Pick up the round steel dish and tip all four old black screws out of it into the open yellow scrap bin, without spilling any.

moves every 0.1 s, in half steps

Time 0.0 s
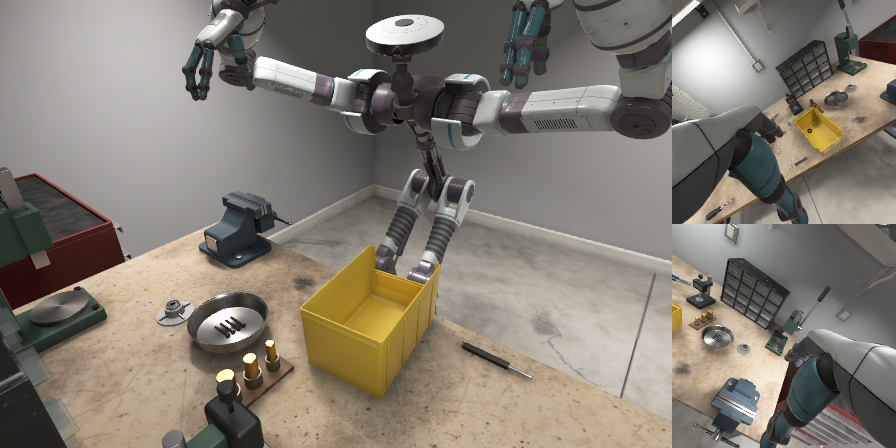C527 R433531497500600499434500425119t521486652i530630654m506630655e415529615 L581520431500600500566500575119t521514652i530370654m506370654e671548478

hold
Lt500502500i500497499m500499500
Lt500510496i500488494m500493496
Lt499519490i500479486m500483489
Lt501523485i500475480m500480486
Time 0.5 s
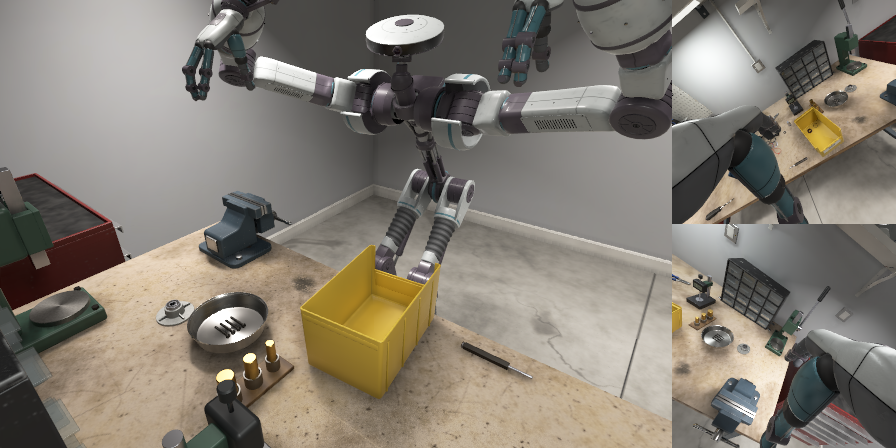C527 R433531497500600499434500425119t521486652i530630654m506630655e415529615 L581520431500600500566500575119t521528645i530355646m506358647e671548478

Lt499520484m500481485
Lt500512489i500492491m500490491
Lt497506493i500496495m500491491
Lt499502497m500495495
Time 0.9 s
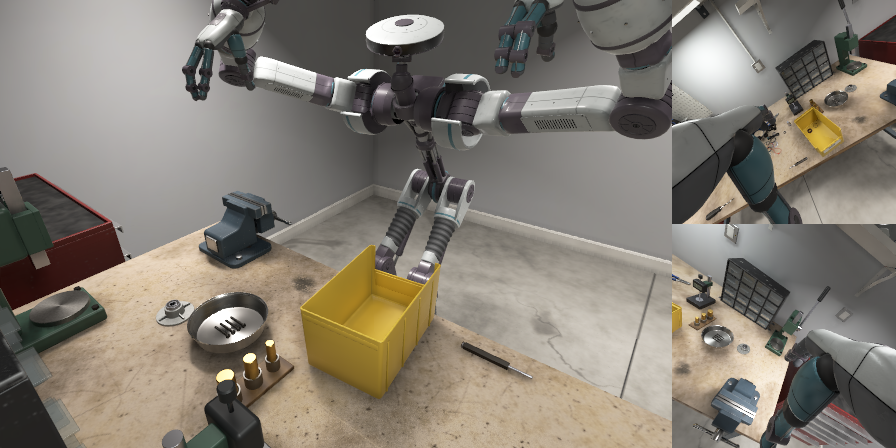C527 R433531497500600499434500425119t521486652i530630654m506630655e415529615 L581520431500600500566500575119t520544631i530342631m506342633e671548478

Lt501500499i500499500m500499500
L492504498t502496503i500504505m500504505
L478508494500502500500t501495504m500505505
L454516489502504502500t501495504i500505505m500504504
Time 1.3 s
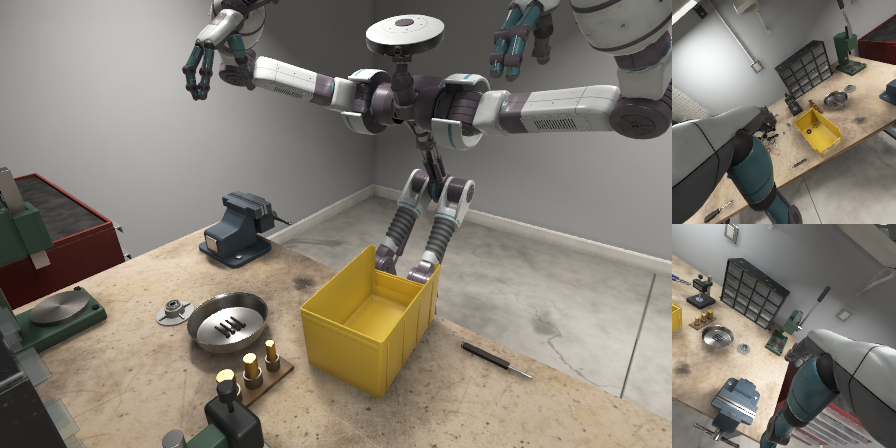C527 R433531498500600499434500425119t521486652i530630654m506630655e415529615 L578521430500600500566500575119t521540633i530345635m506345637e670548477

L426524483504506502500t500497504
L408534480506508502500t500497501i500504502m500503501
L400538478506510504500t500499500i500501500m500501500
L400538478506512504500t500500501e452492475
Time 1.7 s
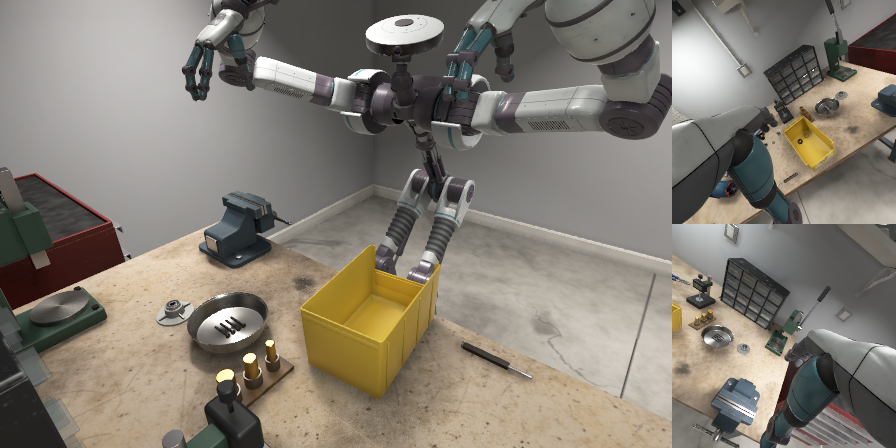C527 R433531497500600499434500425119t521486652i530630654m506630655e415529615 L558528426498600505571498570119t521538635i530348637m506347638e661546472

L400538478508514506500t500500501e448490475
L400538478508514506500e446496475
L400542476508514506500e439500473
L400542476508514506500
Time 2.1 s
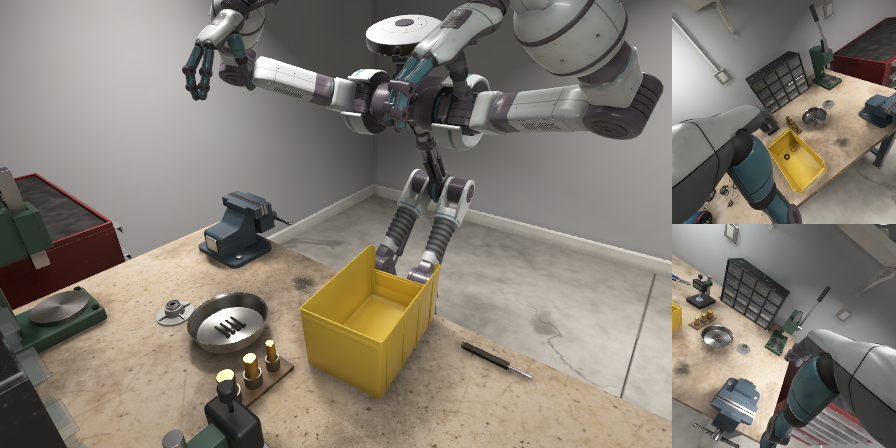C527 R433531498500600499434500425119t521486652i530630654m506630655e415529615 L537536421496599512578496562119t522538636i530347637m506347638e649545466

L400542476508514506500
L400542478510516506500
L402544478510516508500e428506477
L402546478508516508500
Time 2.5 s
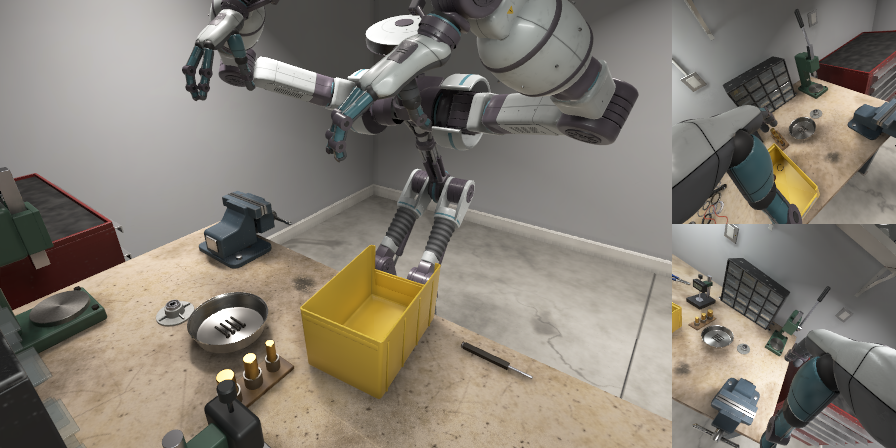C527 R433531497500600499434500425119t521486652i530630654m506630655e415529615 L515545417494598520585494552119t521538636i530347637m506347638e633546461

L404546478508516506500
L402548478510516506500
L402550478510516506500
L404552478508514506500e414516492
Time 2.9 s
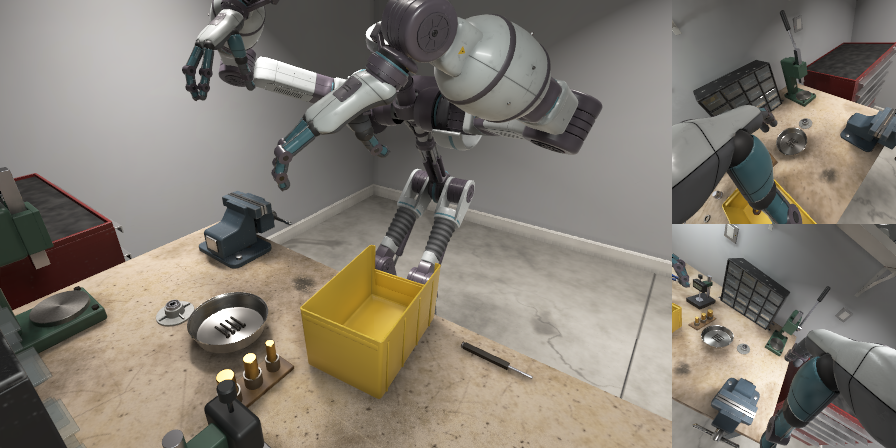C527 R433531497500600499434500425119t521486652i530630654m506630655e415529615 L497554413494596527591494542119t521538636i530347637m506347638e614549457

L406554478508514506500e410514496
L408554478506512506500
L408560480506512506500
L408560480506512506500
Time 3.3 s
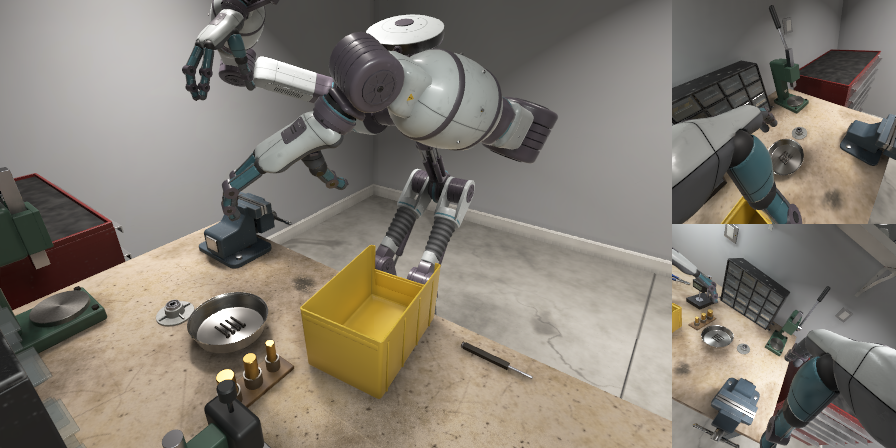C527 R433531498500600499434500425119t521486652i530630654m506630655e415529615 L474567408493594535595496531119t521538636i530347637m506347638e593553457

L410566480506510504500
L416568482504508502500
L420570484502508502500
L426576485502506502500
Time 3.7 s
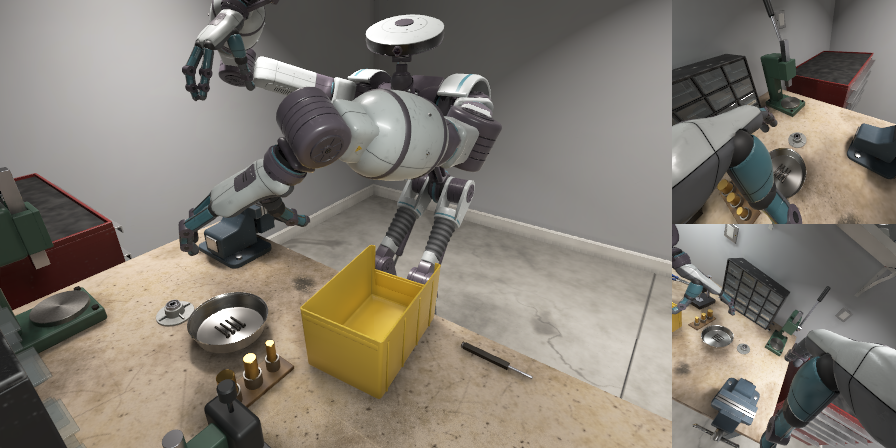C527 R433531497500600499434500425119t521486652i530630654m506630655e415529615 L457582404494592539597496524119t521538636i530347637m506347638e567558461

L432584487
L446584489
L464580491
L482562492
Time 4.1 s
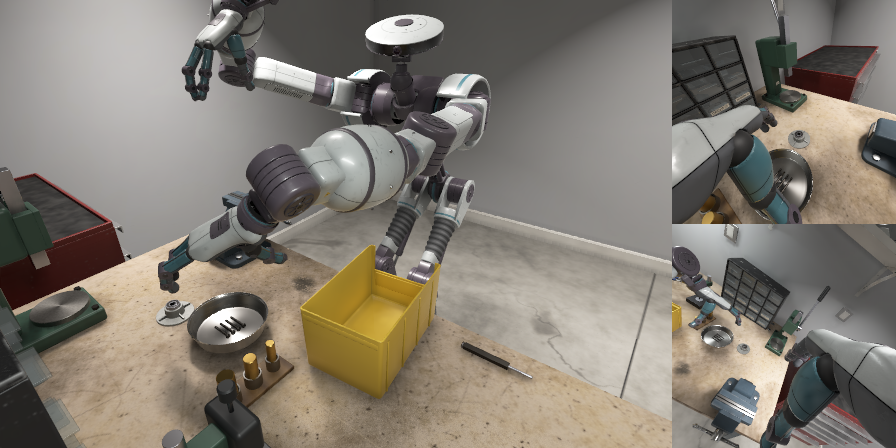C527 R433531497500600499434500425119t521486652i530630654m506630655e415529615 L446600402494591540597496524119t521538636i530347637m506347638e547562470

L492542496
L498522498
hold
hold
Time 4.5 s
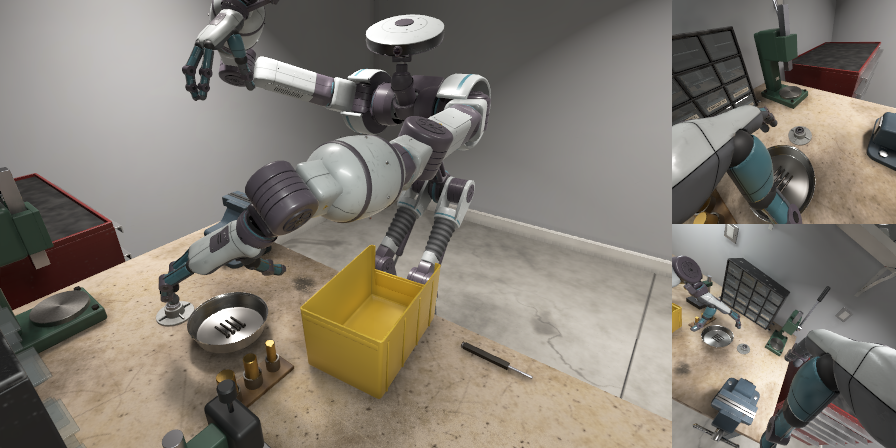C527 R433531497500600499434500425119t521486652i530630654m506630655e415529615 L446604402494592539597496524119t521538636i530347637m506347638e545565471

hold
hold
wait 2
L502500498
hold
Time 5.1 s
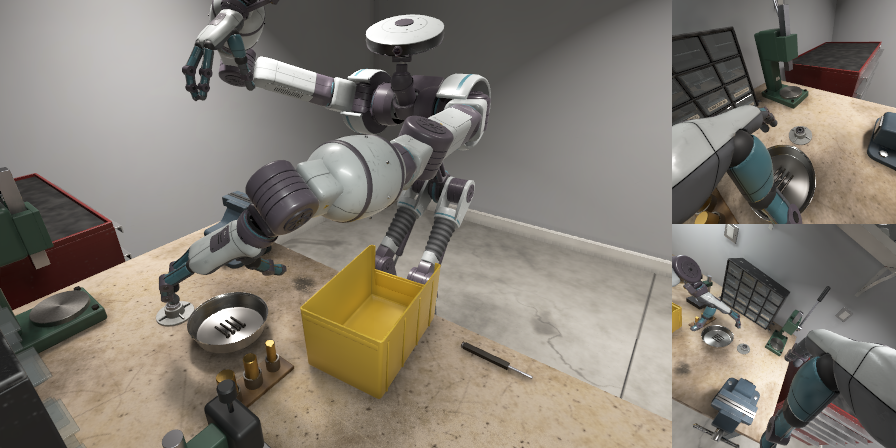C527 R433531497500600499434500425119t521486652i530630654m506630655e415529615 L446604402494592539597496524119t521538636i530347637m506347638e545565470

hold
L498502500
L496514500
L494532500
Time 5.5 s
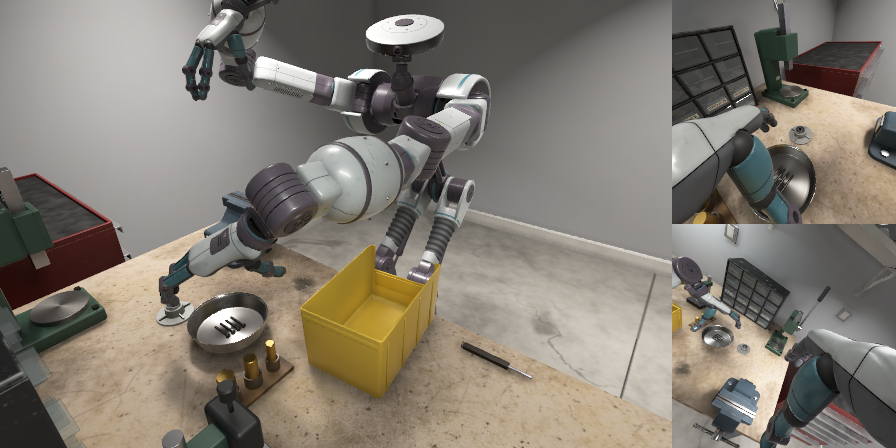C527 R433531498500600499434500425119t521486652i530630654m506630655e415529615 L445605402494592539597497524119t521538636i530347637m506347638e544565471

L494554500
L496568500
L498568500
L500554498
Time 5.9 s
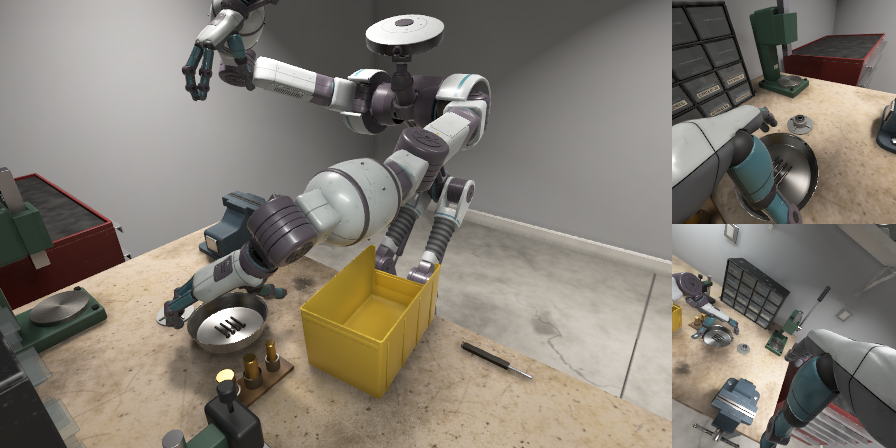C527 R433531497500600499434500425119t521486652i530630654m506630655e415529615 L445619402494592539597496524119t521538636i530347637m506347638e544571471

L500536500
L500520502
L500510500
hold
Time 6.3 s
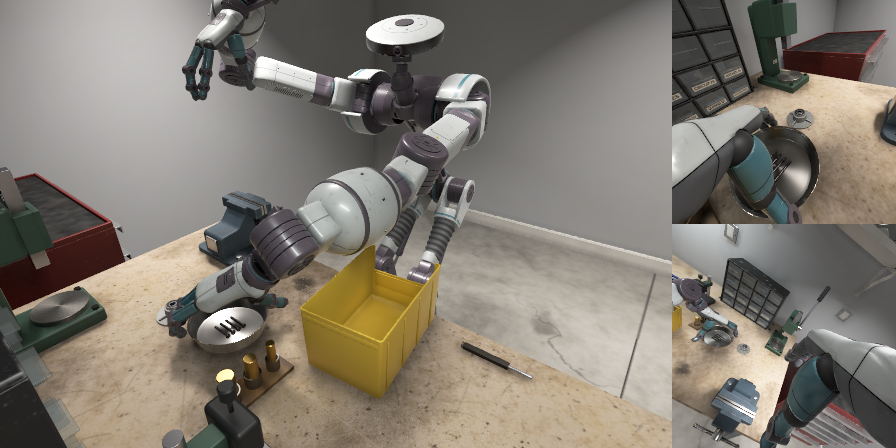C527 R433531497500600499434500425119t521486652i530630654m506630655e415529615 L445623402493592539597497524119t521538636i530347637m506347638e544574471

L498500500
Lt500499502i500501501m500501501
Lt500495504i500504504m500504504
Lt500495504
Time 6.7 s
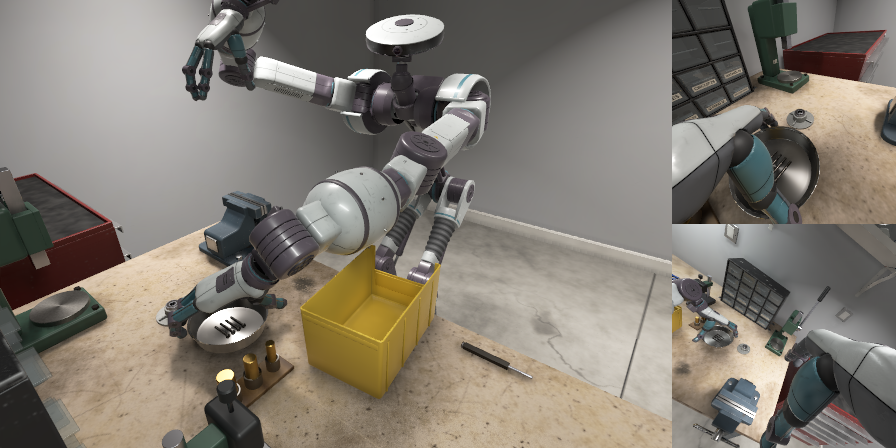C527 R433531497500600499434500425119t521486652i530630654m506630655e415529615 L445623402494592539597497524119t521535639i530350640m506349641e543574472

Li500505504m500505504
Li500505504m500505504
Lt500499501i500505504m500505504
Lt500499501i500505504m500505504
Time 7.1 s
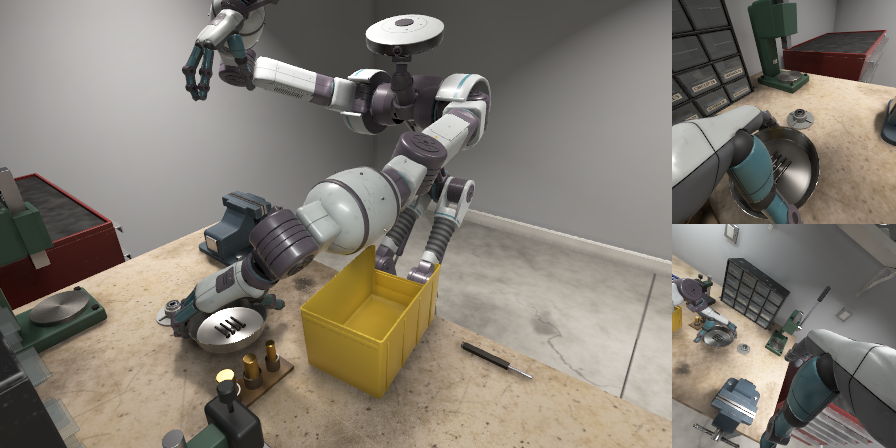C527 R433531497500600499434500425119t521486652i530630654m506630655e415529615 L445623402493592539597497524119t522531642i530354644m506355646e543574472

Lt500499501i500500499m500505504
Lt500497502m500505504
Lt500496502m500506503
Lt500495502m500506503
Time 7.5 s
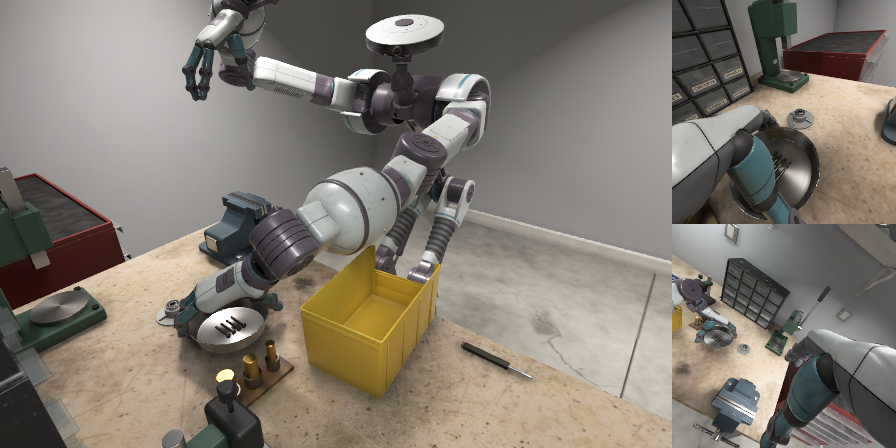C527 R433531497500600499434500425119t521486652i530630654m506630655e415529615 L445623402494592539597497524119t521528644i530354643m506361650e543574472

Lt500495503i500499500m500501500
Lt500496502
Lt500497502
Lt500498501
hold
Lt500498502
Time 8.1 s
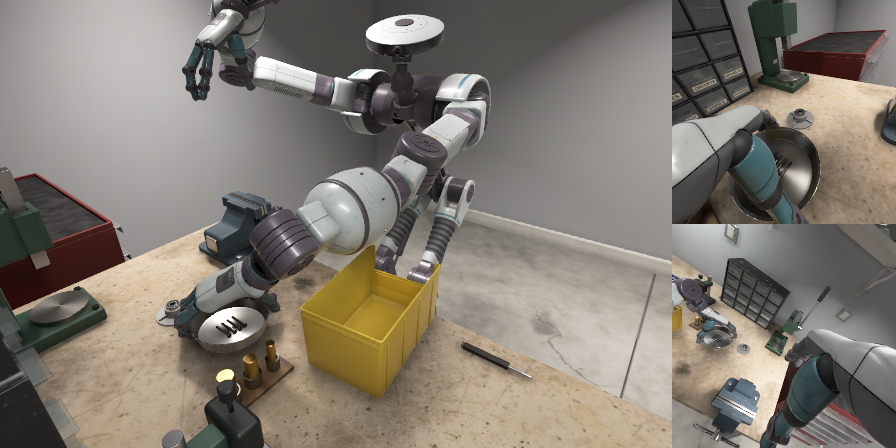C527 R433531497500600499434500425119t521486652i530630654m506630655e415529615 L445623402494592539597497524119t521523647i530353643m506361650e543574472

Lt500497502
Lt500497500i500503501m500502500
Lt500487503i500510504m500506501
Lt500478505i500515506m500510502
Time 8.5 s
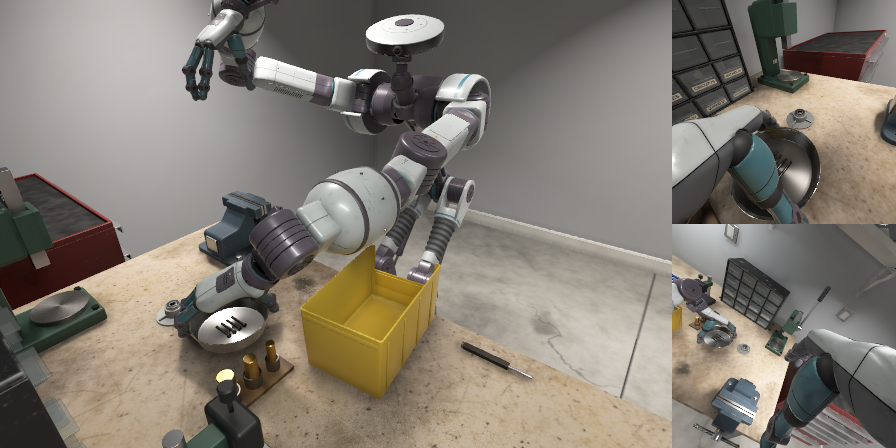C527 R433531497500600499434500425119t521486652i530630654m506630655e415529615 L445623402494592539597496524119t522520648i530356644m506362650e543574472

L500500500t500476505i499515505m500511502
Li499513505
hold
hold
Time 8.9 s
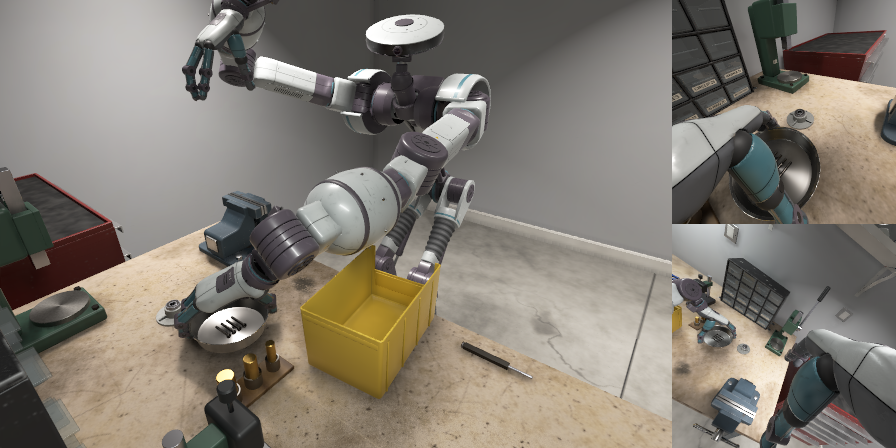C527 R433531497500600499434500425119t521486652i530630654m506630655e415529615 L445623402493592539597497524119t521517648i530358645m505363650e544574472

hold
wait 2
L500500502
hold
L500500502
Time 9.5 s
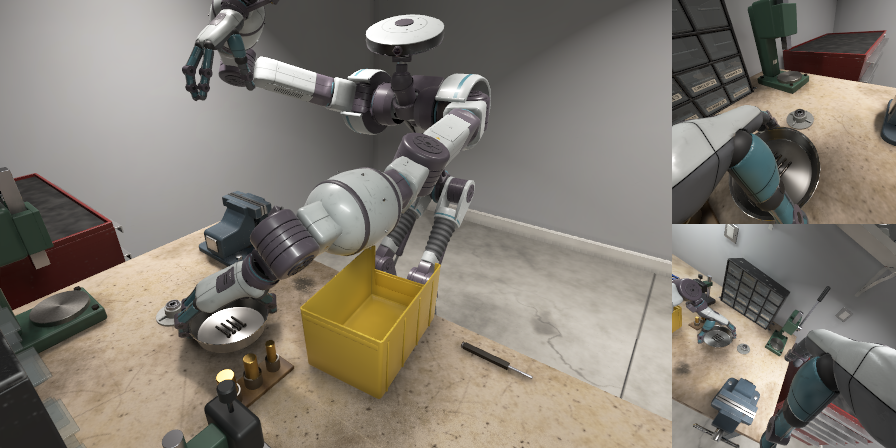C527 R433531497500600499434500425119t521486652i530630654m506630655e415529615 L445623402493592539597497524119t521517648i530358645m505363650e544575471

hold
hold
hold
L500490500
L500476500e512482494
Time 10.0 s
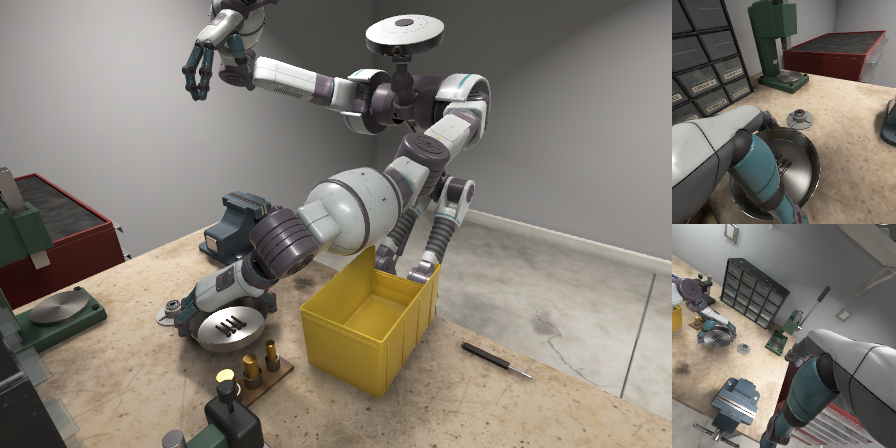C527 R433531497500600499434500425119t521486652i530630654m506630655e415529615 L444622402493592539597497524119t521517648i530358645m505363650e545575471

L502450500i499512504m501511502e516470492
L508428498e514464494
L508402500498500502500e520460494
L514398502494500500500e536460483
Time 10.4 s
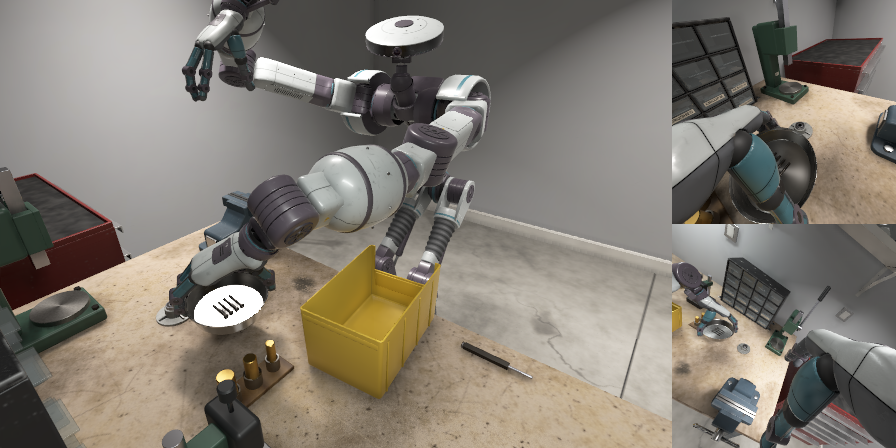C527 R433531497500600499434500425119t521486652i530630654m506630655e415530615 L446606402493592538597497524119t522517648i530361646m505362650e548568469

L522398498488500502500e569462471
L532410499482500504500e597474460
L542414497478500506500t498479504i499507502m502513502e611478460
L550428499476500506500e609482466
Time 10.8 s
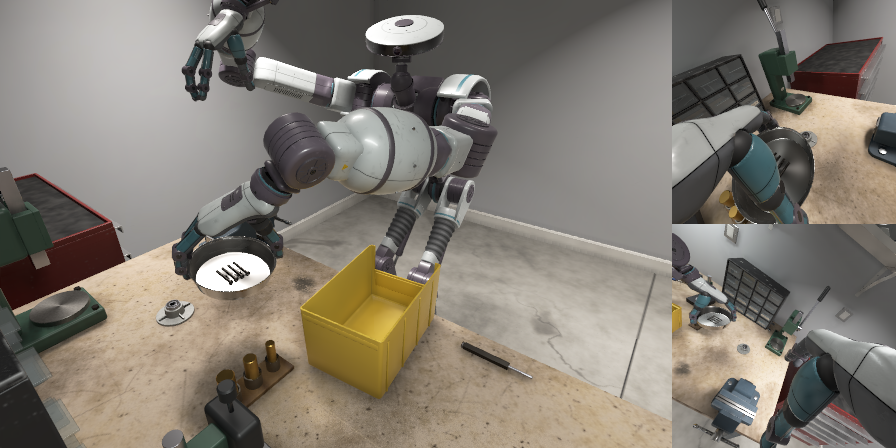C527 R433531497501600499434500425119t521486652i530630654m506630655e415530615 L453588401491597524597503524119t522516649i530363646m505362650e566561461

L544450501480500506500e592492476
L530468501486500504500e560496487
L514492502494500502500e530500493
hold
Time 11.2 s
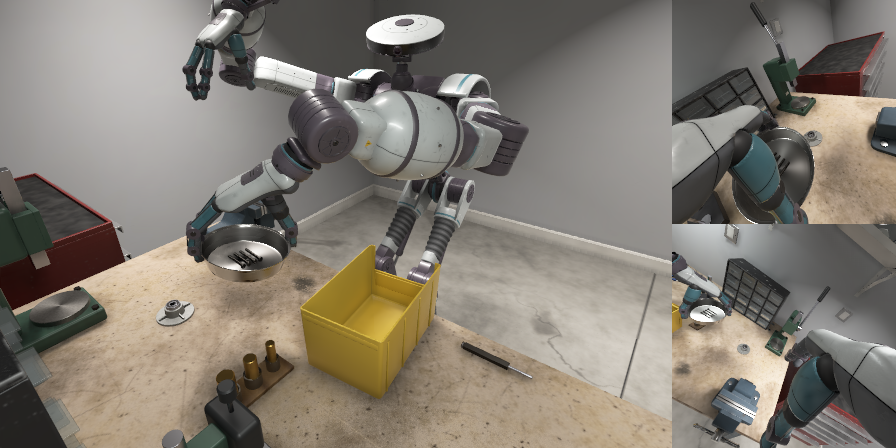C527 R433531497500600499434500425119t521486652i530630654m506630655e415529615 L458583401488598516597508524119t521516649i530362646m505362650e580560458

hold
L500496498
hold
L500496502i498505502m502514503
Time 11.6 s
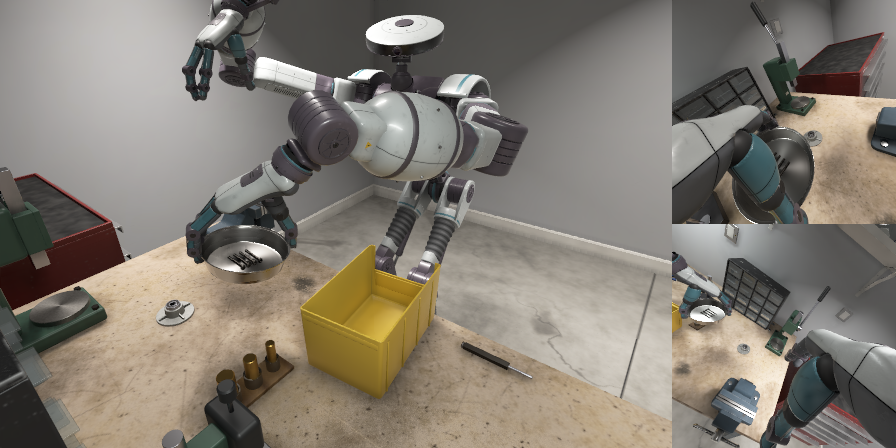C527 R433531497500600499434500425119t521486652i530630654m506630655e415530615 L458583401488598516597508524119t521516649i530362646m505362650e580560458

L490502506
L476512508498500498500
L460534515498500492500
L448556523498498486500
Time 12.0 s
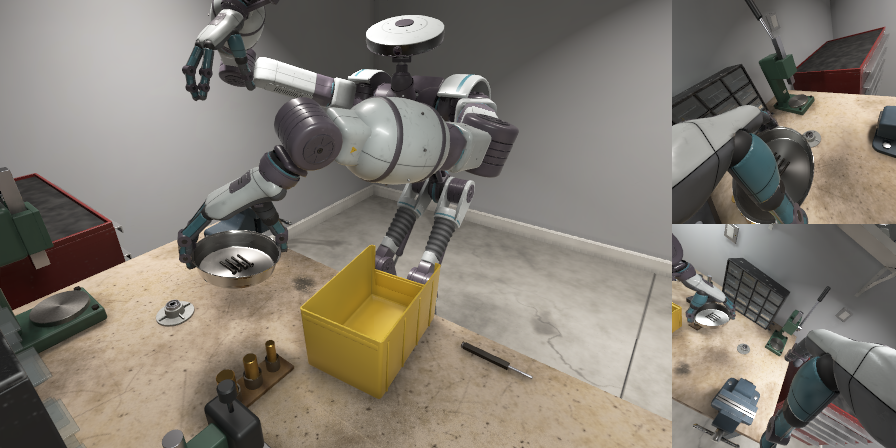C527 R433531497500600499434500425119t521486652i530630654m506630655e415530615 L453588403492598516597504524119t521516649i530362646m505361650e576561459

L450578521496498480500
L458588517496498480500e442512517
L472590511496498484500e460520513
L484582506496498492500t498480504m503516503e482528504
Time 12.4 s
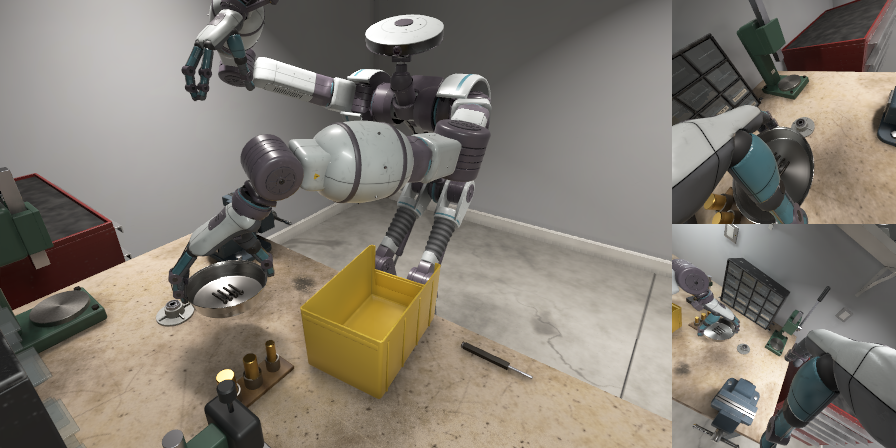C527 R433531497501600499434500425119t521486652i530630654m506630655e415529615 L445607406504599513596492526119t521516649i530362646m505361650e564564462

L494572504498500496500e496532502
R502498500 L498554502e500526500
L498540502e504520500
L500532502
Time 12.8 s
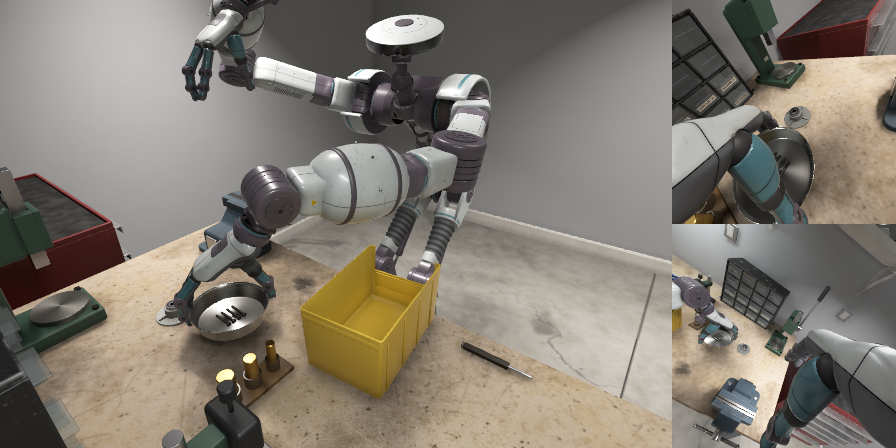C527 R433531497500600499434500425119t521486652i530630654m506630655e415529615 L444619407505599513596491526119t521516649i530362646m506362650e563570462

L500520500
L500512500
L500506500
hold
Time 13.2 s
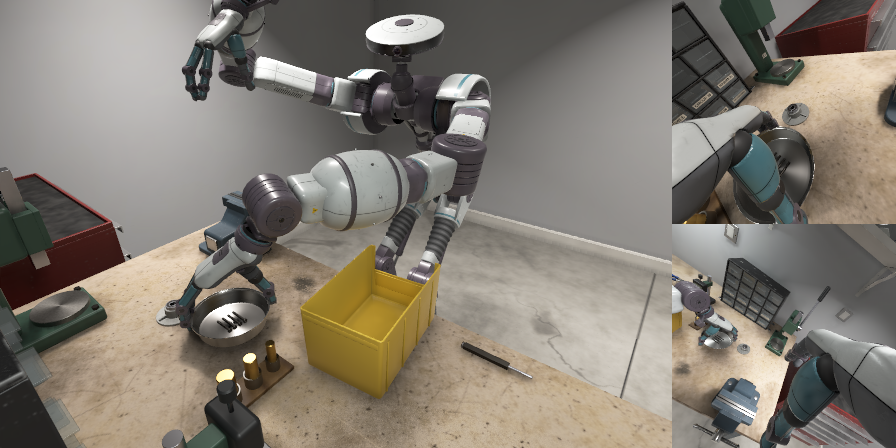C527 R433531497500600499434500425119t521486652i530630654m506630655e415529615 L444622406505599513596492526119t521516649i530362646m506362650e563572462

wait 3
L500498502t499484503i499504501m502512502
Lt499494501i500501500m501505501
Lt500501500i500499500m500499500
L500498500
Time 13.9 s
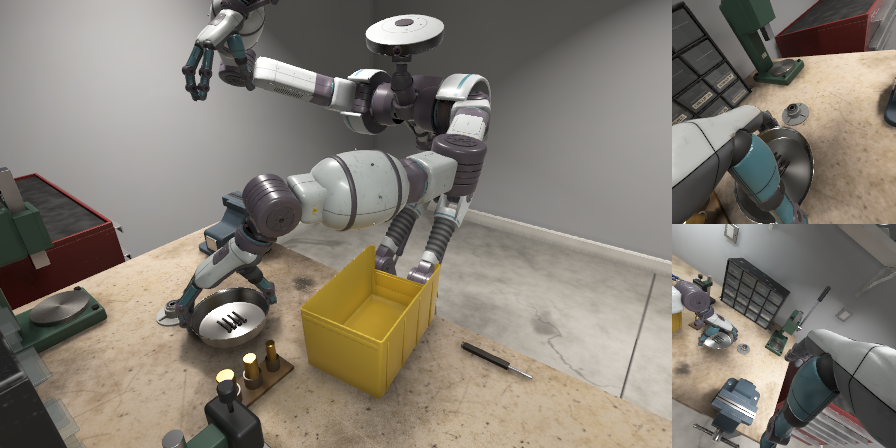C527 R433531497500600499434500425119t521486652i530630654m506630655e415529615 L444622407505599513596492526119t521517649i530360645m506360650e563572462

Lt500501499i499500499m500500499
Lt500501499i500499499m500500499
Lt499502498i500497497m500498497
Lt500508495i500490493m500493493
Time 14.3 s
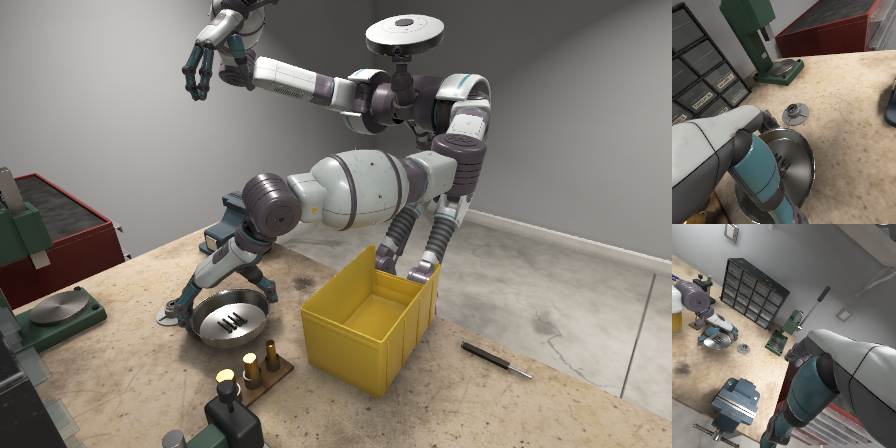C527 R433531497500600499434500425119t521486652i530630654m506630655e415529615 L444621407505599513596492526119t521520647i530358643m506358647e563572462

Lt503515493i500486490m500492492
Lt500514492i500486490m500489491
Lt499509494i500492494m500493495
Lt499504496i500497498
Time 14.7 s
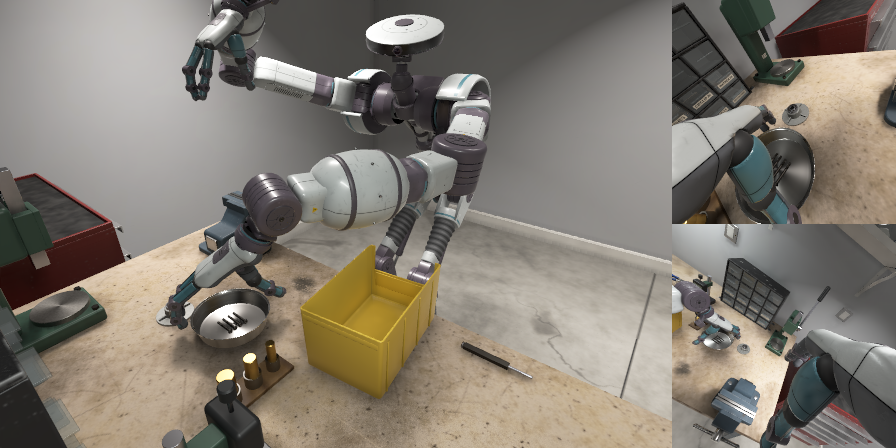C527 R433531497500600499434500425119t521486652i530630654m506630655e415529615 L444621407505599513596492526119t521537638i530343632m505346638e563572462

Li500500501
Lt500501499i500502502
Li500502502
Li500503503
hold
Li500502502
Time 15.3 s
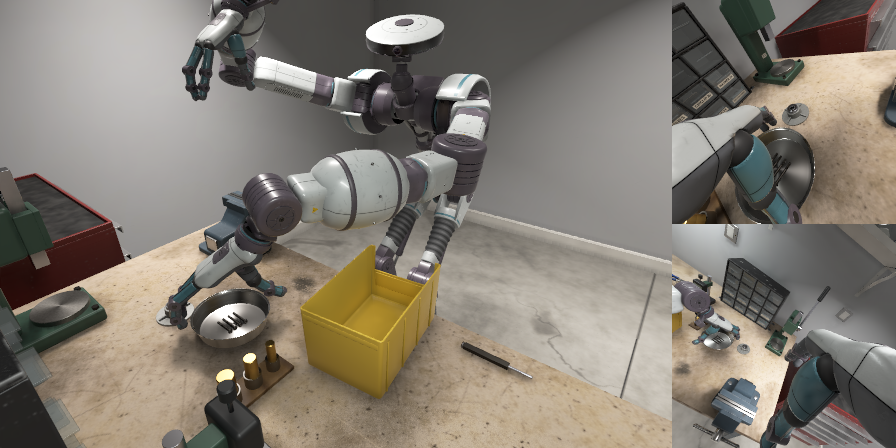C527 R433531497500600499434500425119t521486652i530630654m506630655e415529615 L444621407505599513596492526119t521538637i530346636m505346638e563572462

L502502498504500502500
L502504496512500506500
L502508494520500510500
L502508492524500510500
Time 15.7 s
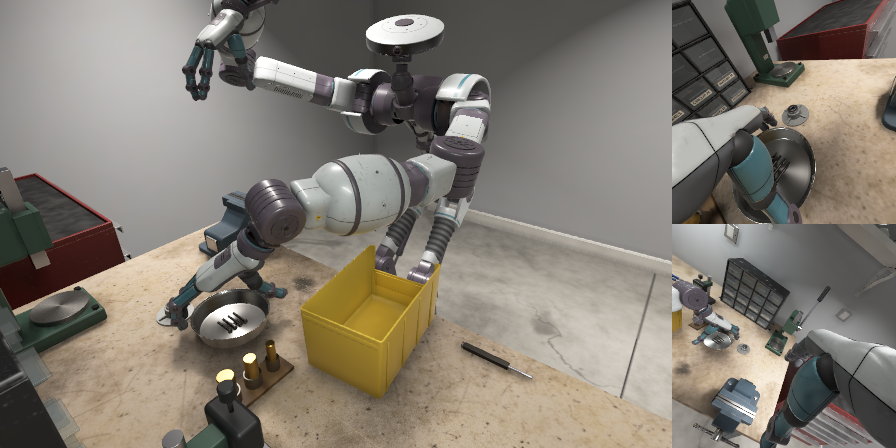C527 R433531497500600499434500425119t521486652i530630654m506630655e415529615 L444622406501598521597493525119t521537637i530347637m505346638e562574463

L504508490526498510500
L504508492524498512500
L504508494520500510500
L502506496514500506500
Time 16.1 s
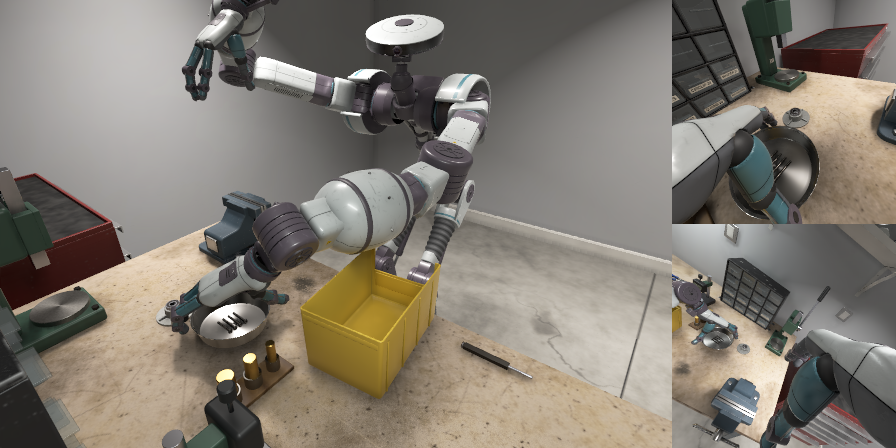C527 R433531497500600499434500425119t521486652i530630654m506630655e415529615 L445623405494593537597497524119t521537637i530347637m505346638e555578466

hold
L502502500502500500500
hold
L500500500t500497503i500503503m500503503
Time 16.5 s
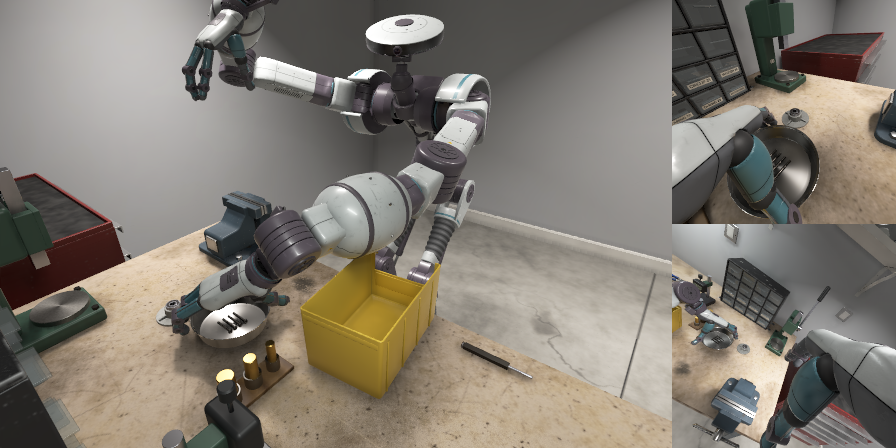C527 R433531497500600499434500425119t521486652i530630654m506630655e415529615 L445624405493591540597497524119t521537637i530347637m505346638e553578467

Lt500495504i500505504m500505504
Li500505504m500505504
Li500505504m500505504
Lt500503498i500504504m500505504
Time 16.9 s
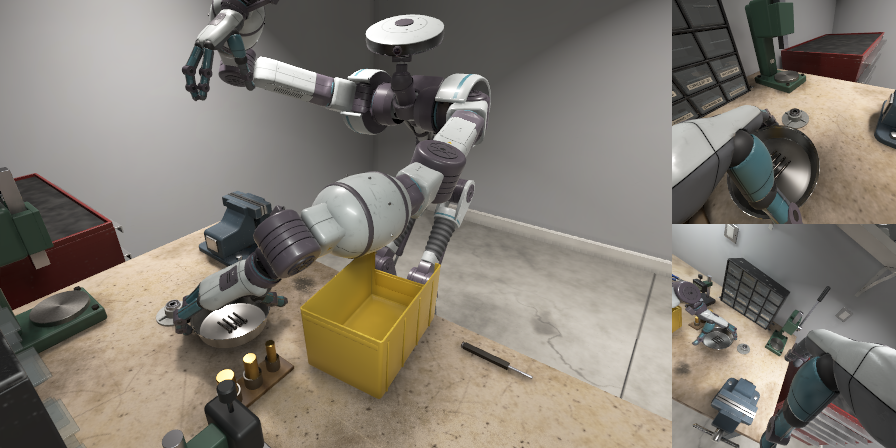C527 R433531497500600499434500425119t521486652i530630654m506630655e415529615 L445624405493591540597497524119t522533640i530352642m506352643e553578467

Lt500504497i500505504m500505504
Li500500499m500505504
Li500500499m500505504
Lm500505504
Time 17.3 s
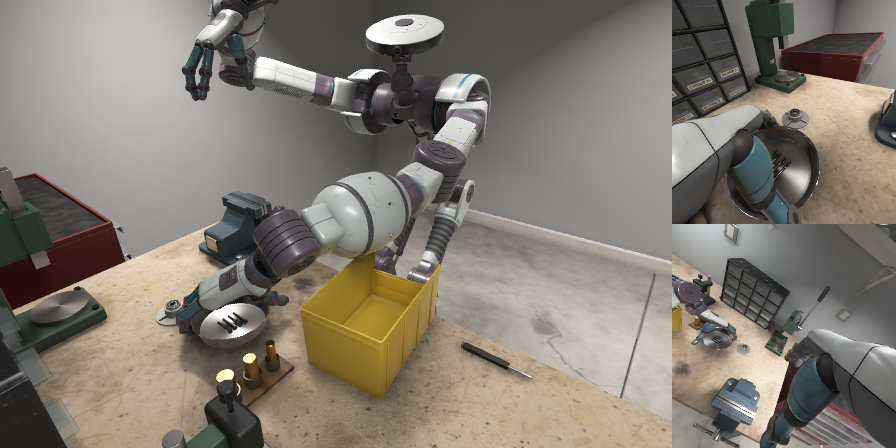C527 R433531497500600499434500425119t521486652i530630654m506630655e415529615 L445624405493591540597497524119t521537638i530353642m506358648e553578467

Lm500506503
Lt500498501i500502501m500502500
Lt500490506i499508503m500505500
Lt500482510i499513505m500508501
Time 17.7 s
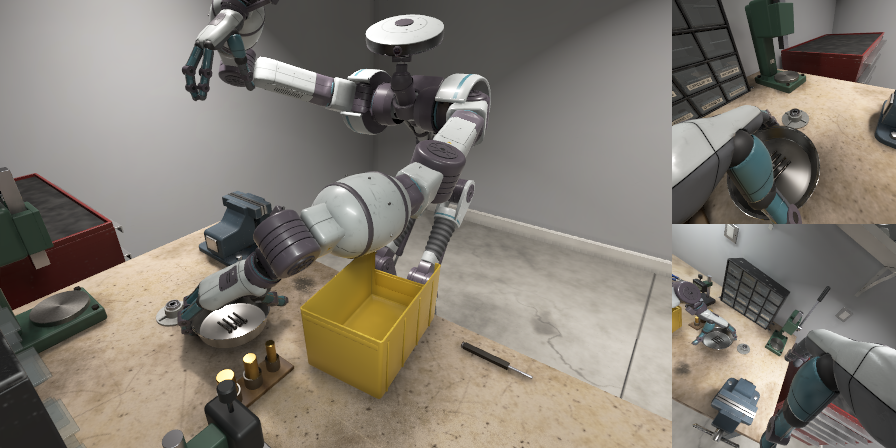C527 R433531497500600499434500425119t521486652i530630654m506630655e415529615 L445624405493591540597497524119t522534640i530355643m506362649e553578467

Lt501480510i499515506m500509502
Lt501484507i499514506m500509503
Lt500482506i499514506m501509503
Lt500481505i499516506m501511503
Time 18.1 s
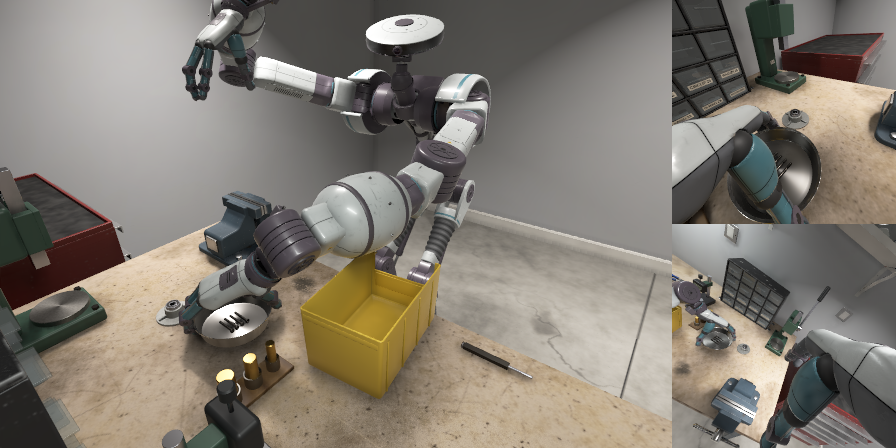C527 R433531497500600499434500425119t521486652i530630654m506630655e415529615 L445623405492591540597497524119t522524647i530361646m505367651e553578467

Lt499481505i499516506
hold
Lm500511502
hold
L500498502
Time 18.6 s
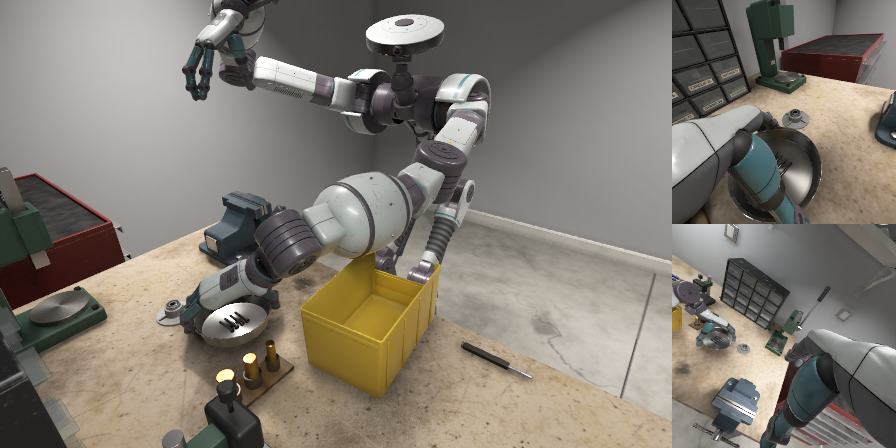C527 R433531498500600499434500425119t521486652i530630654m506630655e415529615 L445623405492591540597498524119t523521647i531360647m505367652e554578466

L500488502
L502468500
L502440500
L506416500t497484504i499518506m502512503
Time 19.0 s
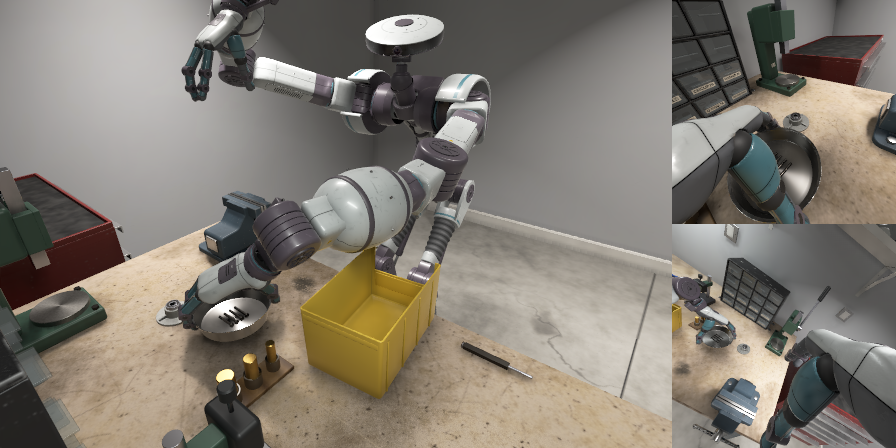C527 R433531497501600499434500425119t521486652i530630654m506630655e415529615 L445620405493591540597497524119t523521647i530360647m505367652e554575466

L510400500498500500500e512448494
L518396498492500500500e536448485
L526398498484500502500e566456475
L536406497478500506500e591464468
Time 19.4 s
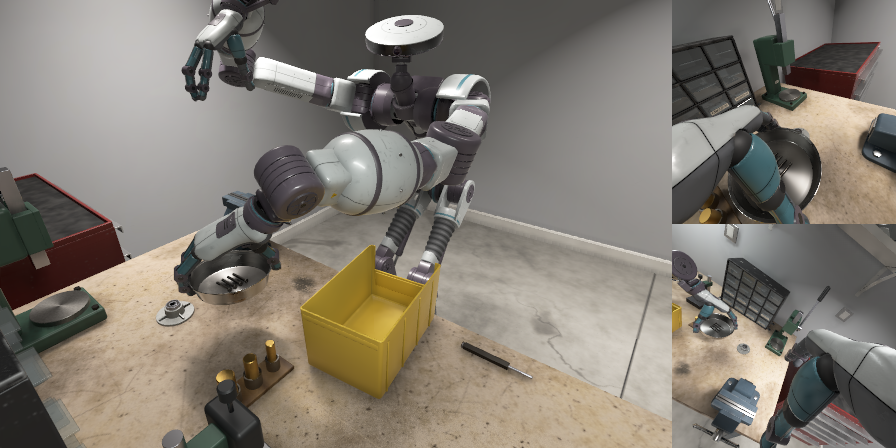C527 R433531497501600499434500425119t521486652i530630654m506630655e415530615 L449597405493593535597499525119t522521647i531360647m505367653e561565463

L548418497474500506500
L550438499476500506500
L538462499484500504500
L520484500492502502500
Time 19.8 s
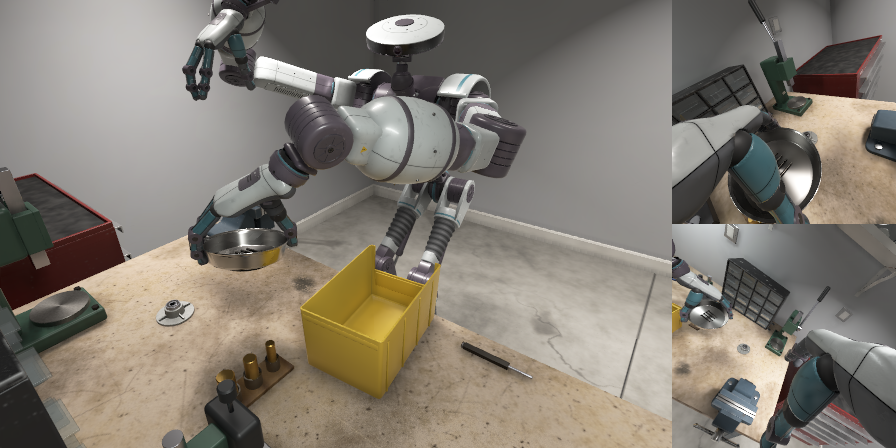C527 R433531498500600499434500425119t521486652i530630654m506630655e415529615 L458584404489598519597507524119t522521647i531361647m506367653e580561458

L506494498
hold
L500498500t496484504m501512502
hold
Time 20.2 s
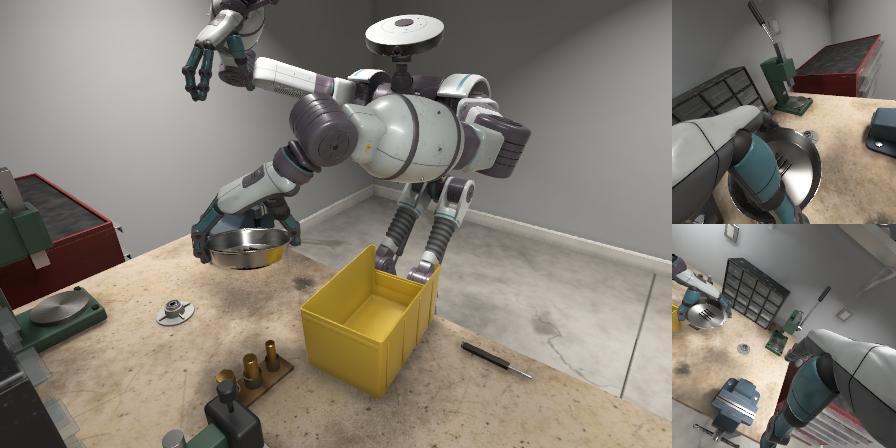C527 R433531497501600499434500425119t521486652i530630654m506630655e415529615 L459584403488598518597507524119t522521647i531361647m505367653e582561457

hold
hold
hold
hold
L500496502
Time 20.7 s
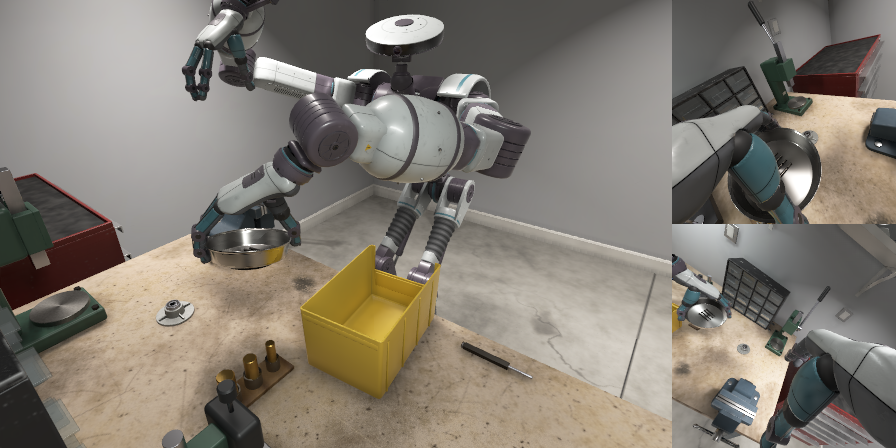C527 R433531497500600499434500425119t521486652i530630654m506630655e415529615 L459584403488598518597507524119t521522647i531361647m505367653e581561457

hold
hold
L510492498492496502500t498485504m502512502
L526486494484492504500
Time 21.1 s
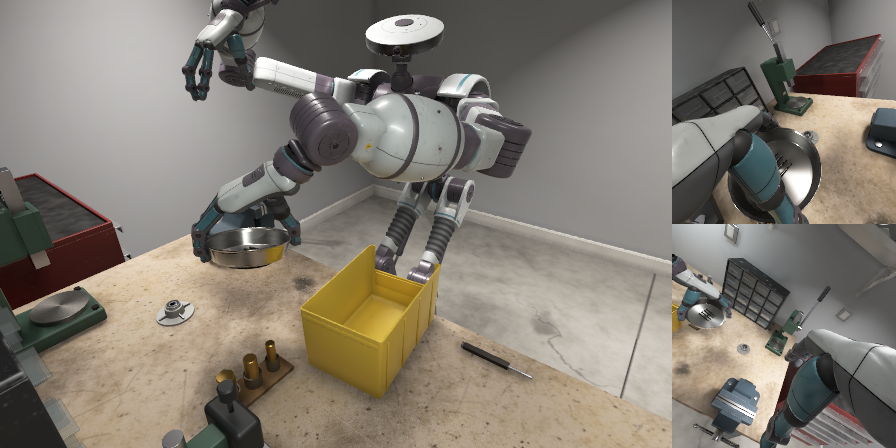C527 R433531497501600499434500425119t521486652i530630654m506630655e415529615 L459584403488598516597508525119t522522647i531361647m506367653e583561457

L556474487472486507500
L582466482462480507500
L602458480456474505500e644478499
L608458482454472503500e638476507
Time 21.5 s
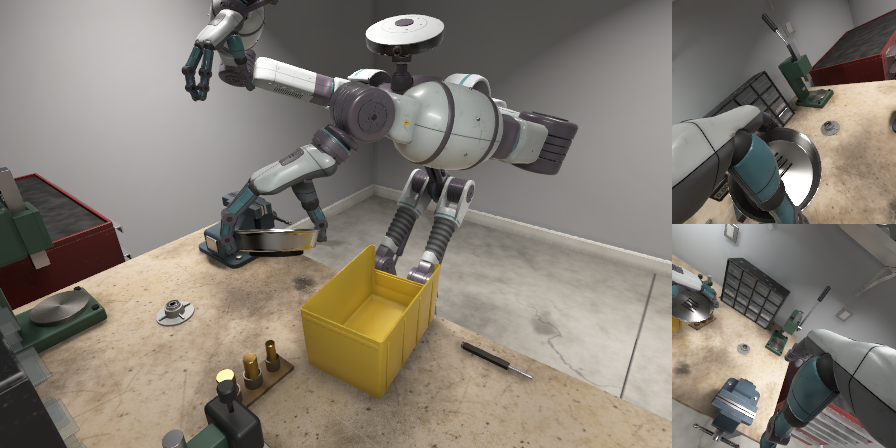C527 R433531497501600499434500425119t521486652i530630654m506630655e415529615 L474578398484598489592519535119t522522647i531361647m506367653e608559455

L610460482454472501500e626482514
L608468484456470497500e610488518
L604464484454470495500
L602468488454470491500
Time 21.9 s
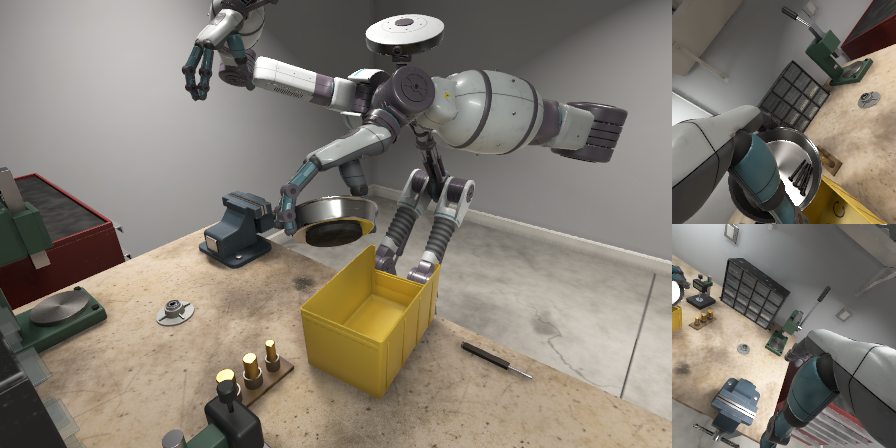C527 R433531497501600499434500425119t521486652i530630654m506630655e415529615 L497570393491588454583533545119t522522647i531361647m506367653e632556459

L594472492454472487500
L584476494454472485500
L568484499452476483500
L552490505452480479500e518508506
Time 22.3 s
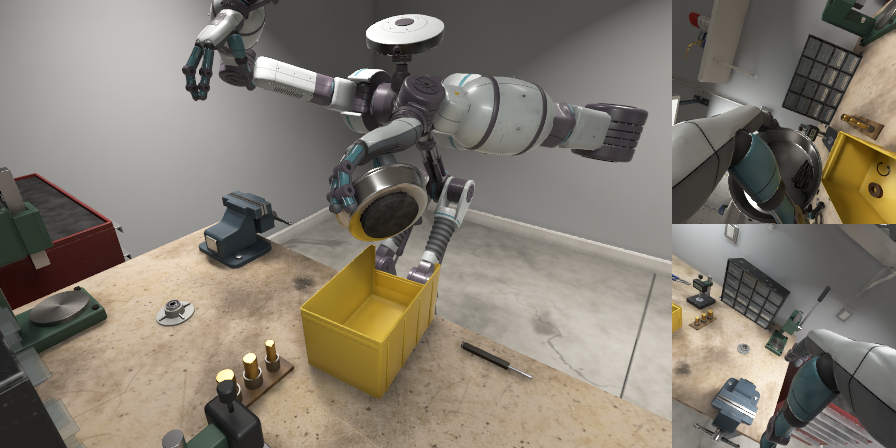C527 R433531497501600499434500425119t521486652i530630654m506630655e415529615 L516564391509567427577542548119t522522647i531361647m506367653e644558462

L530492513450486477500e506504502
L510492520450490477500e494508496
L494498526450494475500t497485503i497518505e486512492
Re500502496 L487504530448498475500e482516492
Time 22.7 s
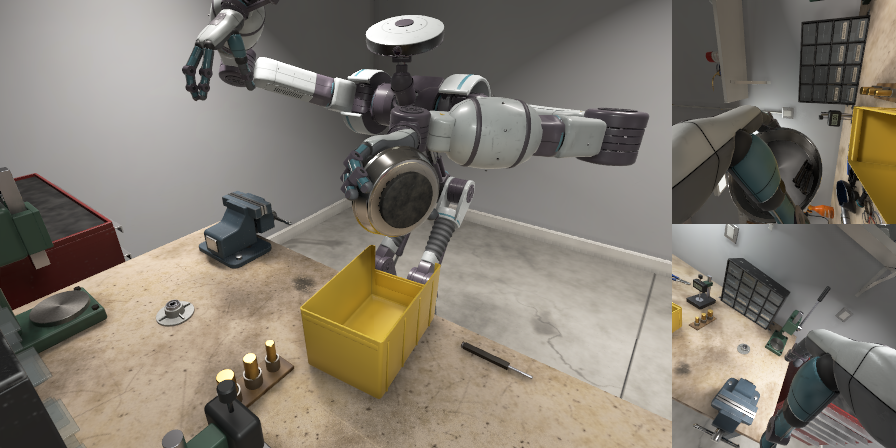C527 R433531497500600499434500425119t521486652i530630654m506630655e415530615 L521562394523535409580546538119t523522647i531361647m506367653e645560462

L485506530448498475500e482520492
Re500494504 L487508528448498477500e484518492
L487508528450500475500e484520494
L487496528448500477500e490512496
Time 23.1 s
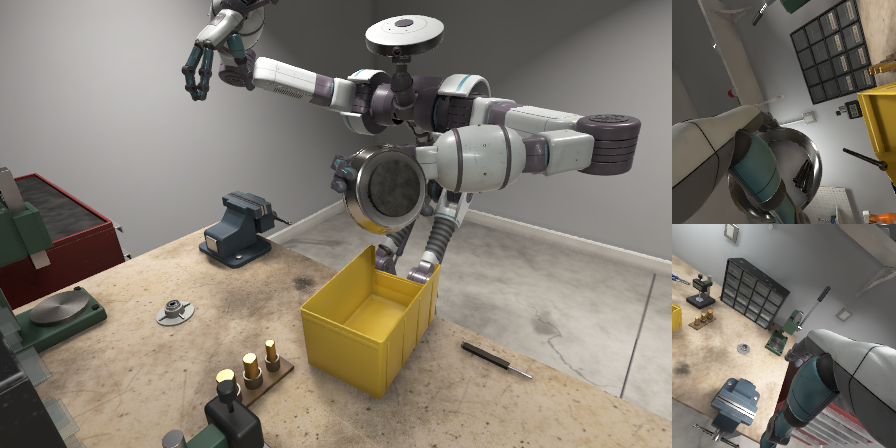C527 R433531497500600499434500425119t521486652i530630654m506630655e415529615 L518561400525494403588543521119t524521647i531361647m506367653e642564461

L490480526448500477500
L488452522448500477500t494486503i497519506
L492450520450498477500
L492454518452498479500e506492502
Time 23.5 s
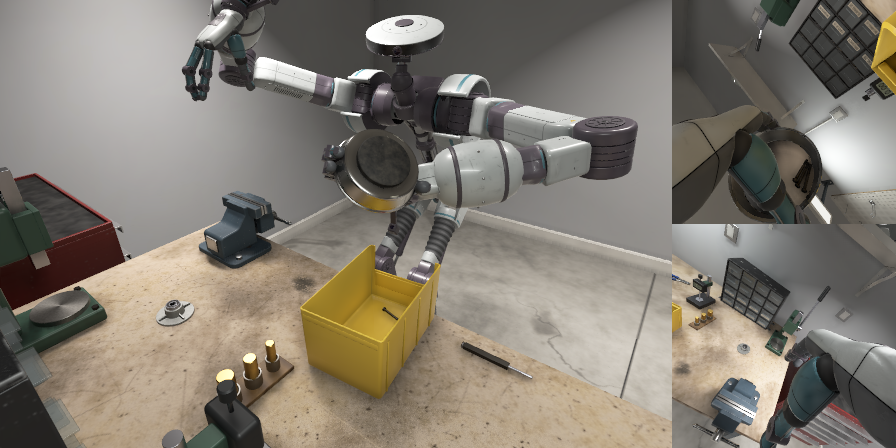C527 R433531497500600499434500425119t521486652i530630654m506630655e415529615 L515553406521455413594532507119t523521647i531361647m506367653e641565461

L494474512464500483500
L496502508476500488500
L500572504488500494500e490526496
L500604500e484534494
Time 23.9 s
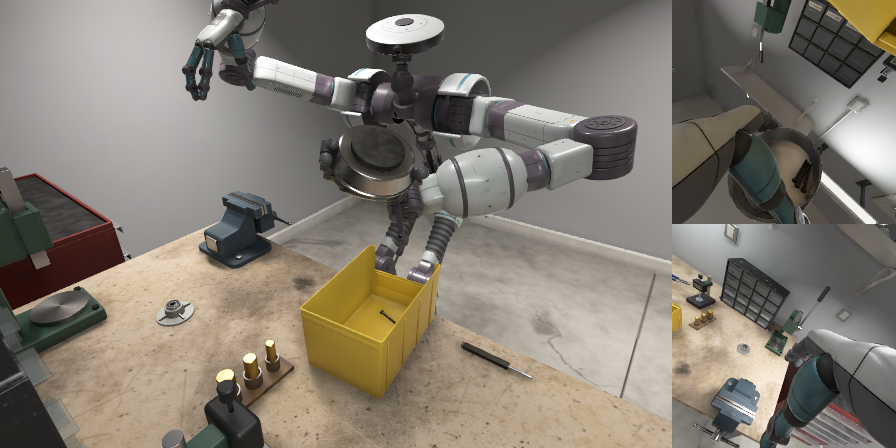C527 R433531498500600499434500425119t521486652i530630654m506630655e415529615 L514554408517438424597525501119t522521647i531361647m506367653e641567461

L498478496e504494502
L500304496e524434510
L504370506t499482504i499516505m500510501e518458508
L504598512e486534494
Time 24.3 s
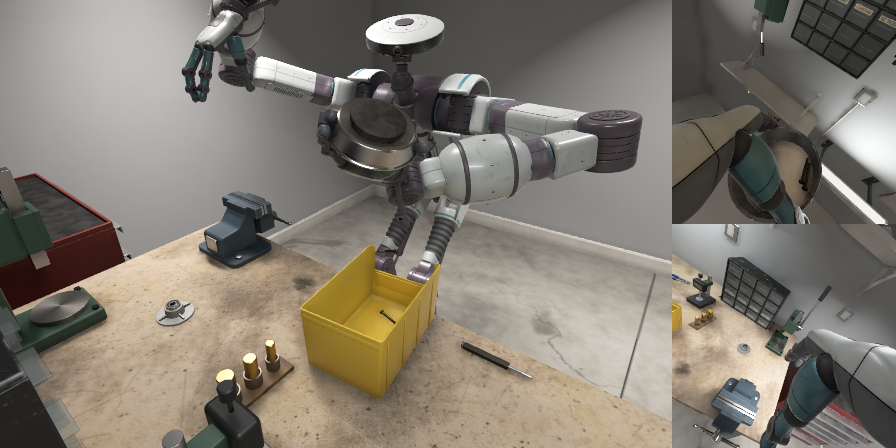C527 R433531498501600500434500425119t521486652i530630654m506630655e415529615 L514540408517437424597525501119t522521647i531361647m506367653e643562462

L498652500
L496474486500500498500e506492502
R500498492 L500318490e520438510
L506454514e502486502
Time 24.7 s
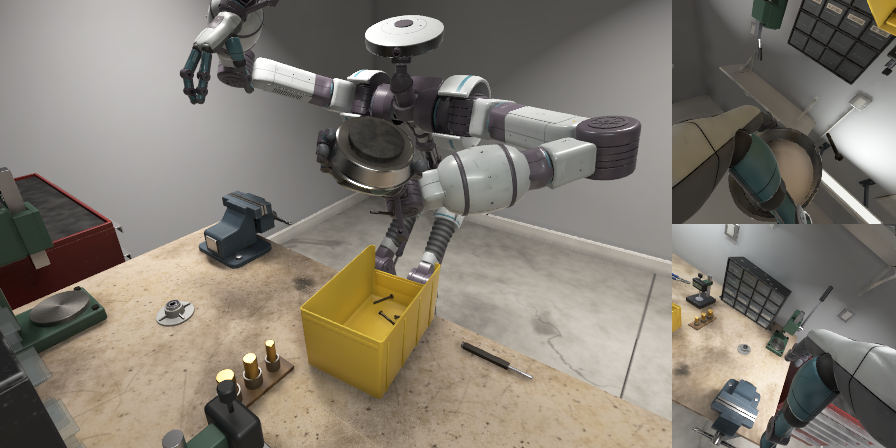C527 R433532495501600500434501425119t521486652i530630654m506630655e415529615 L514541406517437424597525501119t525520648i531360647m506367652e643562462

L504658520e476554490
L498606496e492536496
Re500494502 L494384478e516458508
R500504496 L502354494
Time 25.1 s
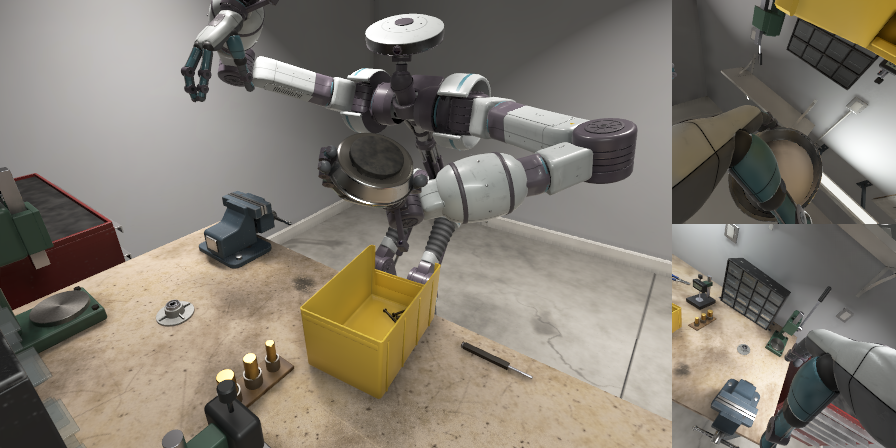C527 R433531496500600499434500425119t521486652i530630654m506630655e415529615 L514554407517437424597524501119t525520648i531360647m506366652e642564461

L506552522e490520496
L502668516e476556490
L496522488e502506500
R498508480 L496336480e522444510
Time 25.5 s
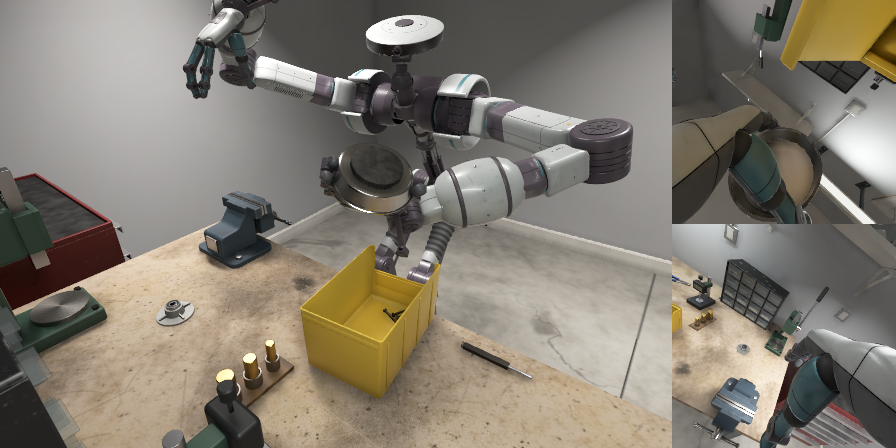C527 R433531497500600499434500425119t521486652i530630654m506630655e415529615 L514555408516437424597524501119t525520648i531360647m506366652e641567461

L504418502e508474504
L504634522e482550492
L500666508e482558492
L496514486
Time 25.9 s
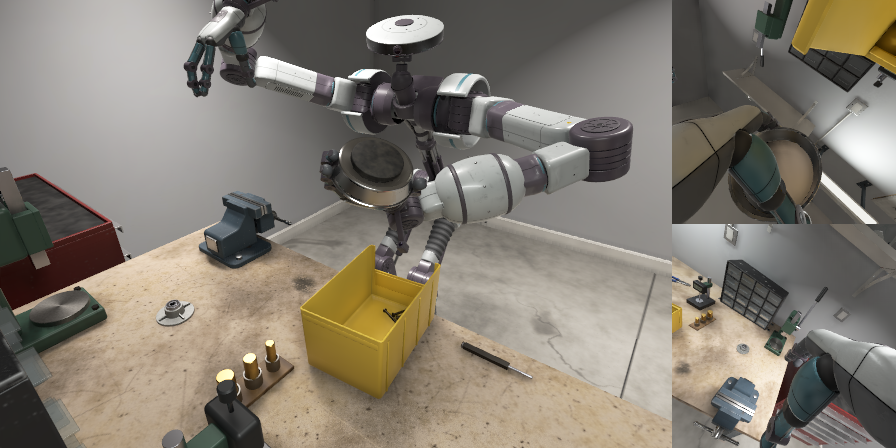C527 R434530499500600498434499425119t521486652i530630654m506630655e415529615 L514559410516437424597524501119t525520648i531360647m506366652e641569461

L500424488e510470504
L504430508
L502474516
hold
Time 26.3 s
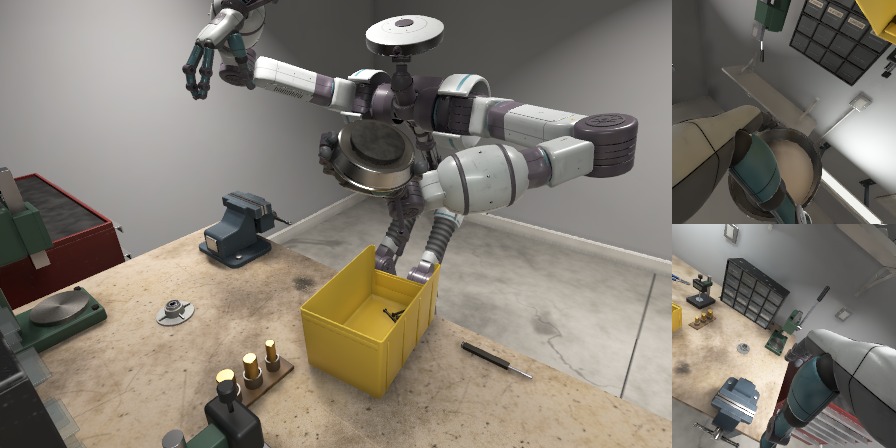C527 R433530499500600499434499425119t521486652i530630654m506630655e415529615 L515548409517437424597525501119t525520648i531360647m506366652e642565461

hold
L500506490506500502500
L502496498512500506500
L504504500526500512500
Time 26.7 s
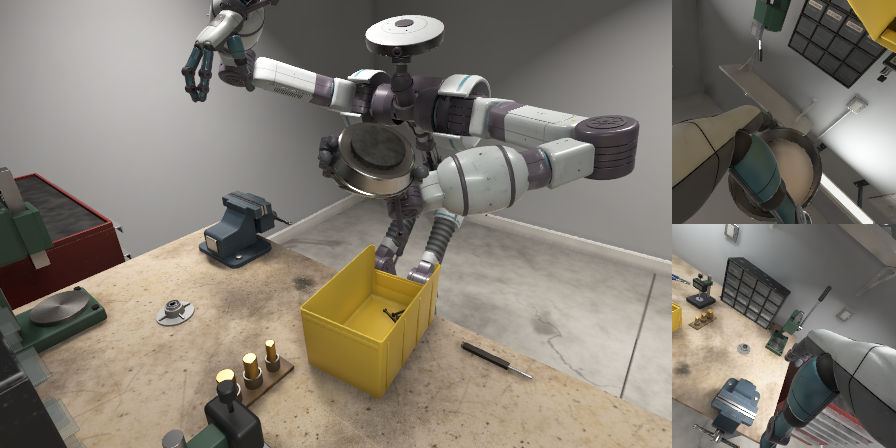C527 R433531497501600500434500425119t521486652i530630654m506630655e415529615 L515549407518441421597526502119t525520648i531360647m506366652e642565461

L508526490542500519500
L510548476552500523500e494500498
L509552470558500525500e494498498
L511534472561500527500e500492502
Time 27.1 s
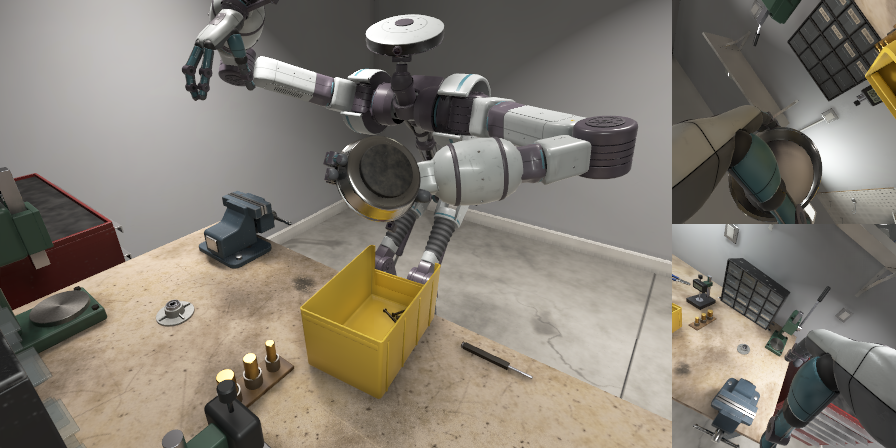C527 R433531497500600499434500425119t521486652i530630654m506630655e415529615 L517559402525475406591538514119t525520648i531360647m506366652e641565461

L515510474561500527500e510486504
L517486470561500529500e512474506
Re500506496 L517494468563500527500e512480506
L509490464561500527500e512478504
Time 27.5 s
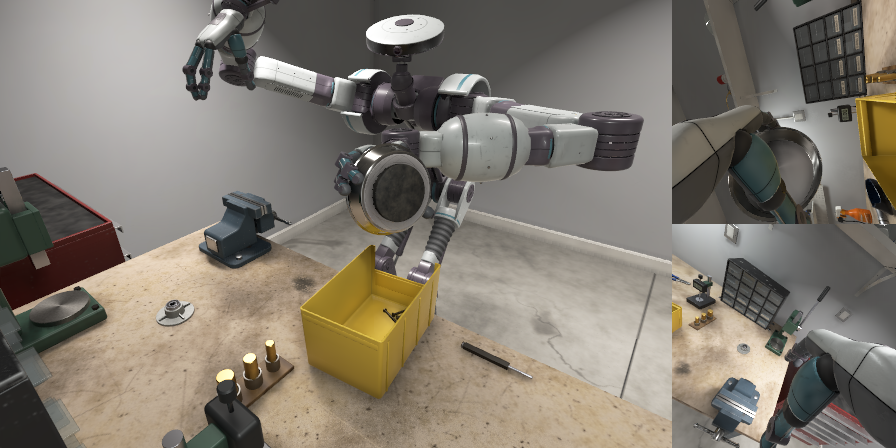C527 R433531498500600499434500425119t521486652i530630654m506630655e415529615 L520562396525523406583545533119t525520648i531360647m506366652e643561462

Re500500500 L503500466561502527500e506480504
L486502476560508525500e498480502
L466504487558516525500e488484498
L438510495558522521500e472488493
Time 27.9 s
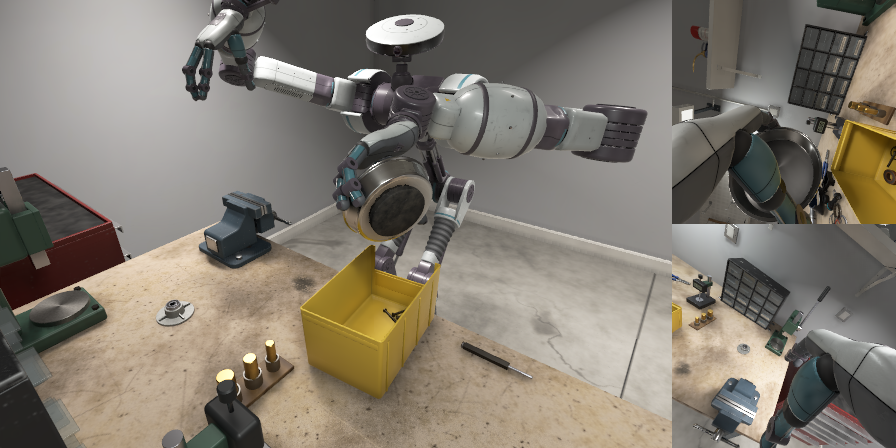C527 R433531497500600499434500425119t521486652i530630654m506630655e415529615 L516564391513564424577541548119t525520648i531360647m506366652e642557462

L416520500556528519500e460490489
L398526508554534515500e442490485
L388530512554536511500
L382534518552536507500
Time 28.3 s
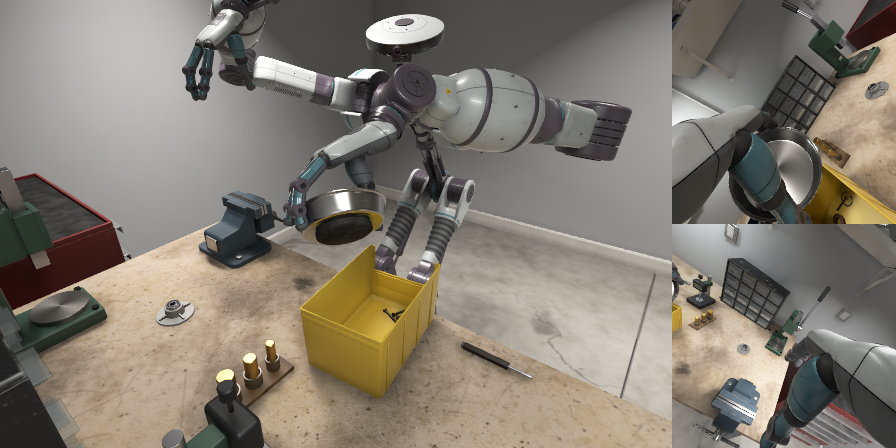C527 R433531497500600499434500425119t521486652i530630654m506630655e415529615 L495570394491590457584530545119t525520648i531360647m505366652e630555458

L380536520552536505500
L380538520552534503500
L384542520552532497500
L390546522550526495500e344516505
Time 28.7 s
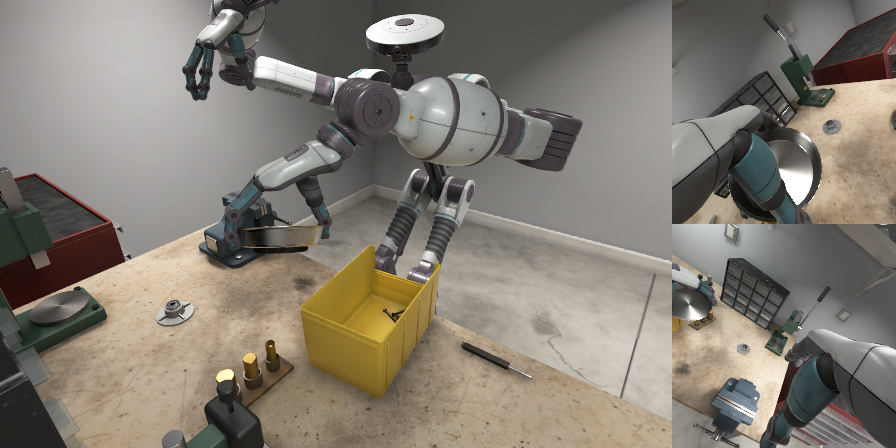C527 R433531497500600499434500425119t521486652i530630654m506630655e415529615 L470579399485599497594515532119t525520648i531360647m505366652e601559455

L400546520544518495500e346512515
L414552516540512493500e348516527
R502496502 L432568511534506493500e363522529
L446590505530500493500e379532534
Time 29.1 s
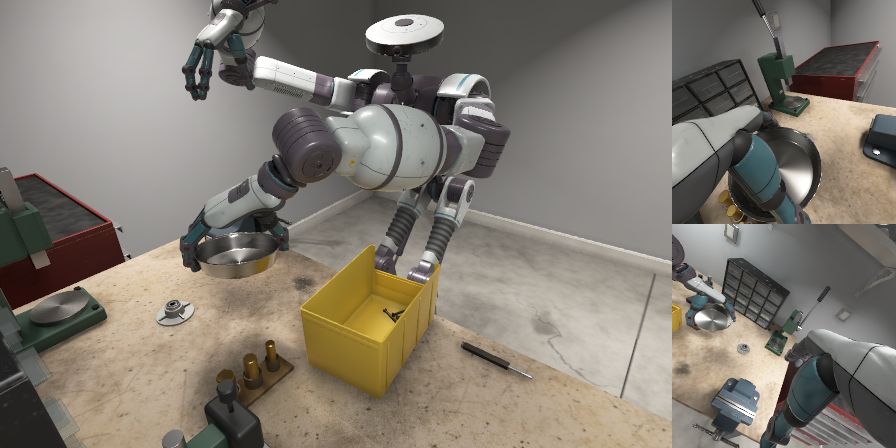C527 R433531498500600499434500425119t521486652i530630654m506630655e415529615 L452590404491595529597502524119t524520648i531360647m505366652e569562460

L462604501522498496500e407538532
Re500502498 L472610501512498496500e434544523
L486596500504498498500e468542513
L494578502e486542504
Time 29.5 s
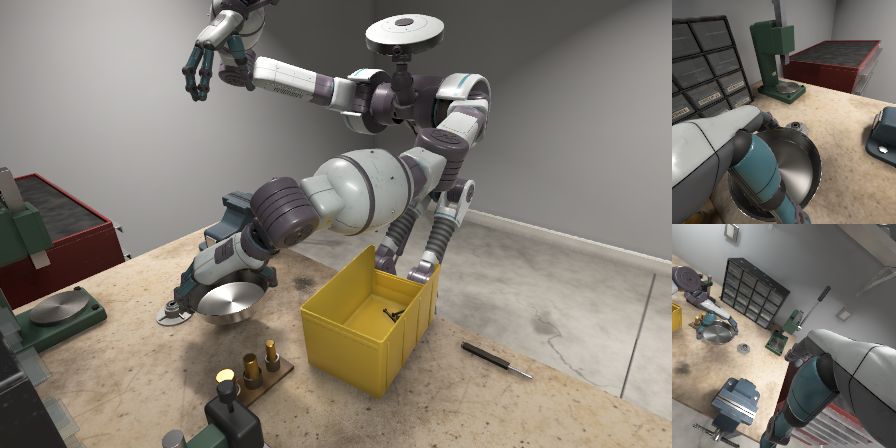C527 R433531497501600499434500425119t521486652i530630654m506630655e415529615 L445610405493591540597497524119t524520648i531360647m505366652e554572466

L498546498e496524500
L500540502e498522498
L500526500e500514496
L500518500e500510496
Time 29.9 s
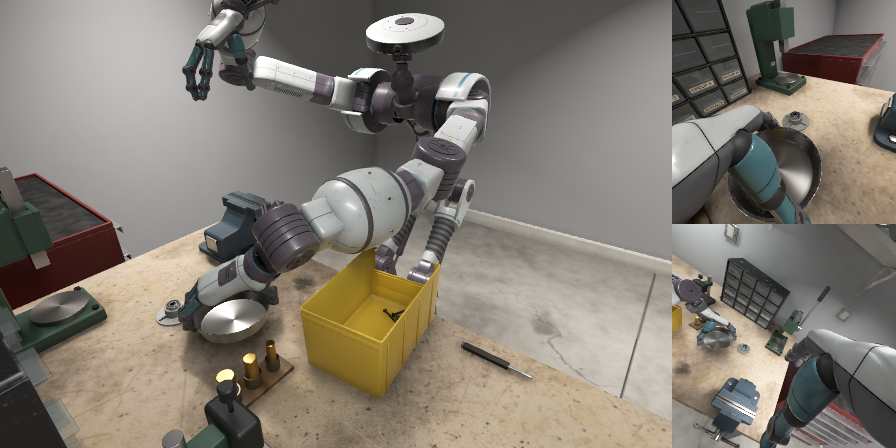C527 R433531497500600499434500425119t521486652i530630654m506630655e415529615 L445622405493591540597497525119t524520648i531360647m505366652e553576467

L500508500e498504498
Le498502498
hold
hold
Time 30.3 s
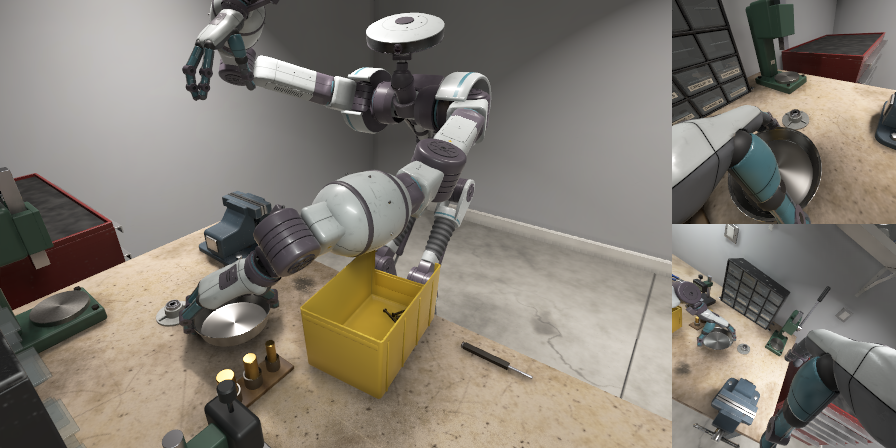C527 R433531497500600499434500425119t521486652i530630654m506630655e415529615 L445623405493591540597497525119t524520648i531360647m505366652e553577467

L500500500t498483504i499515505m501510502
Lt499492503i499507503m500504501
Lt500501500i500500501m500500501
Li500500499m500500499
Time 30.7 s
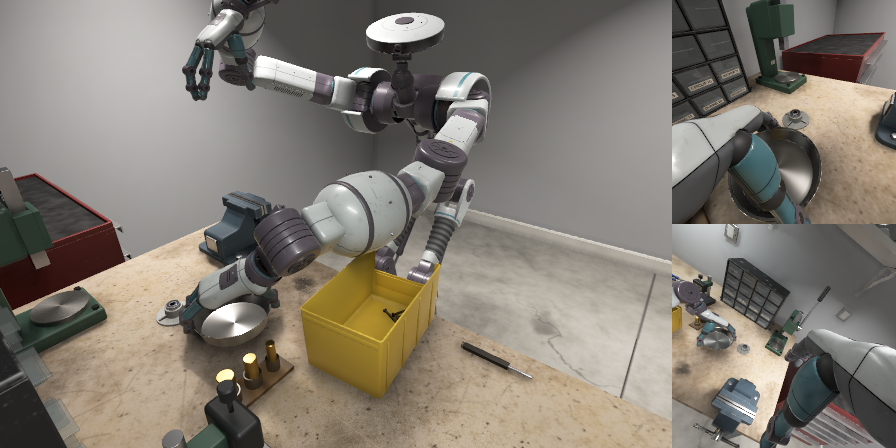C527 R433531497500600499434500425119t521486652i530630654m506630655e415529615 L445623405492591540597497525119t524522647i531358646m505365652e554577467

Lt500500499i500501499m500500499
Lt499500499i500500499m500500499
Lt500501499i500498499m500498499
Lt506506496i500494495m500493495
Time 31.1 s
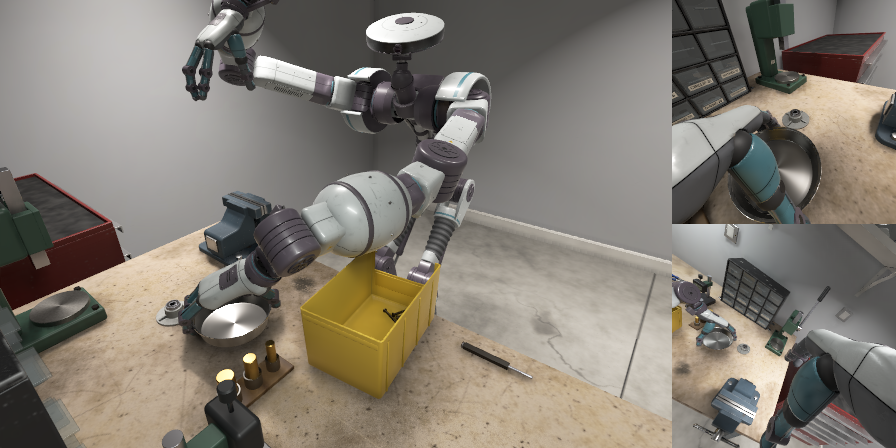C527 R433531497500600499434500425119t521486652i530630654m506630655e415529615 L445623405492591540597497525119t524523646i531357645m505364651e554577467

L500500500t499510494i499492494m501488492
Lt496507496
Lt495505497i499498499
Li500501501
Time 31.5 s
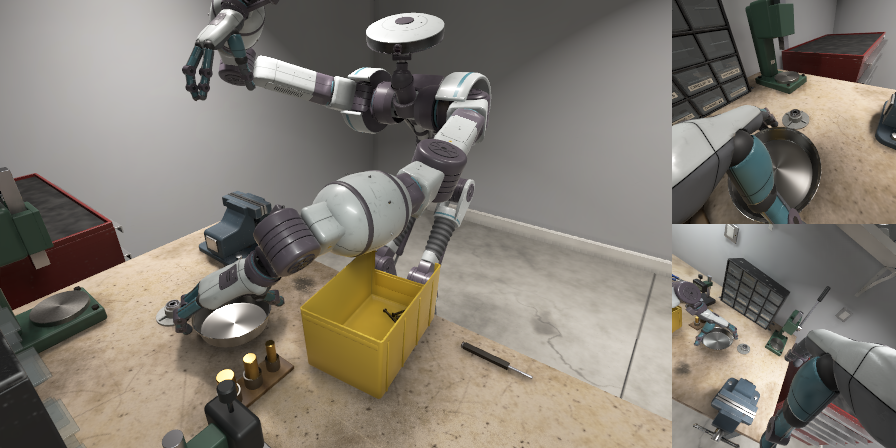C527 R433531497500600499434500425119t521486652i530630654m506630655e415529615 L445623405493591540597497525119t523530642i530350639m506353643e554577467

Lt499502499m500499499
L500492500t499506497i500497498m500496496
L500480500t499507495m500495495
L502456498
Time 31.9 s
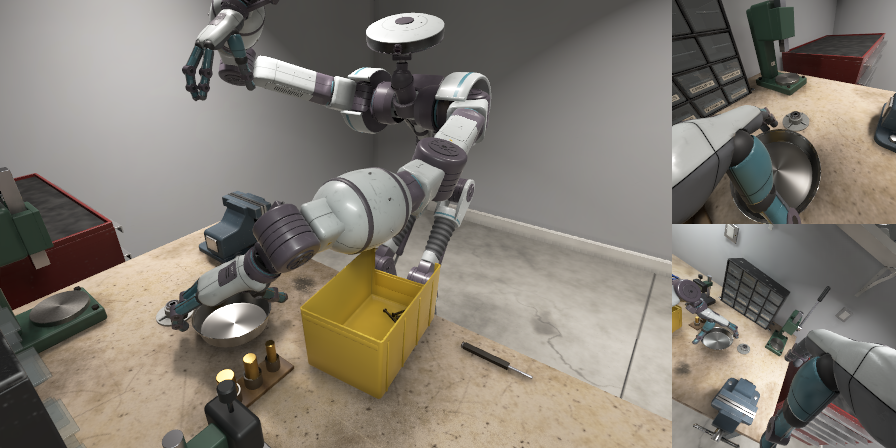C527 R433531497500600499434500425119t521486652i530630654m506630655e415529615 L445622405493591540597497525119t521536639i530348638m506349639e554576467

L506432496t500501498
L510412494m500499500
L516400492498498498500
L524400486494492496500
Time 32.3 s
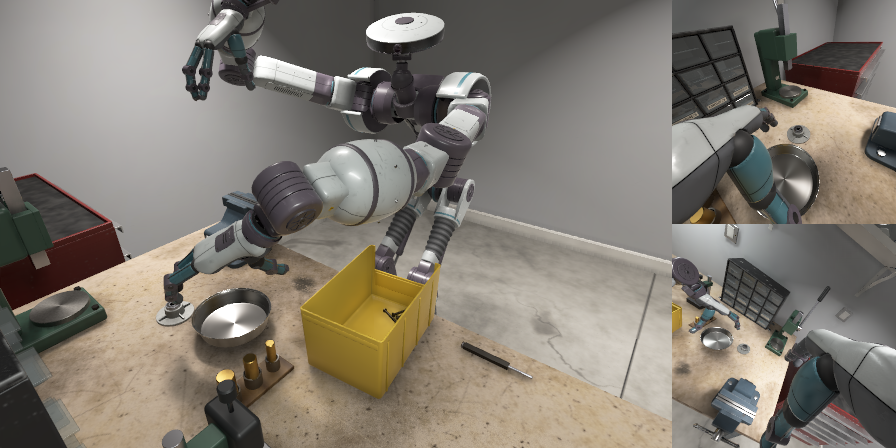C527 R433531497501600499434500425119t521486652i530630654m506630655e415529615 L447602404493592538596497526119t521538637i530347638m506346638e554568466

L532400481490488494500e552446481
L544406475486484494500e570446477
L549410473482482494500
L557414469482480494500
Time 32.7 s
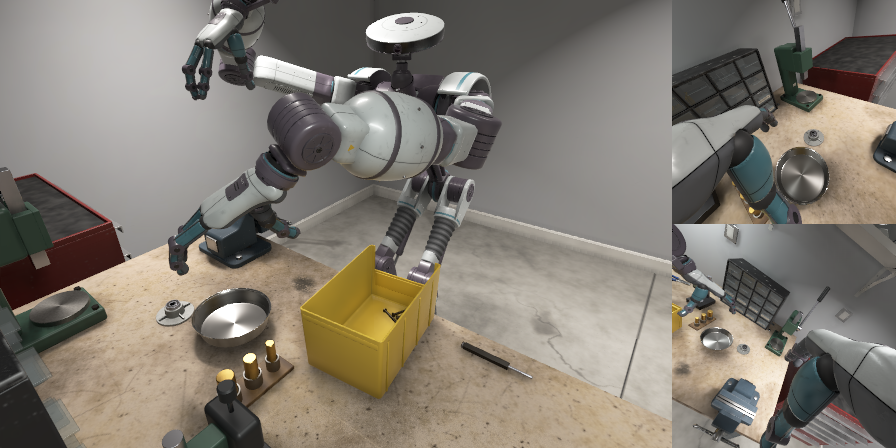C527 R433531497500600499434500425119t521486652i530630654m506630655e415529615 L457582398493596527592496538119t521538637i530347638m506346638e568557461

L563426465482480492500
L567432459480480492500
L571438457480480490500e566456495
L577448457480480490500e566462495
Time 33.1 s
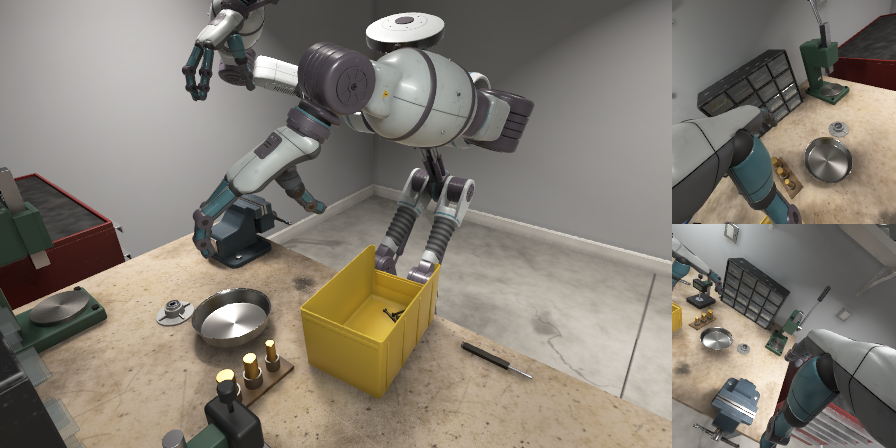C527 R433531497501600499434500425119t521486652i530630654m506630655e415529615 L472568389496599512585497553119t521538637i530347638m506346638e582548459

L579452454482480492500e562468497
L577464455486484494500e552478497
L569468457488488496500e546480499
L553480467492492496500e532486499
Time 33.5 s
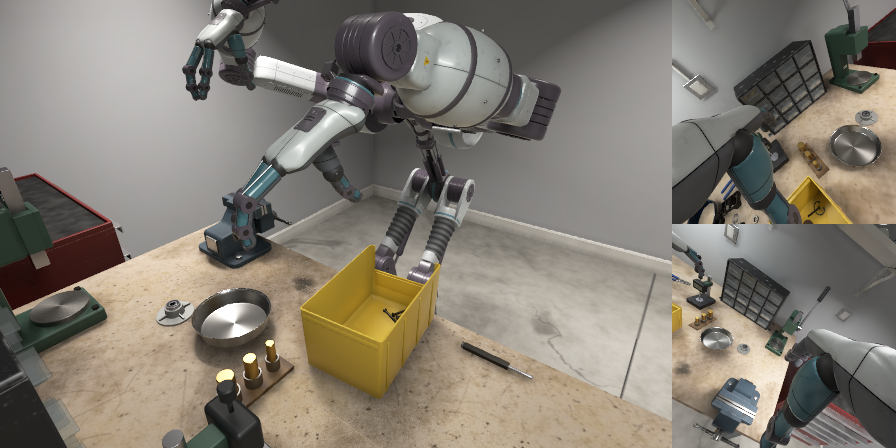C527 R433531497500600499434500425119t521486652i530630654m506630655e415529615 L487561379499600501578500562119t521538637i530347638m506346638e594543458

L536488479496496496500e516494500
L516494490498498498500
L504498496
hold
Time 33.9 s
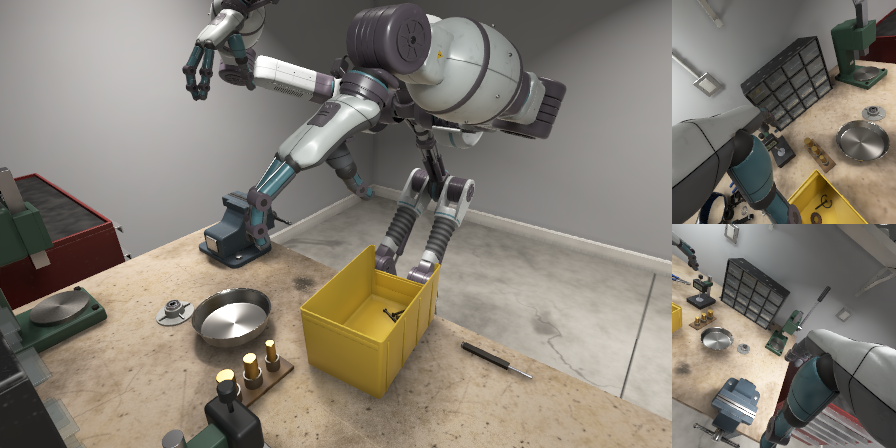C527 R433531497500600499434500425119t521486652i530630654m506630655e415529615 L491560377500600500578500563119t521538637i530347638m506346638e596542458

L500500500
hold
hold
L500500500
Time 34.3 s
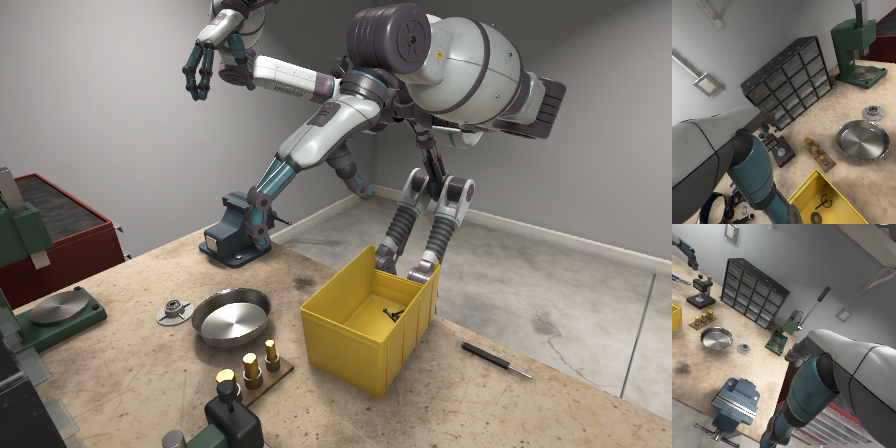C527 R433531497500600499434500425119t521486652i530630654m506630655e415529615 L491560377500600500578500563119t521538637i530347638m506346638e596542458

hold
hold
hold
hold
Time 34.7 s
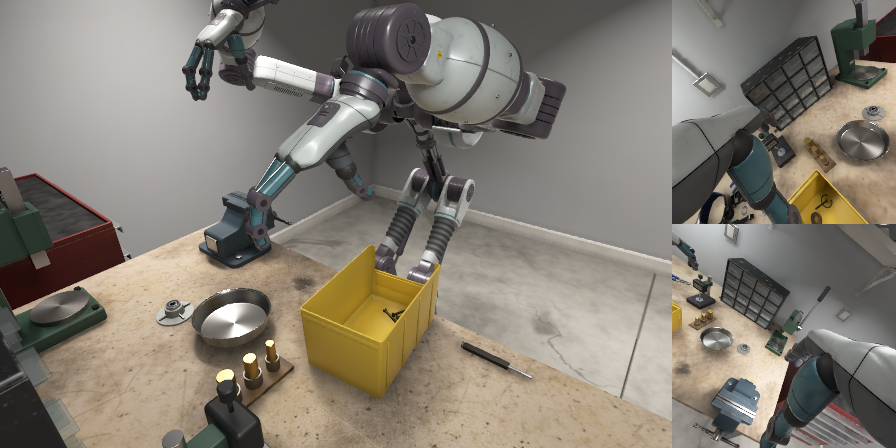C527 R433531497500600499434500425119t521486652i530630654m506630655e415529615 L491560377500600500578500563119t521538637i530347638m506346638e596542458

done
